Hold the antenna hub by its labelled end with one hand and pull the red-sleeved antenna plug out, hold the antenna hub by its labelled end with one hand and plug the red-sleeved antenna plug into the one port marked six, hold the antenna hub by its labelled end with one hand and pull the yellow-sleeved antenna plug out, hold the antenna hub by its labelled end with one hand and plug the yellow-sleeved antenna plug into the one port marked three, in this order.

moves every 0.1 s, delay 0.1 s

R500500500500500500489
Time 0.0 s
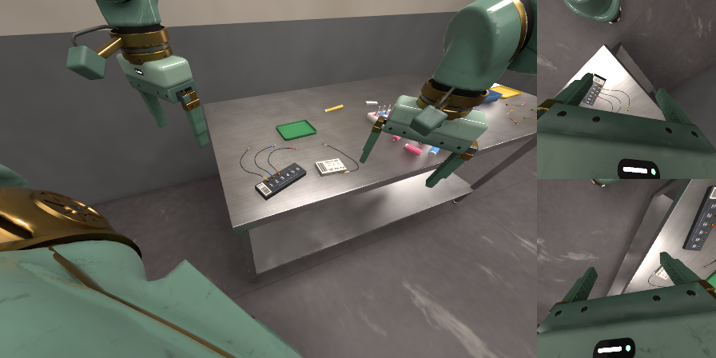C548 R564562314500600500417500556110e597506250 L458549328500600501417500556110e397485289

R495501503502504501500 L503504502502507498500
R487503508504511503484 L508511505504519495500
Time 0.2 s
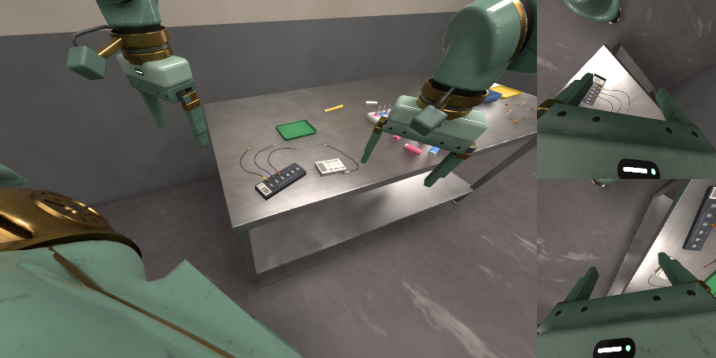C548 R564562314500600501417499556099e597506250 L458549328500600501418500557110e397485289

R479506513505519505500 L512519509508532492500
R473509518507524506489 L516525512512542491500
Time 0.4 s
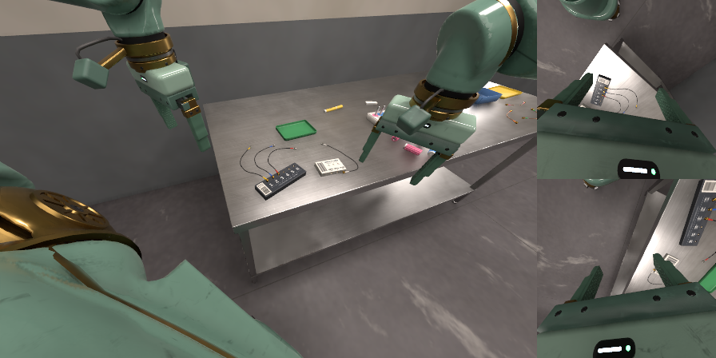C548 R561563316497600504424495565089e597508251 L460553330505600504429501571110e394489292

R469510520508526508500 L519528514515545491500e480572533
R470510520508527509500 L519528515517545491500e485577527
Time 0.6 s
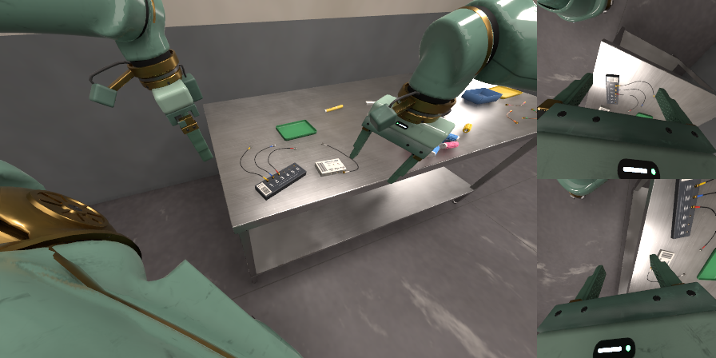C548 R555565320494599510438488578078e596510253 L464558332514598511456497590110e389501298

R471511520507527510490 L520527515519544493500
R470512519507527511500 L521527514522544495500
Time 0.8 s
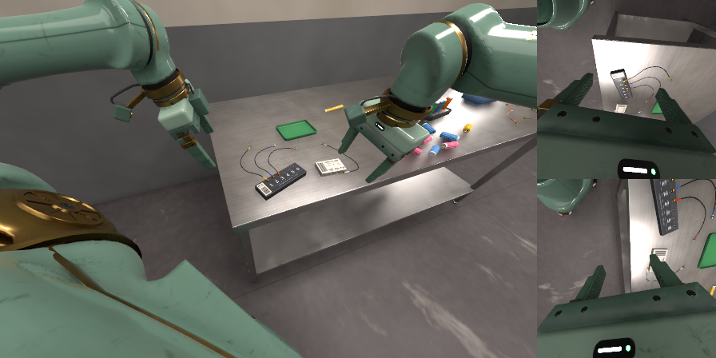C548 R549567325490598517456480588068e595514255 L468565336525595516487487598110e386518304

R470513519506527513489 L521528514525544496500
R470513519506526514500 L520527514527543497500
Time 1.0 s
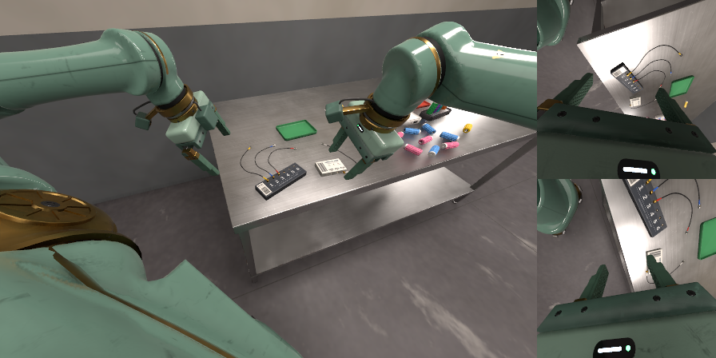C548 R542570329486596524477473593057e593518258 L473571339534591522519470594110e385526306

R471514520505526514490 L518526513530541498494
R471515519505526515500 L518526511532539499500
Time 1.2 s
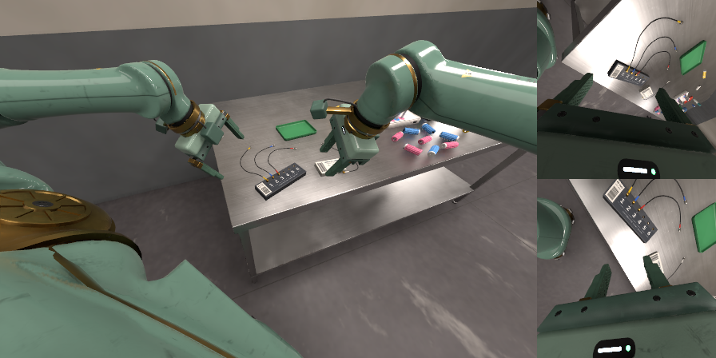C548 R536573334481593531498468595047e591523260 L477577342544586528546452575110e384527305

R471516519504525516489 L517525509535537501489
R473517519504525517500 L517524507537535503500
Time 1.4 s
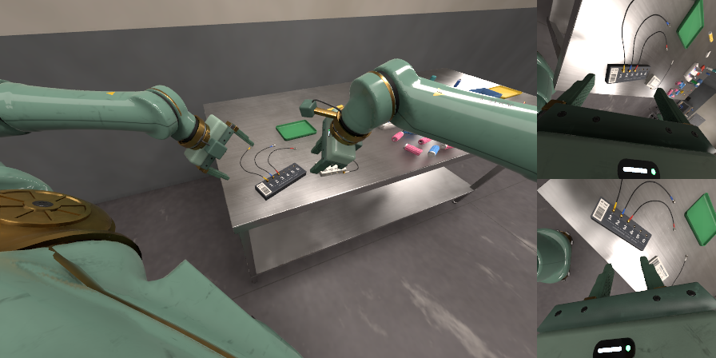C548 R530577338478590537520467592036e589528262 L481583345553578534564438545097e384527305

R474518518503524518489 L516524504539532505494
R474518517503523518500 L516522501540529506500
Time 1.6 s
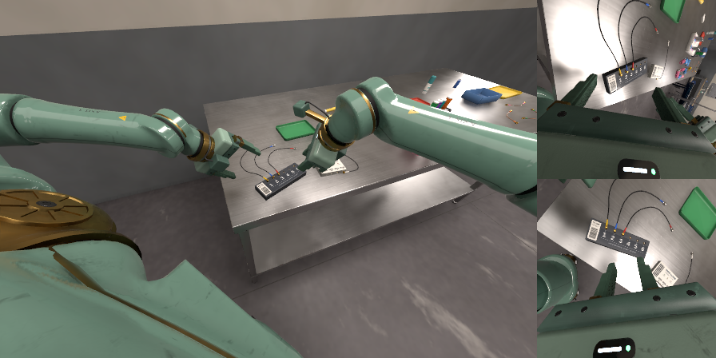C548 R524581342474586544541469586025e587534264 L485589346560570540573432508091e384530306

R476520517502522519490 L515521497542527508494
R477522516501522520500e486540502 L515520494544524510500
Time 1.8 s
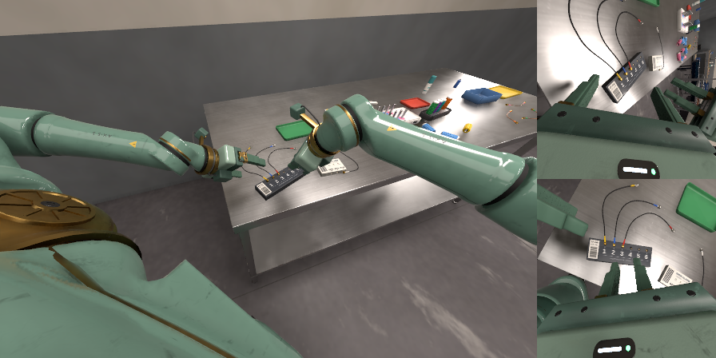C548 R519585346471582550559475577015e584540266 L489593346566560546575439472085e385534308

R481522515501521520500 L514518492544520511500
R485521512501518518500 L512514490540516511500
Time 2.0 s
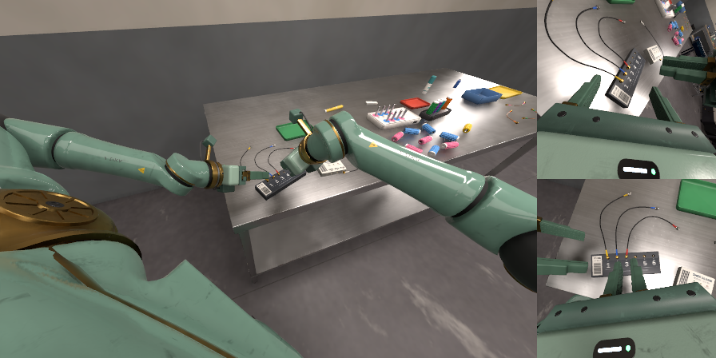C548 R514590350467577555574485566015e581548266 L492598345570549552571460442085e387540310

R490518508501513514500 L509510490532511509500
R495512505501509509500 L506506492522506506500
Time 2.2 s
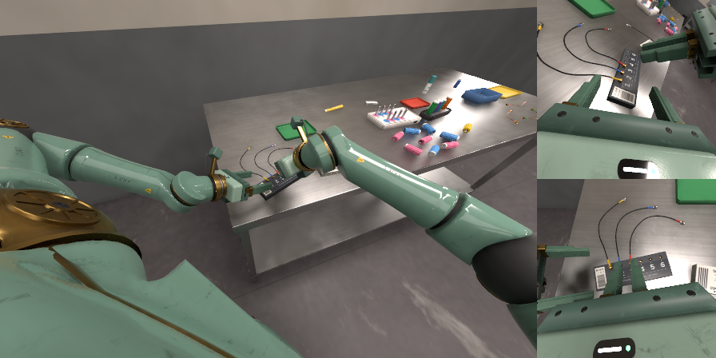C548 R511594352465573559582494556015e578556266 L494601342572540557566484427085e389546312

R498507503501505505500 L504503495513503504500
R499503501500502503500
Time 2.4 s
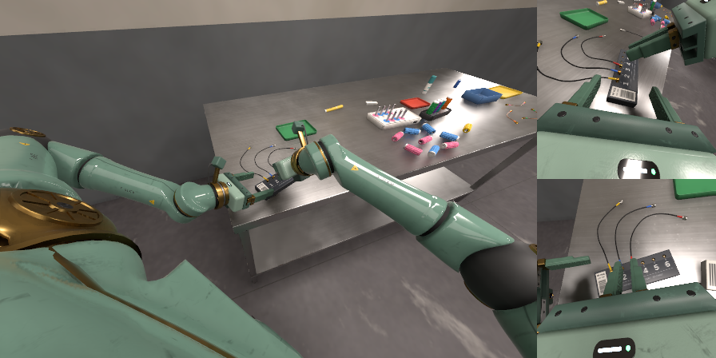C548 R511597353464570561586499551015e577560265 L496602341573535559564498423085e390550312

R500501500500501501500 L500500499
hold
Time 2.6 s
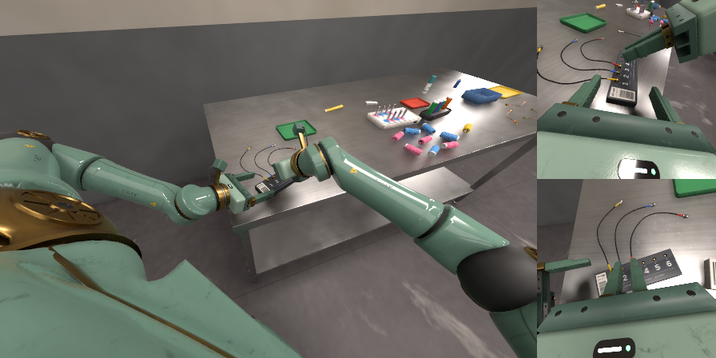C548 R510597353463570562586501551015e577562265 L496602341573534560563500423085e391552313

R500500499
hold
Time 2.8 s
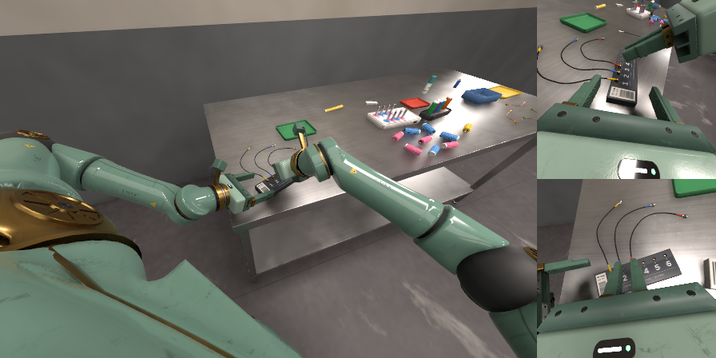C548 R510597353464570562586500550015e577562265 L496602341573534560563500423085e391552313

hold
R500503503 L503506501498501503500
R500508506501501500500 L506513504496501506494
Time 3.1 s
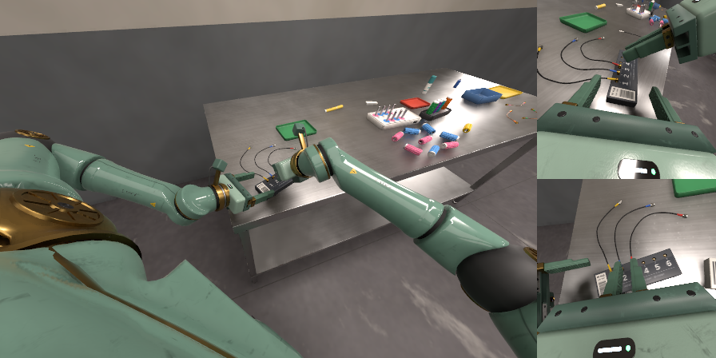C548 R510597353464570562586500550015e577562265 L496602341573534559563500423085e391552313

R499513510501502500500 L507516506495501507500
R499515510501502499500 L506517505494501507500
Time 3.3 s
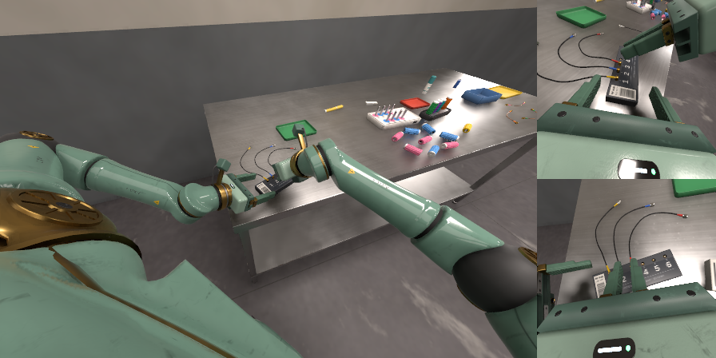C548 R511599355464569563587500550015e576563265 L497605342572539558563500422079e392553314

R499515506 L505513504495501506500
R499513502 L504509502496500504500
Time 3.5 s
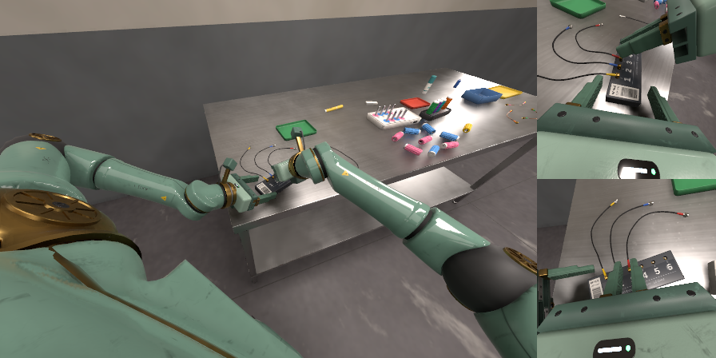C548 R510603357465569563587499549015e573564265 L498609343570545556562500422079e394555315

R500507500 L502504501498500503500
hold
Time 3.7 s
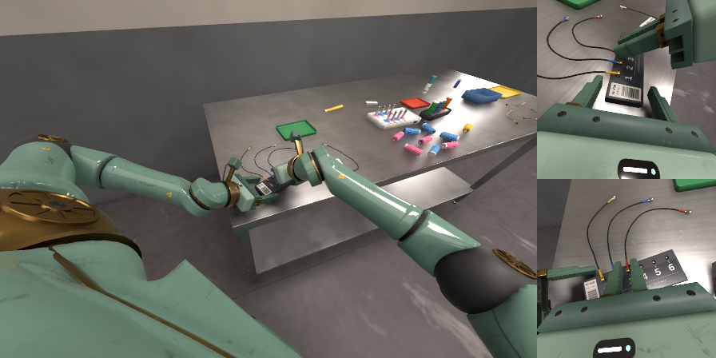C548 R510606358466569564587499548015e572566265 L499611344568549554562500422079e395556316

hold
hold
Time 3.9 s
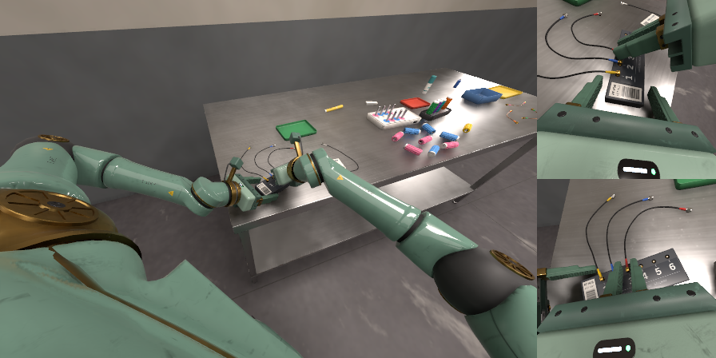C548 R510606358466569564588499548015e571566265 L500611344568550554562500421079e395556316

L500500500
hold
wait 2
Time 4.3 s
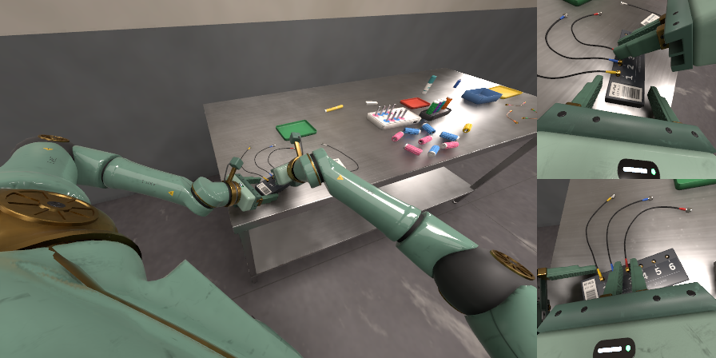C548 R510606358466569564588499548015e572566265 L500612344568550554562500422079e395556316

L500499499500500500460
L500499499500500500460
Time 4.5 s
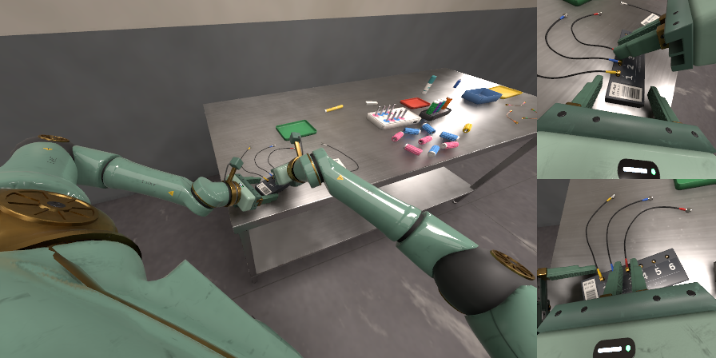C548 R510606358466569564588499548015e572566265 L500612344568550554562500422076e395556316

L500499500500500500460
L500499500500500499490
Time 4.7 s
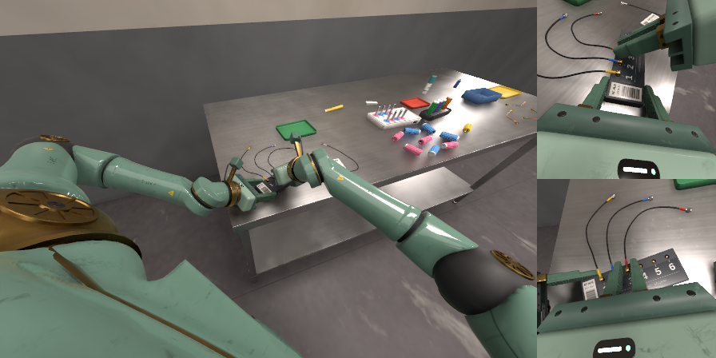C548 R510606358466569564588499548015e572566265 L500612344568550554562500422060e395556316

L500501500500500500490
L500503500500500501490
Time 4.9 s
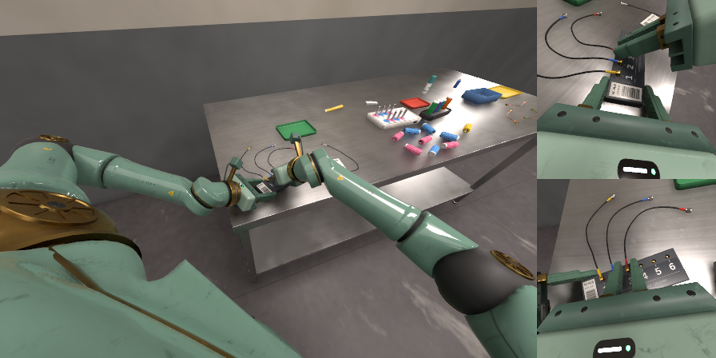C548 R510606358466569564588499548015e572566265 L500612344568550553562500421060e395556316

L500505500
L499505500499500501500
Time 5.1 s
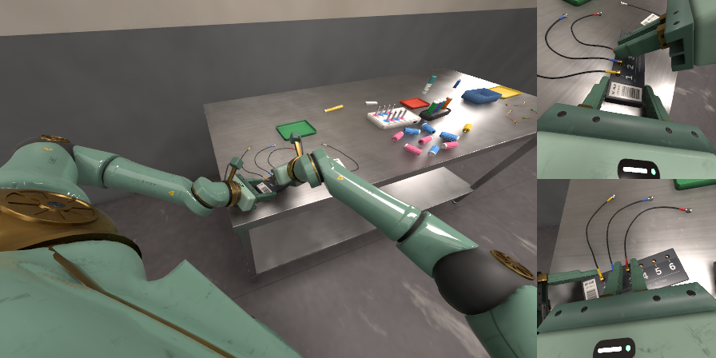C548 R510606358466569564588499548015e572566265 L500612344568550554562500421060e395557316

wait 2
R500499500
R500499500500500500485
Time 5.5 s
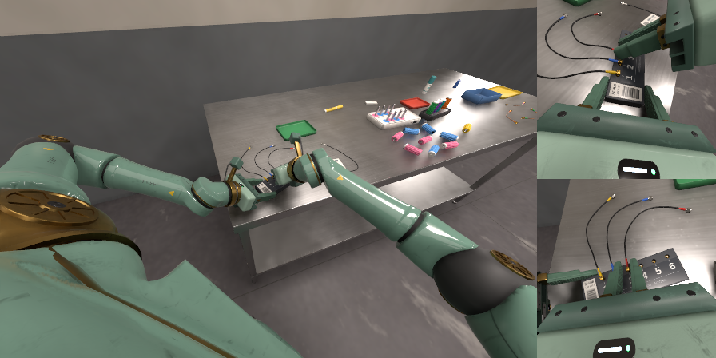C548 R510606358466569564588499548015e572566265 L500612344568550554562500421060e395557316

hold
hold
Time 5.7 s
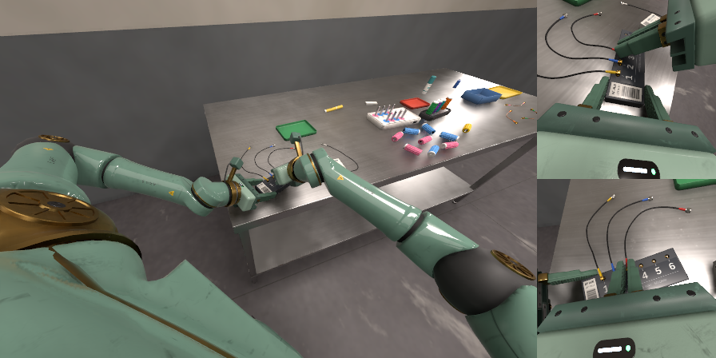C548 R510606358466569564588499548005e572566265 L500612344568550554562500421060e395557316

hold
R500499500
R500496500
R500493500
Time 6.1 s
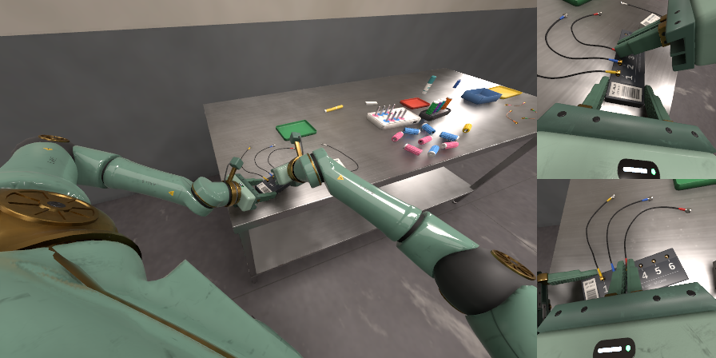C548 R510606358466569564588499548005e572566265 L500612344568550554562500421060e395557316

R500490500
R500489500
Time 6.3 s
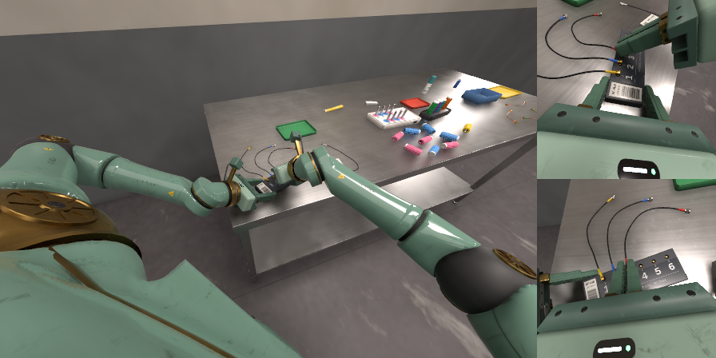C548 R510605358466569564588499548005e572565265 L500612344568550554562500421060e395557316

R500493500
R499496501
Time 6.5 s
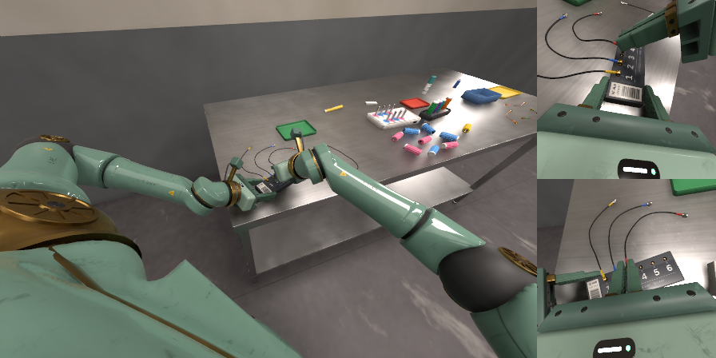C548 R510602358466569564588499548005e572564266 L500612344568550554562500421060e395557316

R500498501
hold
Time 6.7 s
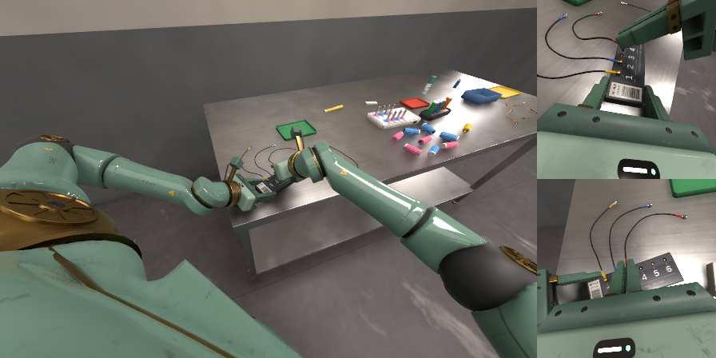C548 R510602358466569564588499548005e572564266 L500612344568550554562500421060e395557316

R500500500
hold
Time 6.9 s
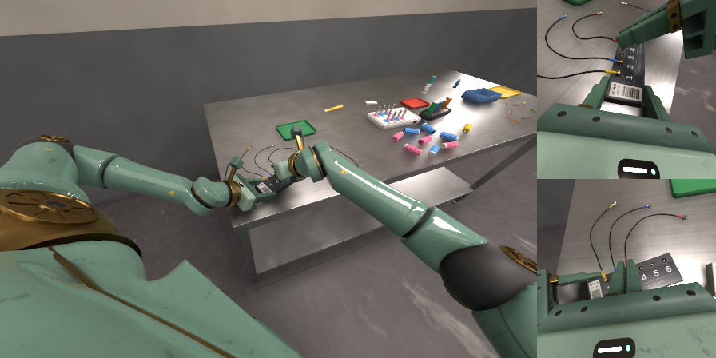C548 R510601358466569564588499548005e573564266 L500612344568550554562500421060e395557316

hold
hold
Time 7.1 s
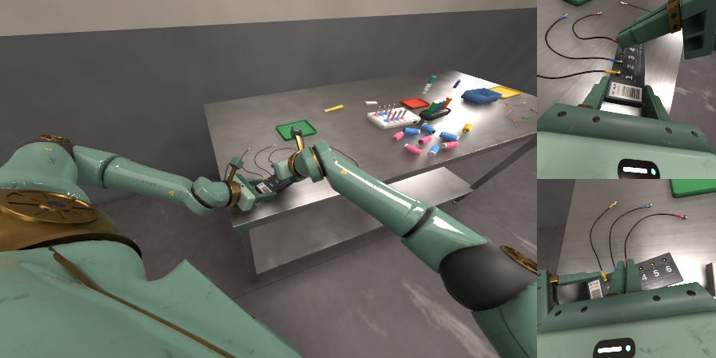C548 R510602358466569564588499548005e573564266 L500612344568550554562500421060e395557316

hold
R500501500
hold
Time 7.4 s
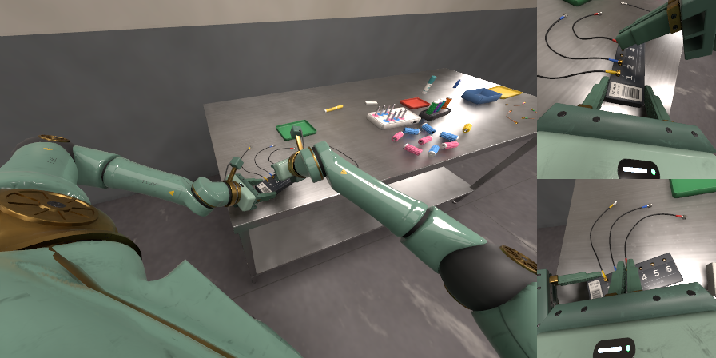C548 R510602358466569564588499548005e572564266 L500612344568550554562500421060e395557316

hold
hold
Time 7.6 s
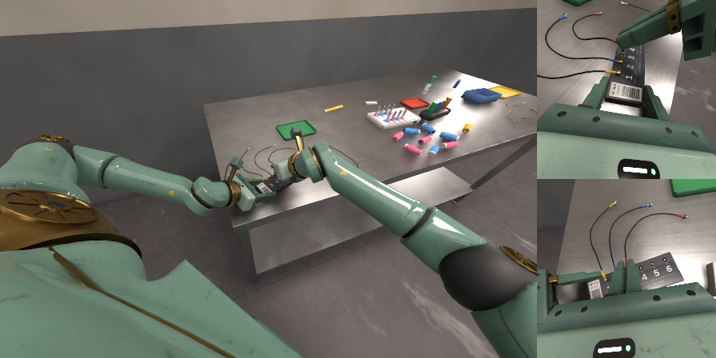C548 R510602358466569564588499548005e572564266 L500612344568550554562500421060e395557316

R507499506
R515498513
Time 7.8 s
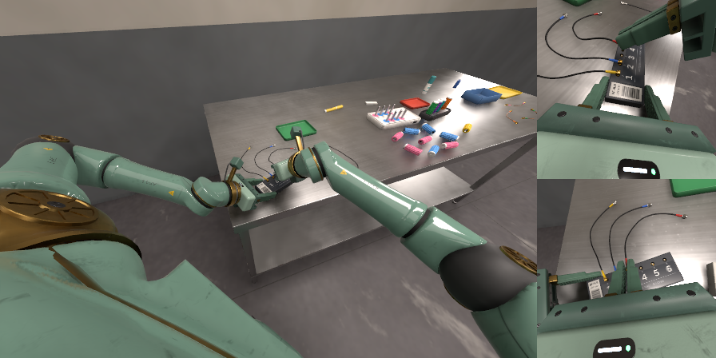C548 R511602358466569564588499548005e573564266 L500612344568550554562500421060e395557316

R523499519
R528501522
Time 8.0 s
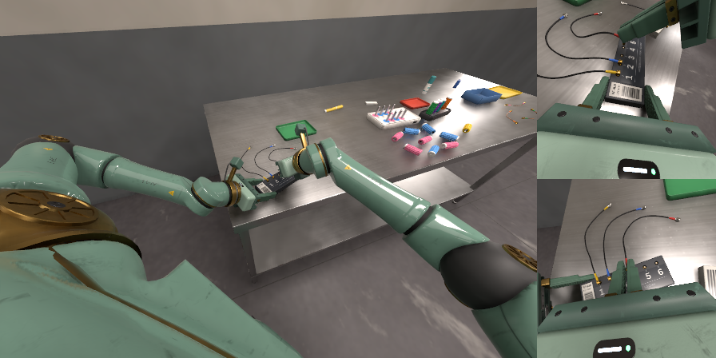C548 R515601361466569564587499549005e572563266 L500612344568550554562500421060e395557316

R526504520
R519505515
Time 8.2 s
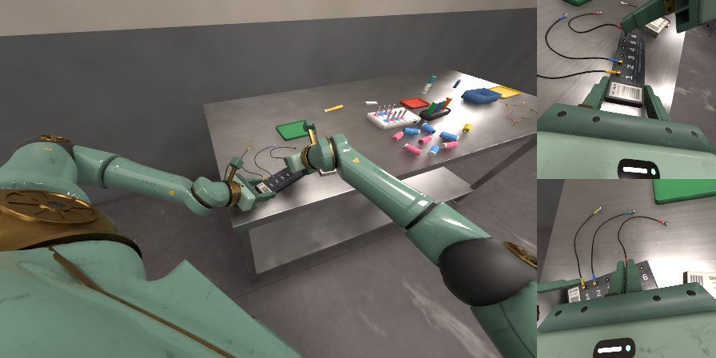C548 R521602366466569563587499549005e572562267 L500612344568550554562500421060e395557316

R510504508
hold
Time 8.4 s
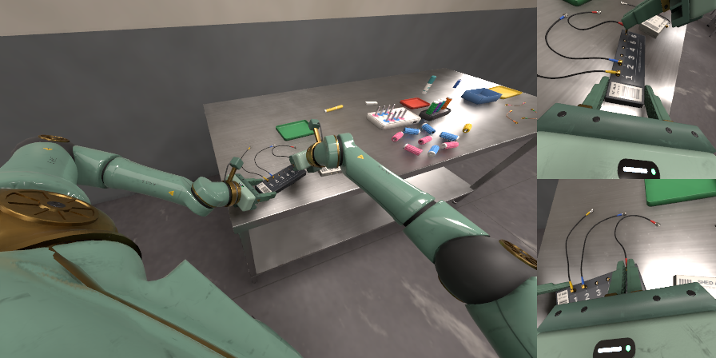C548 R524603369465569563587499549005e570561267 L500612344568550554562500421060e395557316

R501501501
R500501500
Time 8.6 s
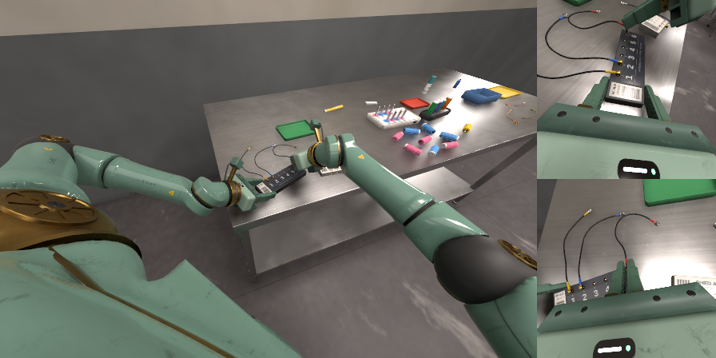C548 R525603369466569564587499548005e570562267 L500612344568550554562500421060e395557316

hold
R500501500
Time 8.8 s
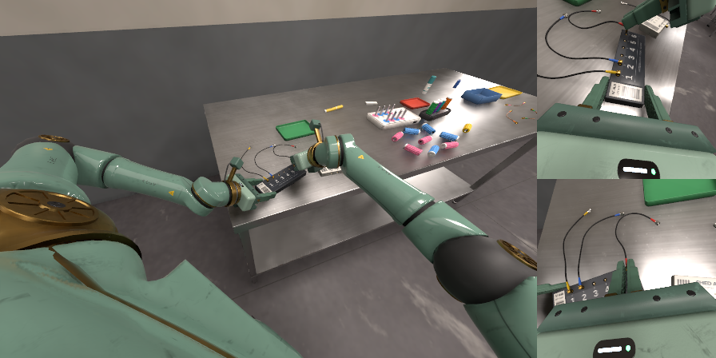C548 R525603369466569564587499548005e570562267 L500612344568550554562500421060e395557316

hold
hold
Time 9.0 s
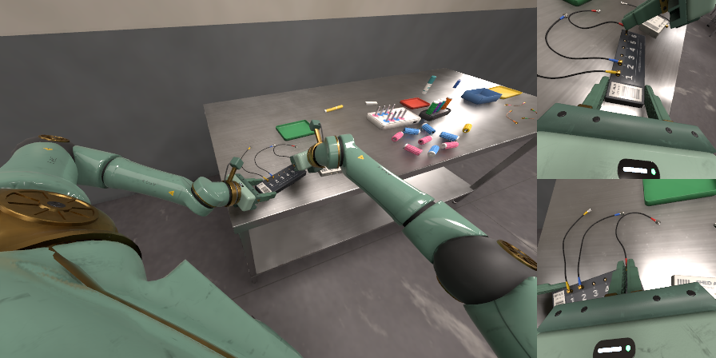C548 R525604369466569564587499548005e570562267 L500612344568550554562500421060e395557316

hold
hold
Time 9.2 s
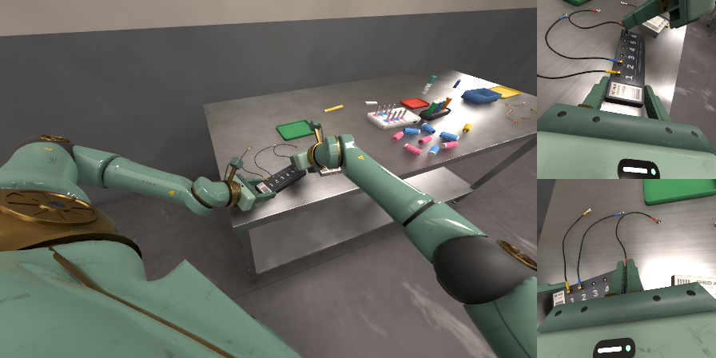C548 R525604369466569564588499548005e570562267 L500612344568550554562500421060e395557316

hold
hold
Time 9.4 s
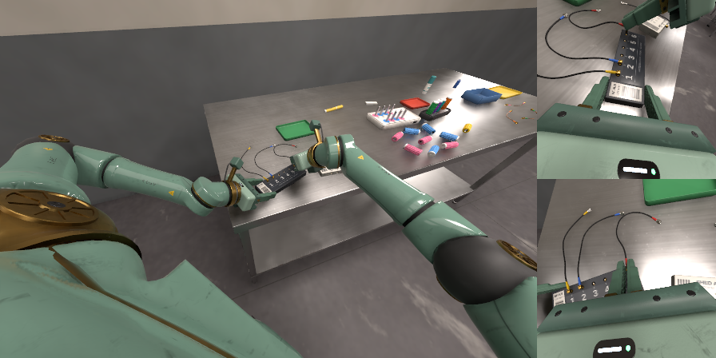C548 R525604369466569564587499548005e570562267 L500612344568550554562500421060e395557316

hold
hold
R500501500
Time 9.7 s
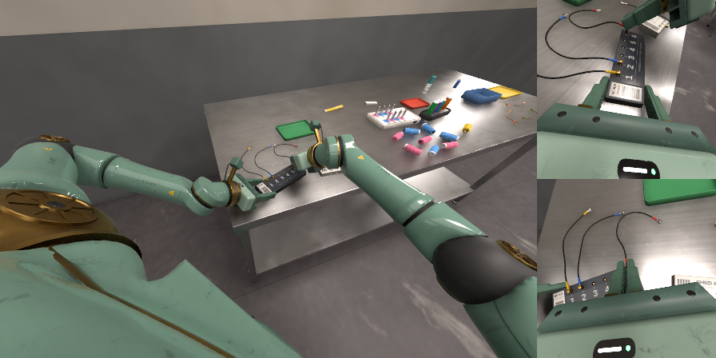C548 R525604369466569564587499548005e570562267 L500612344568550554562500421060e395557316

R500502500
R500502500
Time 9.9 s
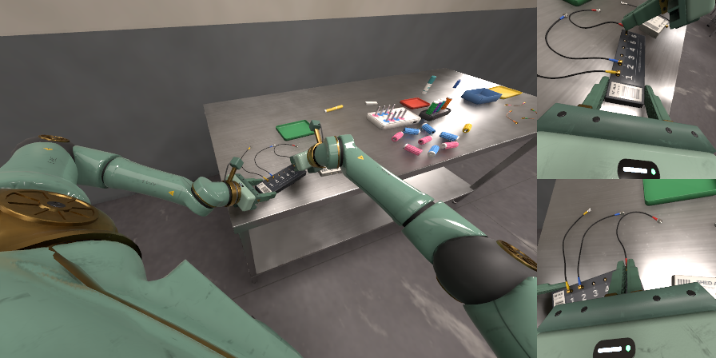C548 R525604369466569564587499548005e570562267 L500612344568550554562500422060e395557316

R500502500
R500503500
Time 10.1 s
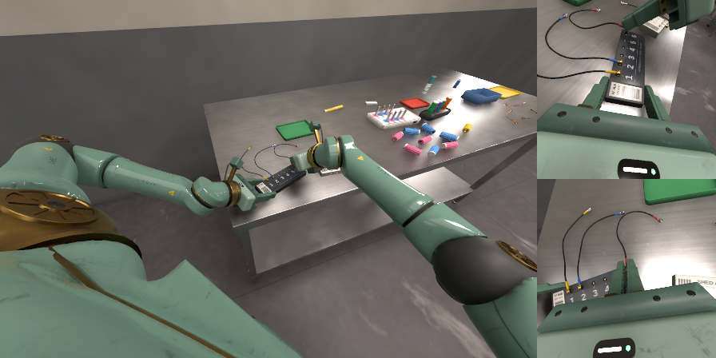C548 R525604369466569564587499548005e570562267 L500612344568550554562500421060e395557316

R500505501
R500507501
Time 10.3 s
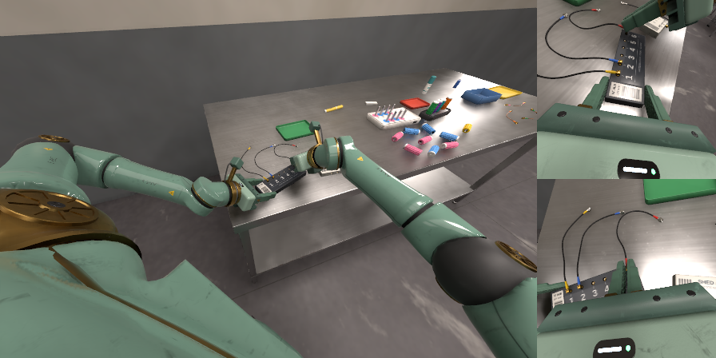C548 R525605369466569564587499548005e570562267 L500612344568550554562500421060e395557316

R500509500
R500511500
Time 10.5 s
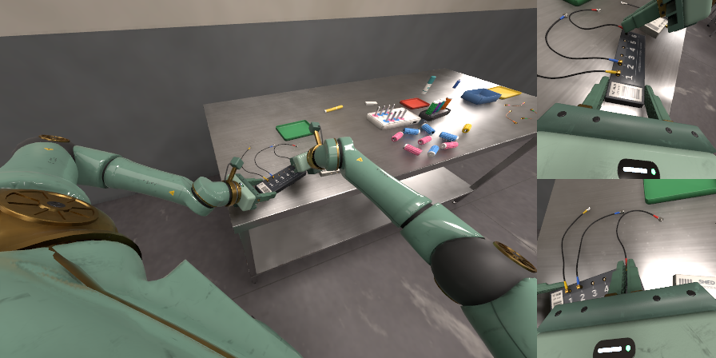C548 R525605369465569564587499548005e570563267 L500612344568550554562500422060e395557316

R500511501
hold
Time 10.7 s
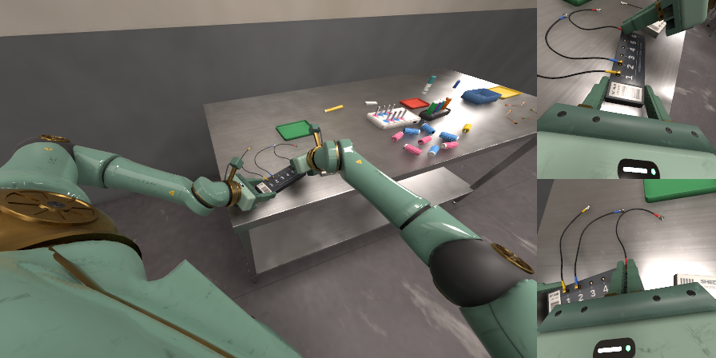C548 R525606369465568564587499548005e569564267 L500612344568550554562500422060e395557316

hold
R500503500
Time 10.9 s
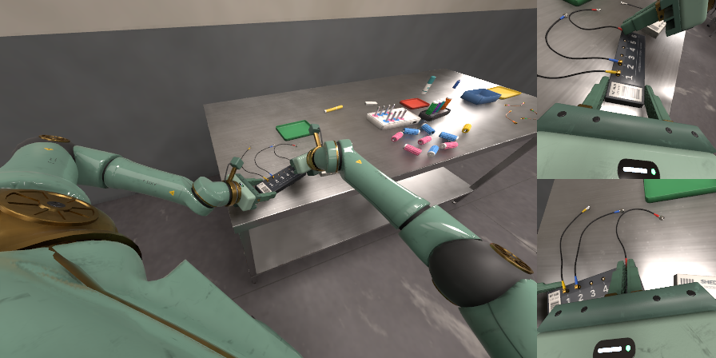C548 R525606369465568564587499549005e569564267 L500612345568550554562500422060e395557317

R500500500
R500501500
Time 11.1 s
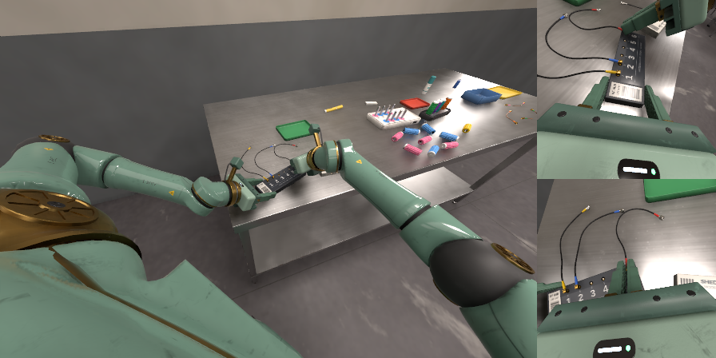C548 R525606369465568564587499548005e569563267 L500612344568550554562500422060e395557316

R500502500
hold
R500501500499500500510
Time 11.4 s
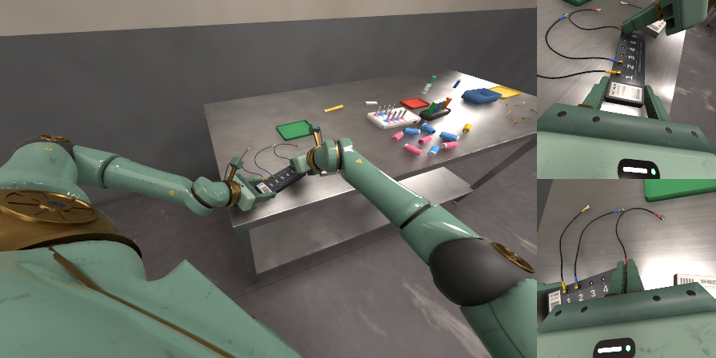C548 R525606369466569564588499548005e569563267 L500612344568550554562500421060e395557316

hold
hold
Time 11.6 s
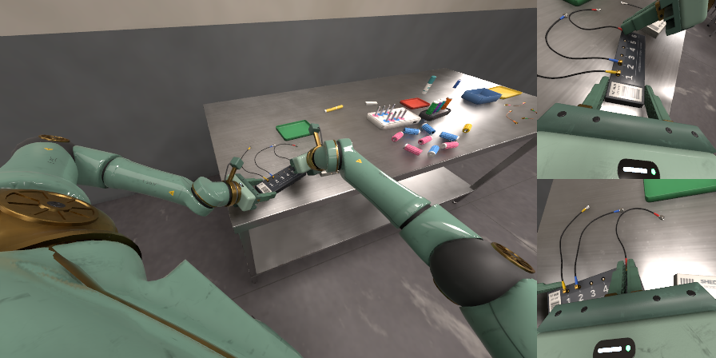C548 R525606369466569564588499548014e569563267 L500612344568550554562500421060e395557316

hold
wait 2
R500494501
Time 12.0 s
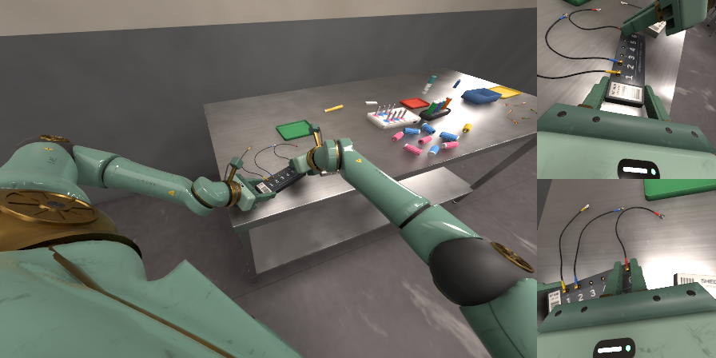C548 R525606369466569563588499548015e569563267 L500612344568550554562500421060e395557316

R499489500
R493488494500497500500
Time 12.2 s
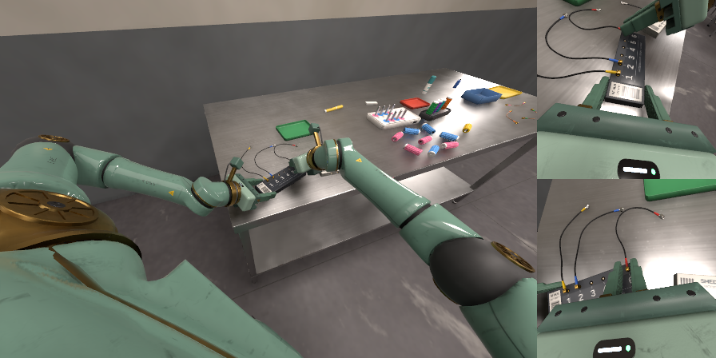C548 R525606369466569563588499548015e569563267 L500612344568550554562500421060e395557316

R485490488500494500500
R474492481500491500500
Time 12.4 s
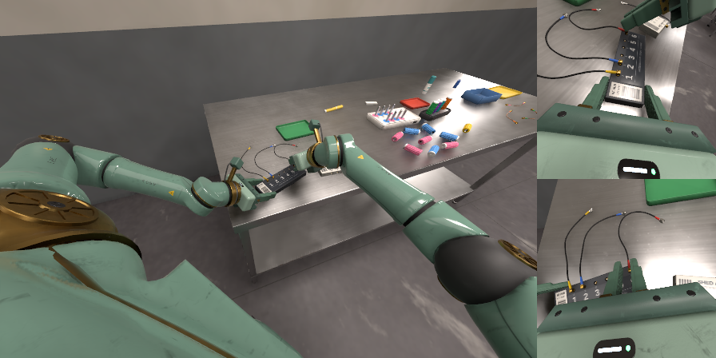C548 R523603368465569563587499550015e571561267 L500612344568550554562500421060e395557316

R465495474500488500500
R462499471499486500500
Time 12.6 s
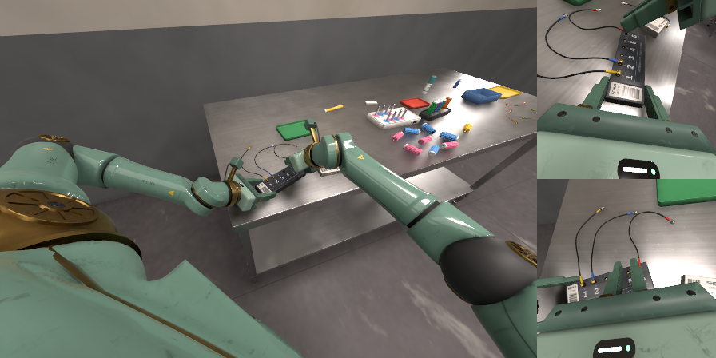C548 R518601364461569561583499555015e572561267 L499612344568550554562500421060e395557316

R463503471499486500500
R470507477499488500500
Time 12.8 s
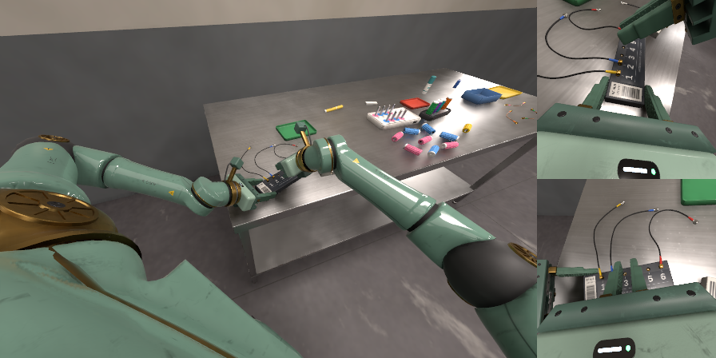C548 R510600358455569556577499563015e573562266 L500612344568550554562500421060e395557316

R479509484499492501500
R489511492500496501500
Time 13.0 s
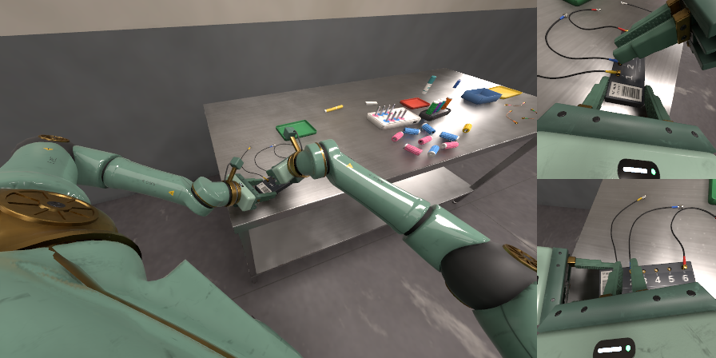C548 R503602353450570552571499570015e572563266 L500612344568550554562500421060e395557316

R497511497
R500508500
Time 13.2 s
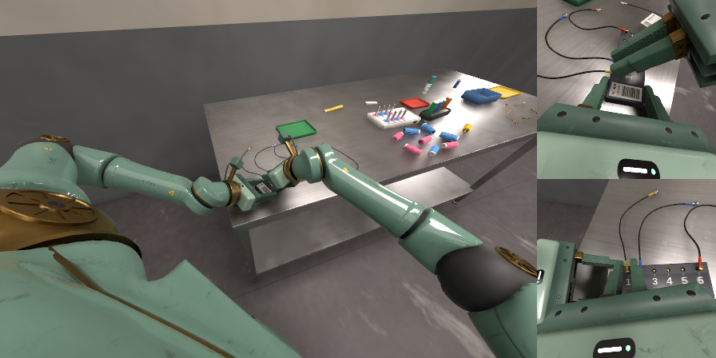C548 R500604351448569550569499572015e572565266 L500612344568550554562500421060e395557316

hold
R500501500
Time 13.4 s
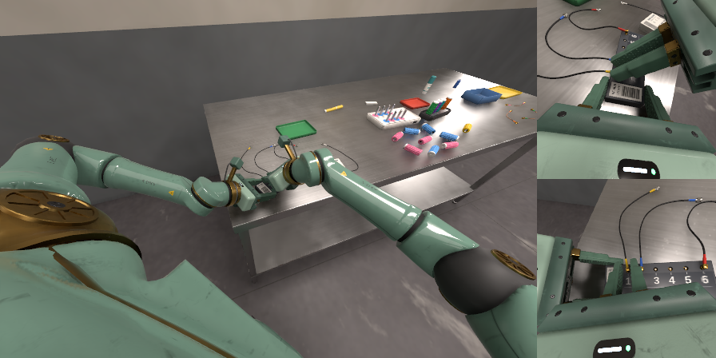C548 R500606350448569550569499572015e571566265 L499612344568550554562500421060e395557316

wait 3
R500500501500500500485
hold
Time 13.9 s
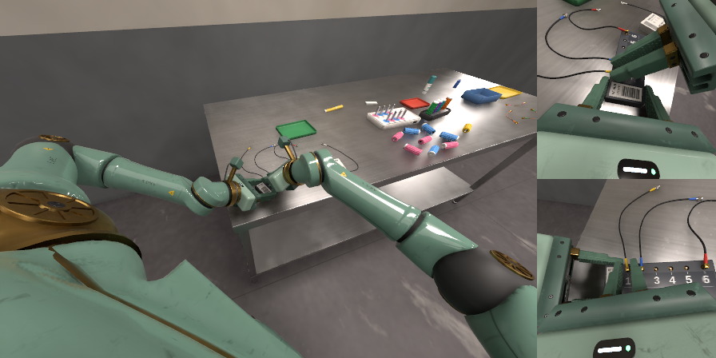C548 R500606350448569550569499572015e571566265 L500612344568550554562500421060e395557316

hold
hold
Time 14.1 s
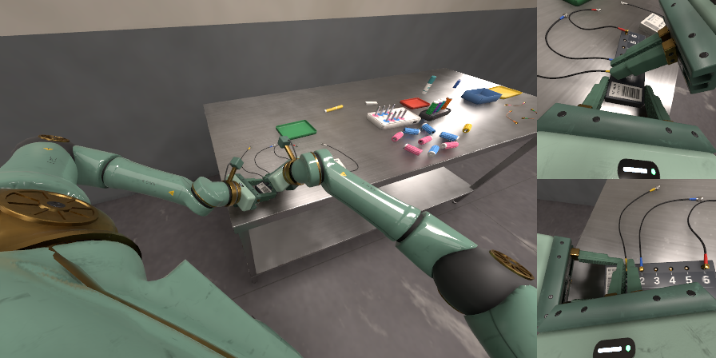C548 R500606351448569550569499573005e571566265 L500612344568550554562500421060e395557316

R500499500
R500496500
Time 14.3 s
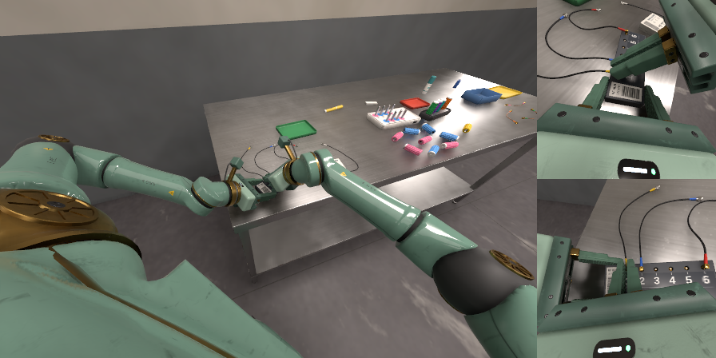C548 R500606351448569550569499573005e571566265 L500612344568550554562500421060e395557316

R500493500
R500490500
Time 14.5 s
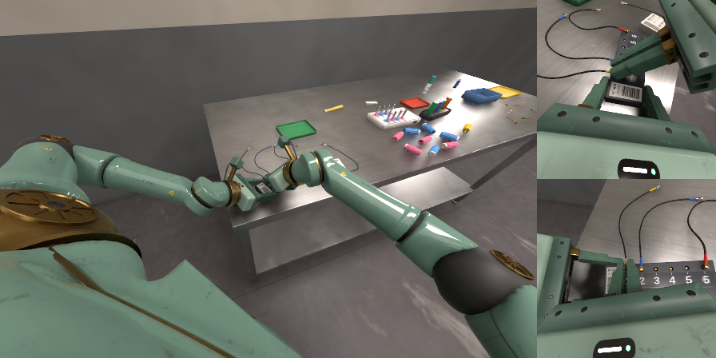C548 R500606350448570550569500572005e571566265 L500612344568551554562501421060e395557316

R500488500
R500491500
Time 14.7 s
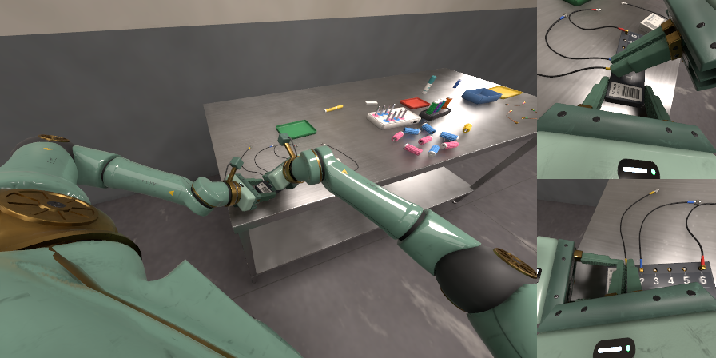C548 R500604351448569550569499572005e572565266 L499612344568551554562501421060e395557316

R500493500
hold
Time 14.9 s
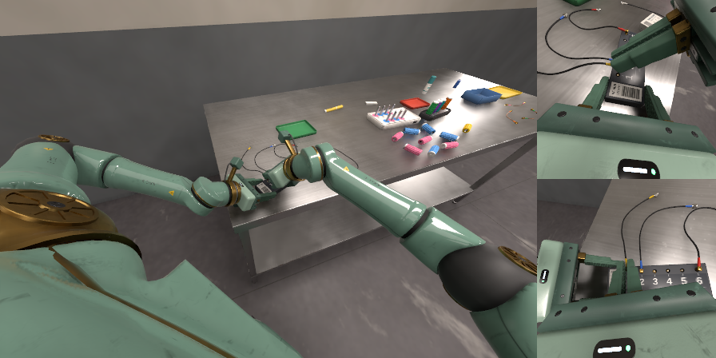C548 R500602350448569550569499572005e572564266 L500612344568550554562500421060e395557316

R500499500
hold
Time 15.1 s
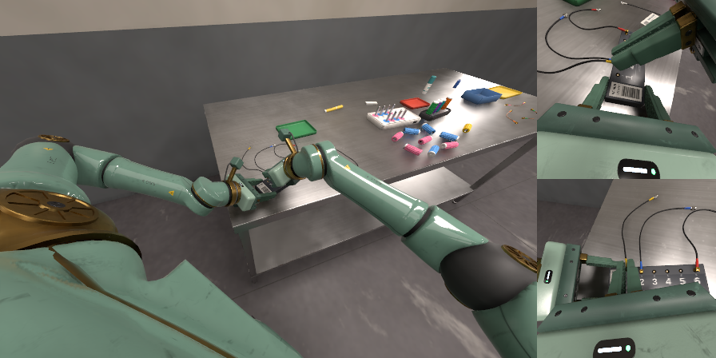C548 R500601350448569550569499572005e573563266 L500612344568550554562500421060e395557316

hold
hold
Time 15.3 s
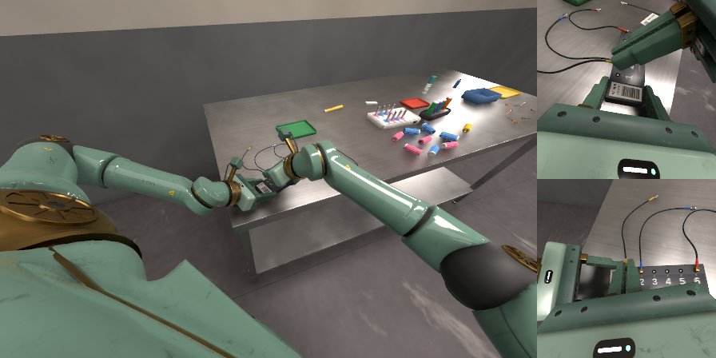C548 R500601350448569550569499572005e573563266 L500612344568550554562500421060e395557316

R504499504
R510498508
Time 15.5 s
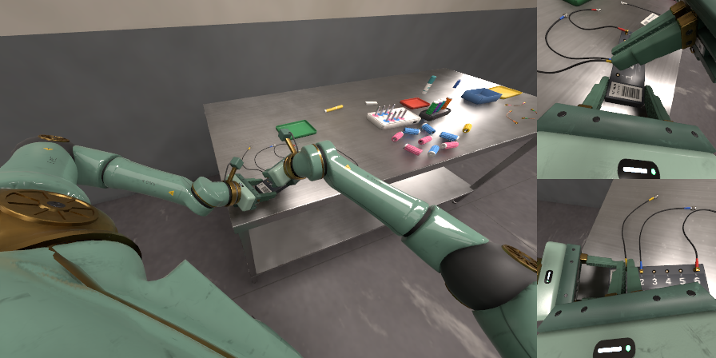C548 R500601350448569550569499572005e573563266 L500612344568550554562501421060e395557316

R516500513
R519503515
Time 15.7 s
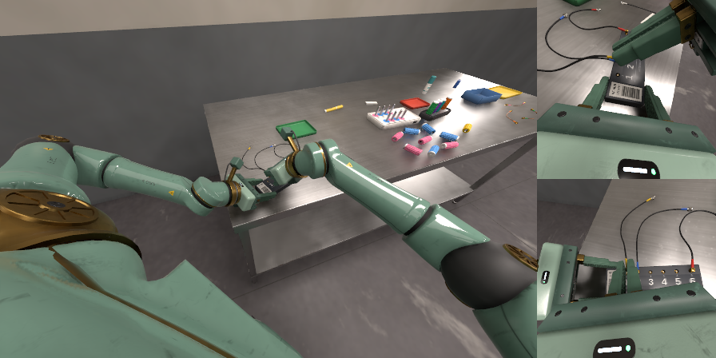C548 R502600352448569550569499573005e573563266 L500612344568550554562501421060e395557316

R516506513
R512509510
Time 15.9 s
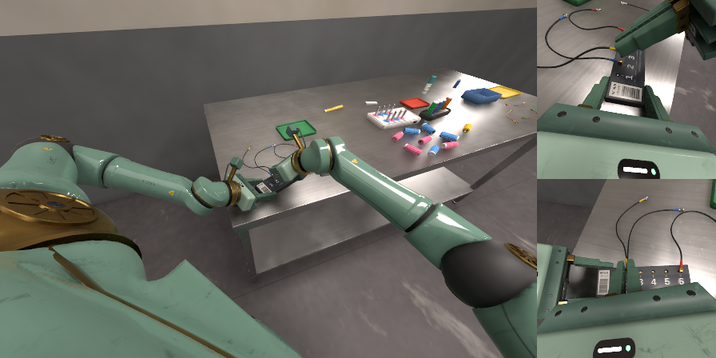C548 R506601355448569550569500573005e572562266 L499612344568550554562501421060e395557316

R507507506
R502503502
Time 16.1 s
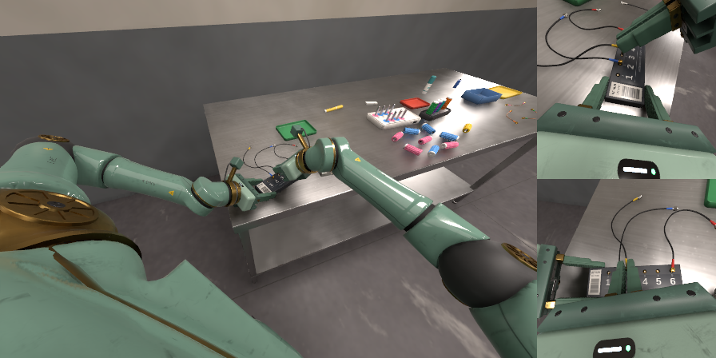C548 R509603357448569550569500573005e571563266 L499612344568551554562501421060e395557316

hold
hold
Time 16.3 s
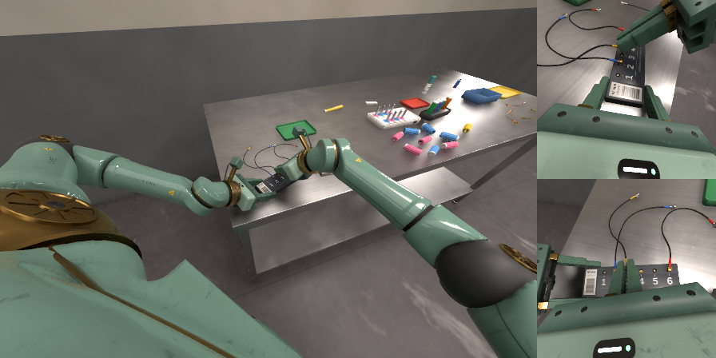C548 R510604358448569550569500573005e571563266 L499612344568551554562501421060e395557316

R500500500
hold
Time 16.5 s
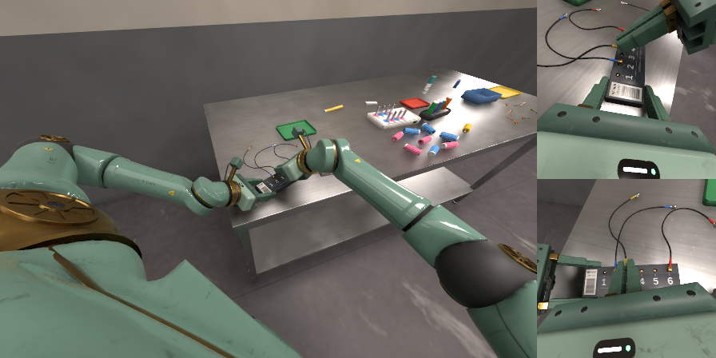C548 R510604358448569550569499573005e571563266 L500612344568551554562501421060e395557316

hold
R500501500
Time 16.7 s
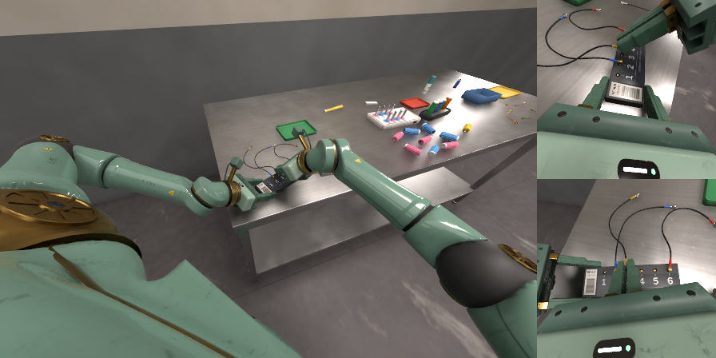C548 R510604358448569550569499573005e571563266 L499612344568551554562501421060e395557316

R500502500
R500502501
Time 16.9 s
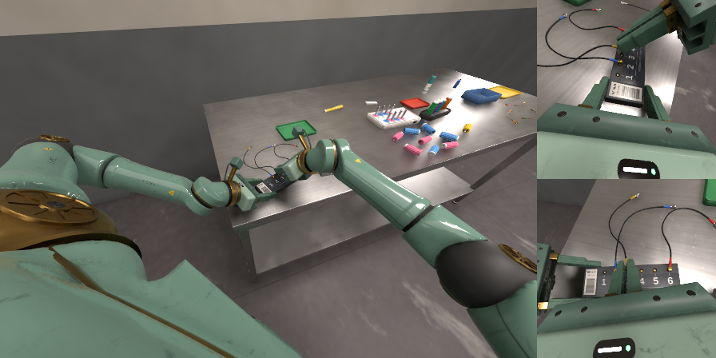C548 R510604358448569550569499573005e571563266 L499612344568551554562501421060e395557316

R499502501
R499502500
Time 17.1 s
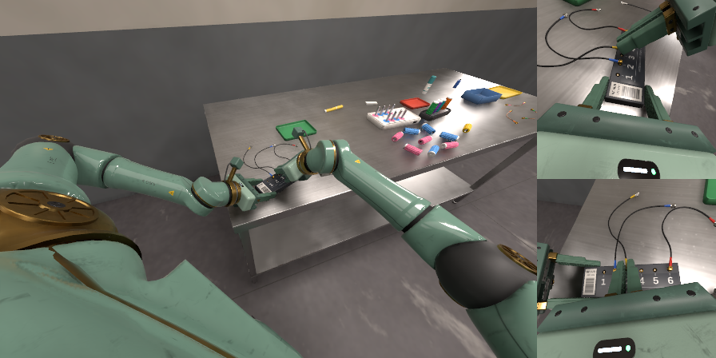C548 R510604358448569550569499573005e571563266 L499612344568551554562501421060e395557316

R500503500
R500505500
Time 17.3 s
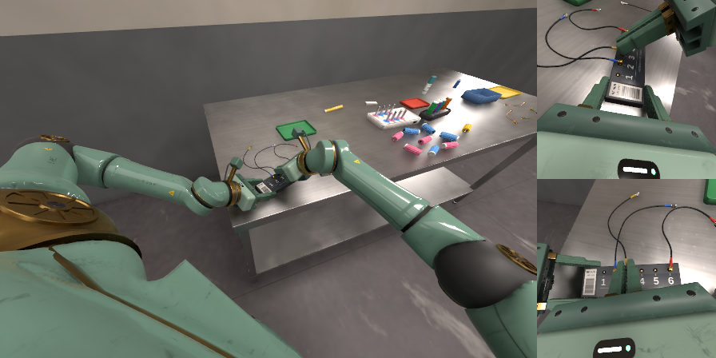C548 R510605358448569550569499573005e571564266 L500612344568550554562501421060e395557316

R500507500
R500510500
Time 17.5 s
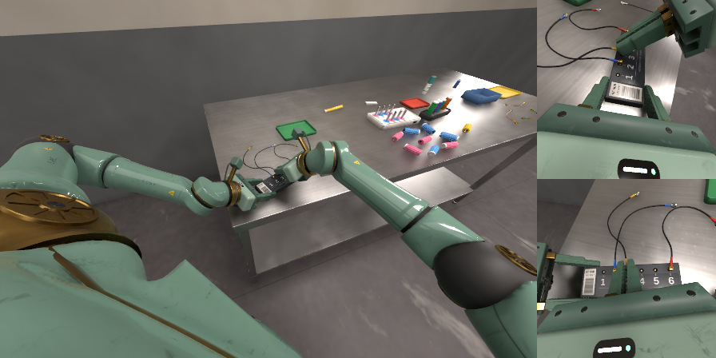C548 R510605358448569550569499573005e571564266 L499612344568551554562501421060e395557316

R500512500
hold
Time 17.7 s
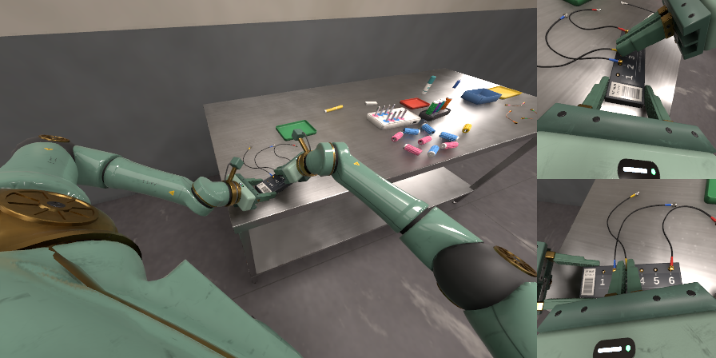C548 R510606358448568551569499573005e571564266 L500612344568551554562501422060e395557316

L500504499
R500508500498500499500
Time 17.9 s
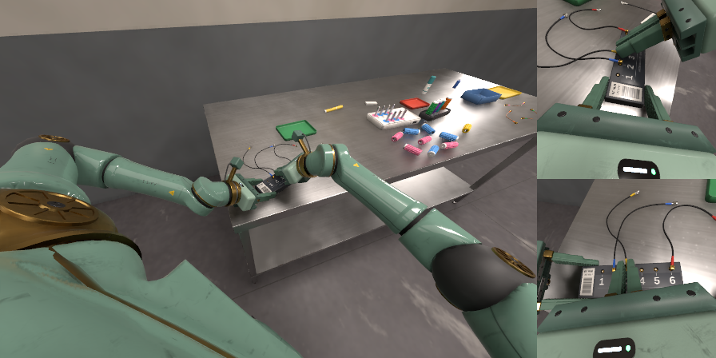C548 R510606358447568551569499573005e571565266 L500612344568551554562501421060e395557316

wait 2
R500504500
R500501500
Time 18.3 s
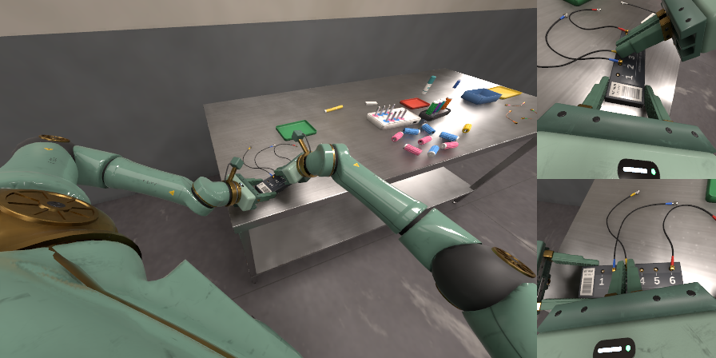C548 R510606358447568550569499573005e571565266 L500612344568551554562501422060e395557316

hold
R500502500
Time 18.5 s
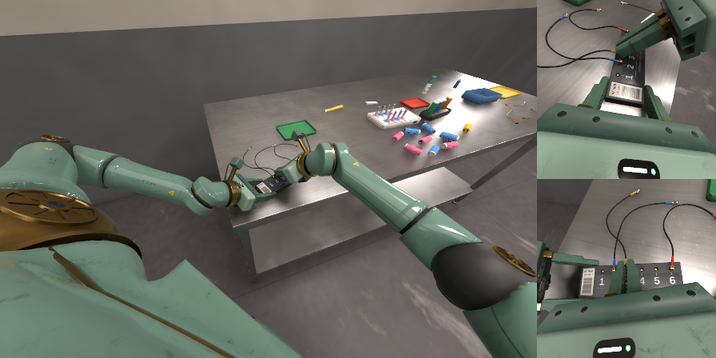C548 R510606358448569550569500573005e571564266 L500612344568551554562501422060e395557316

hold
R500502500500500500510
hold
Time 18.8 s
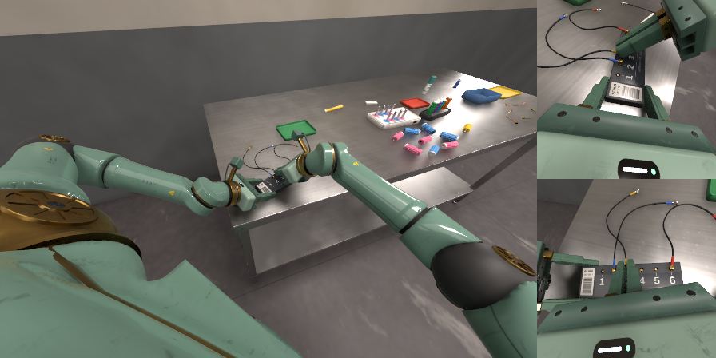C548 R510606358448569550569499573005e571564266 L500612344568551554562501422060e395557316

hold
hold
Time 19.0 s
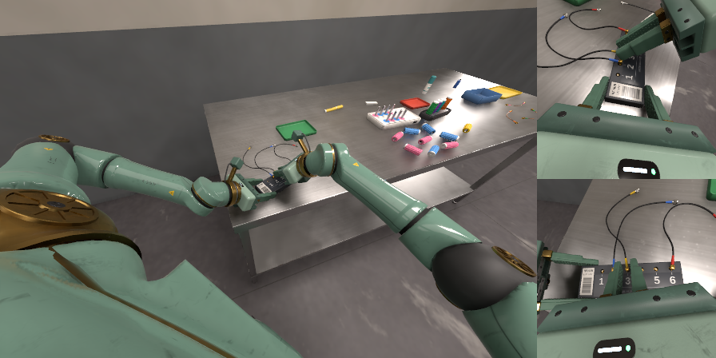C548 R510607358448569550569499573015e571565266 L500612344567551554562501422060e395557316

hold
hold
R500493500 L500502499500500500500
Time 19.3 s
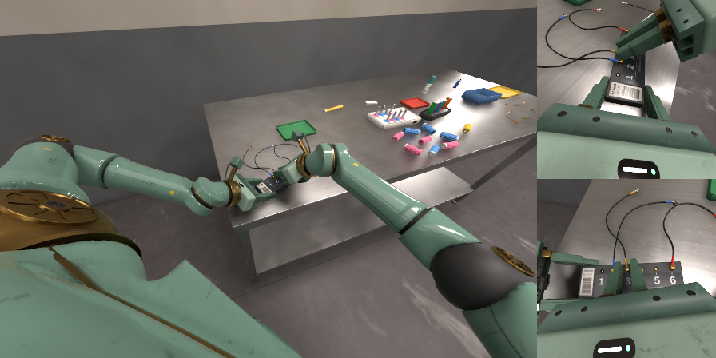C548 R510607358448569550569499573015e570565266 L500612344567551554562501421060e395557316

R500488500 L500500499500500499525
R500491500 L500499499
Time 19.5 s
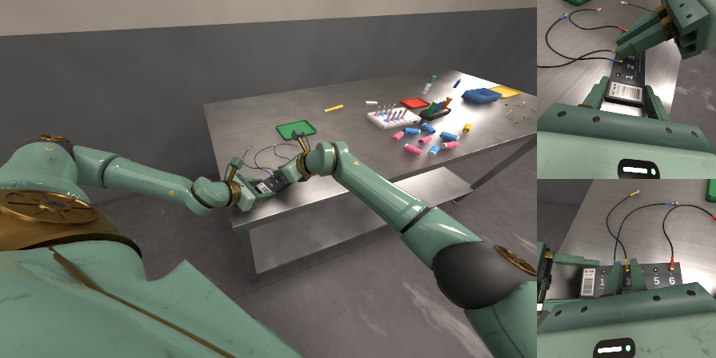C548 R510605358448569550569500573015e571564266 L499612344567551554562501422060e395557316

R500496500
hold
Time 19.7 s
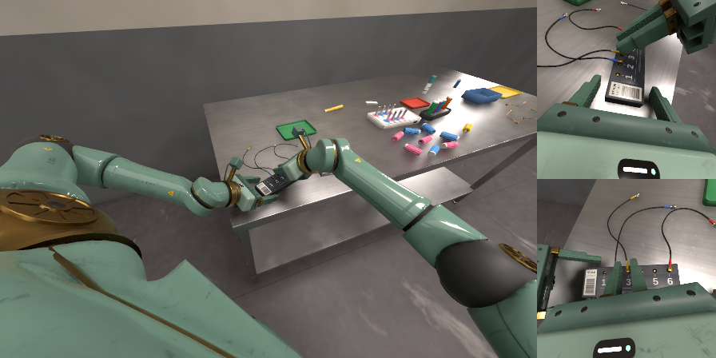C548 R510604358448569550569500573015e571563266 L499612344568550554562500422085e395556316

R501499500500500500511 L500499500
R505494499 L498496500502500498500
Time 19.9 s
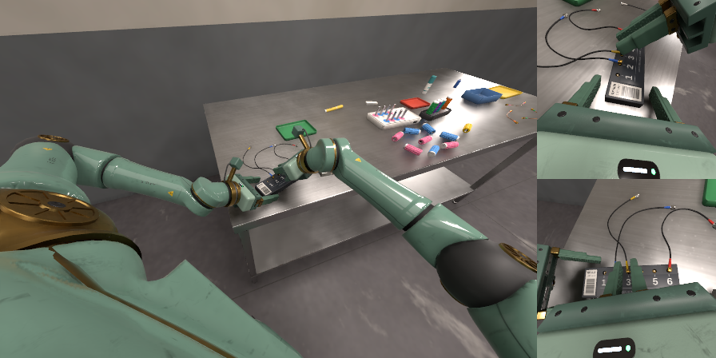C548 R510603358448569550569500573015e571563266 L499611344568550554562500422085e395556316

R511488498500500500524 L496491499504500496500
R515483498 L494486497505500493500
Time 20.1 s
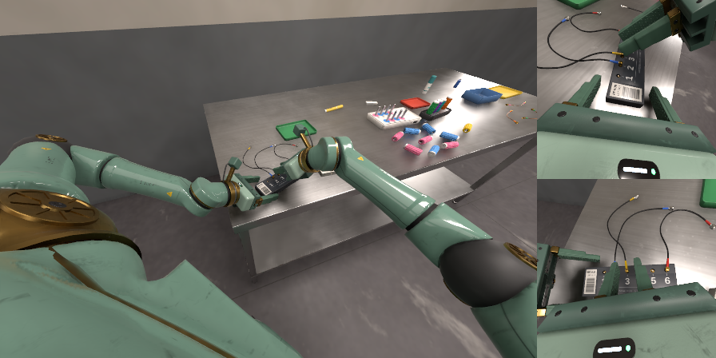C548 R511602358448569550569499573039e572562266 L499610344569548555562500421085e395556315

R517481498500500500516 L493482497506500492500
R518480499 L492480497507500491500
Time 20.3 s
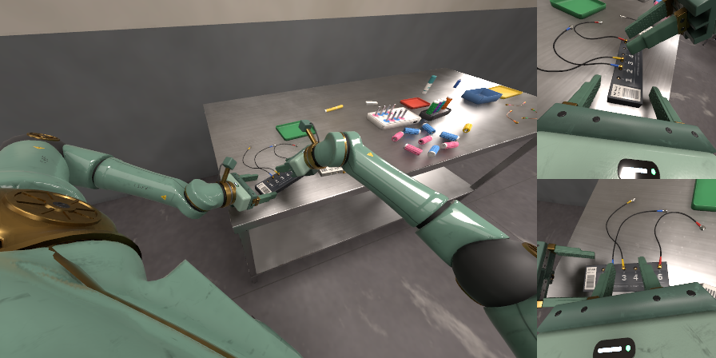C548 R515598357448569550569499573054e575561266 L497607343571542556562500421085e393554314

R518480498499500500515 L492480497507500491500
R518480498 L492480497507500491500
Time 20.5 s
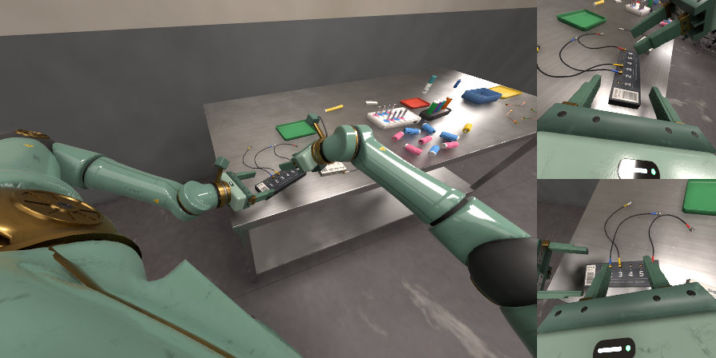C548 R519593357448569550569499572070e578558265 L496603343574534558562500421085e391552313

R517481499500500500508 L493481497507500491500
R514484499 L494484497506500492500
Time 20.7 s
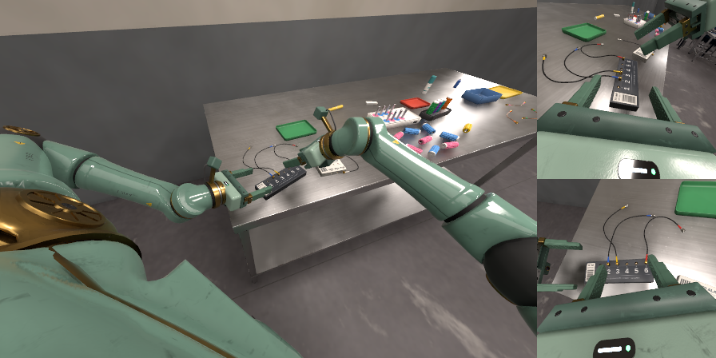C548 R523589357448570550569500572080e581556265 L494598342576526560562500421085e389549312

R511489499 L495489498504500494500
R506494499 L497494499503500497500
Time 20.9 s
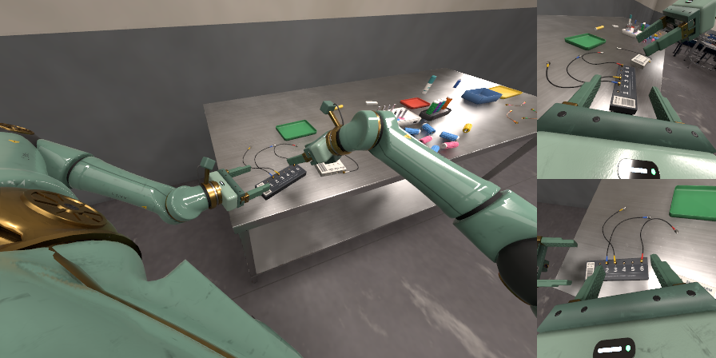C548 R526586356448569550569500572080e584554264 L493595341577519560562500421085e388547311

hold
hold
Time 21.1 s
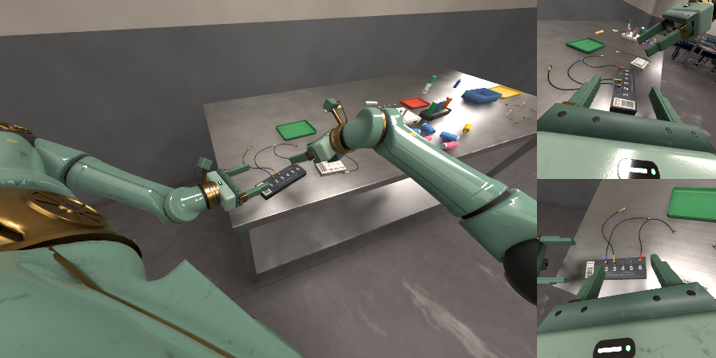C548 R526585356448569550569500572080e585553264 L492594341578517561562501421085e388547311

hold
hold
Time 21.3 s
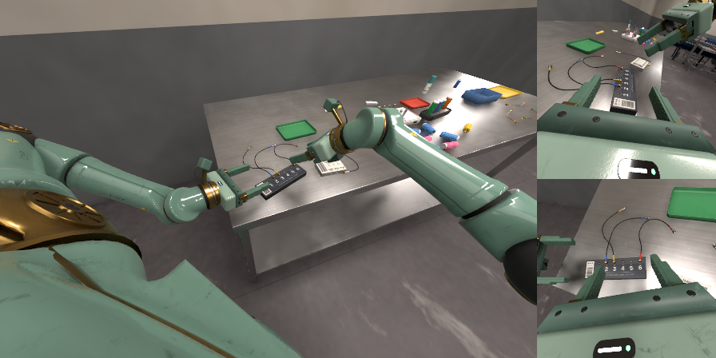C548 R526585356448569550569500572080e585553264 L492594341578517561562501421085e388547310

hold
hold
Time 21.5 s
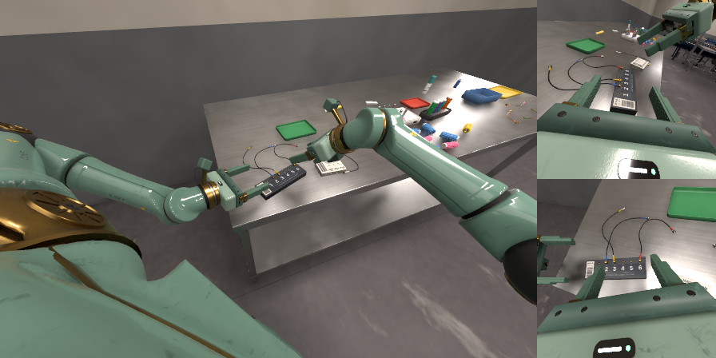C548 R526585356448569550569500572080e585553264 L492594341578517561562501421085e388547311

hold
hold
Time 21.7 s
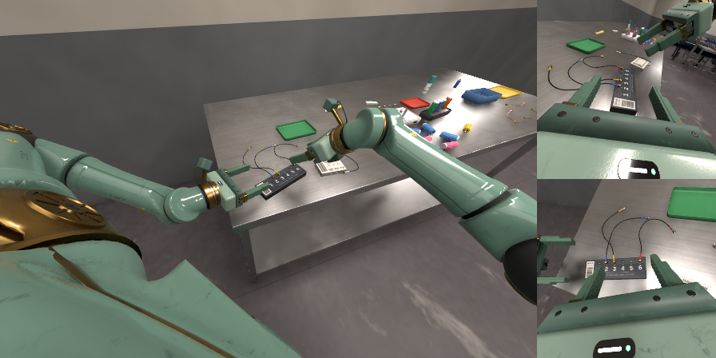C548 R526585356448569550569500572080e585553264 L492594341578517561562501421085e388547311

hold
hold
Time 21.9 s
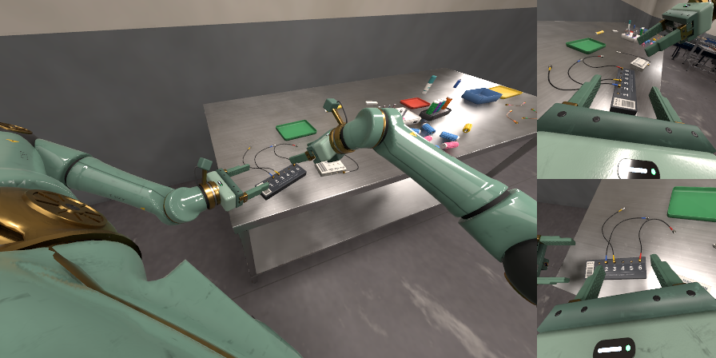C548 R526585356448569550569500572080e585553264 L492594341578517561562501421085e388547311

done
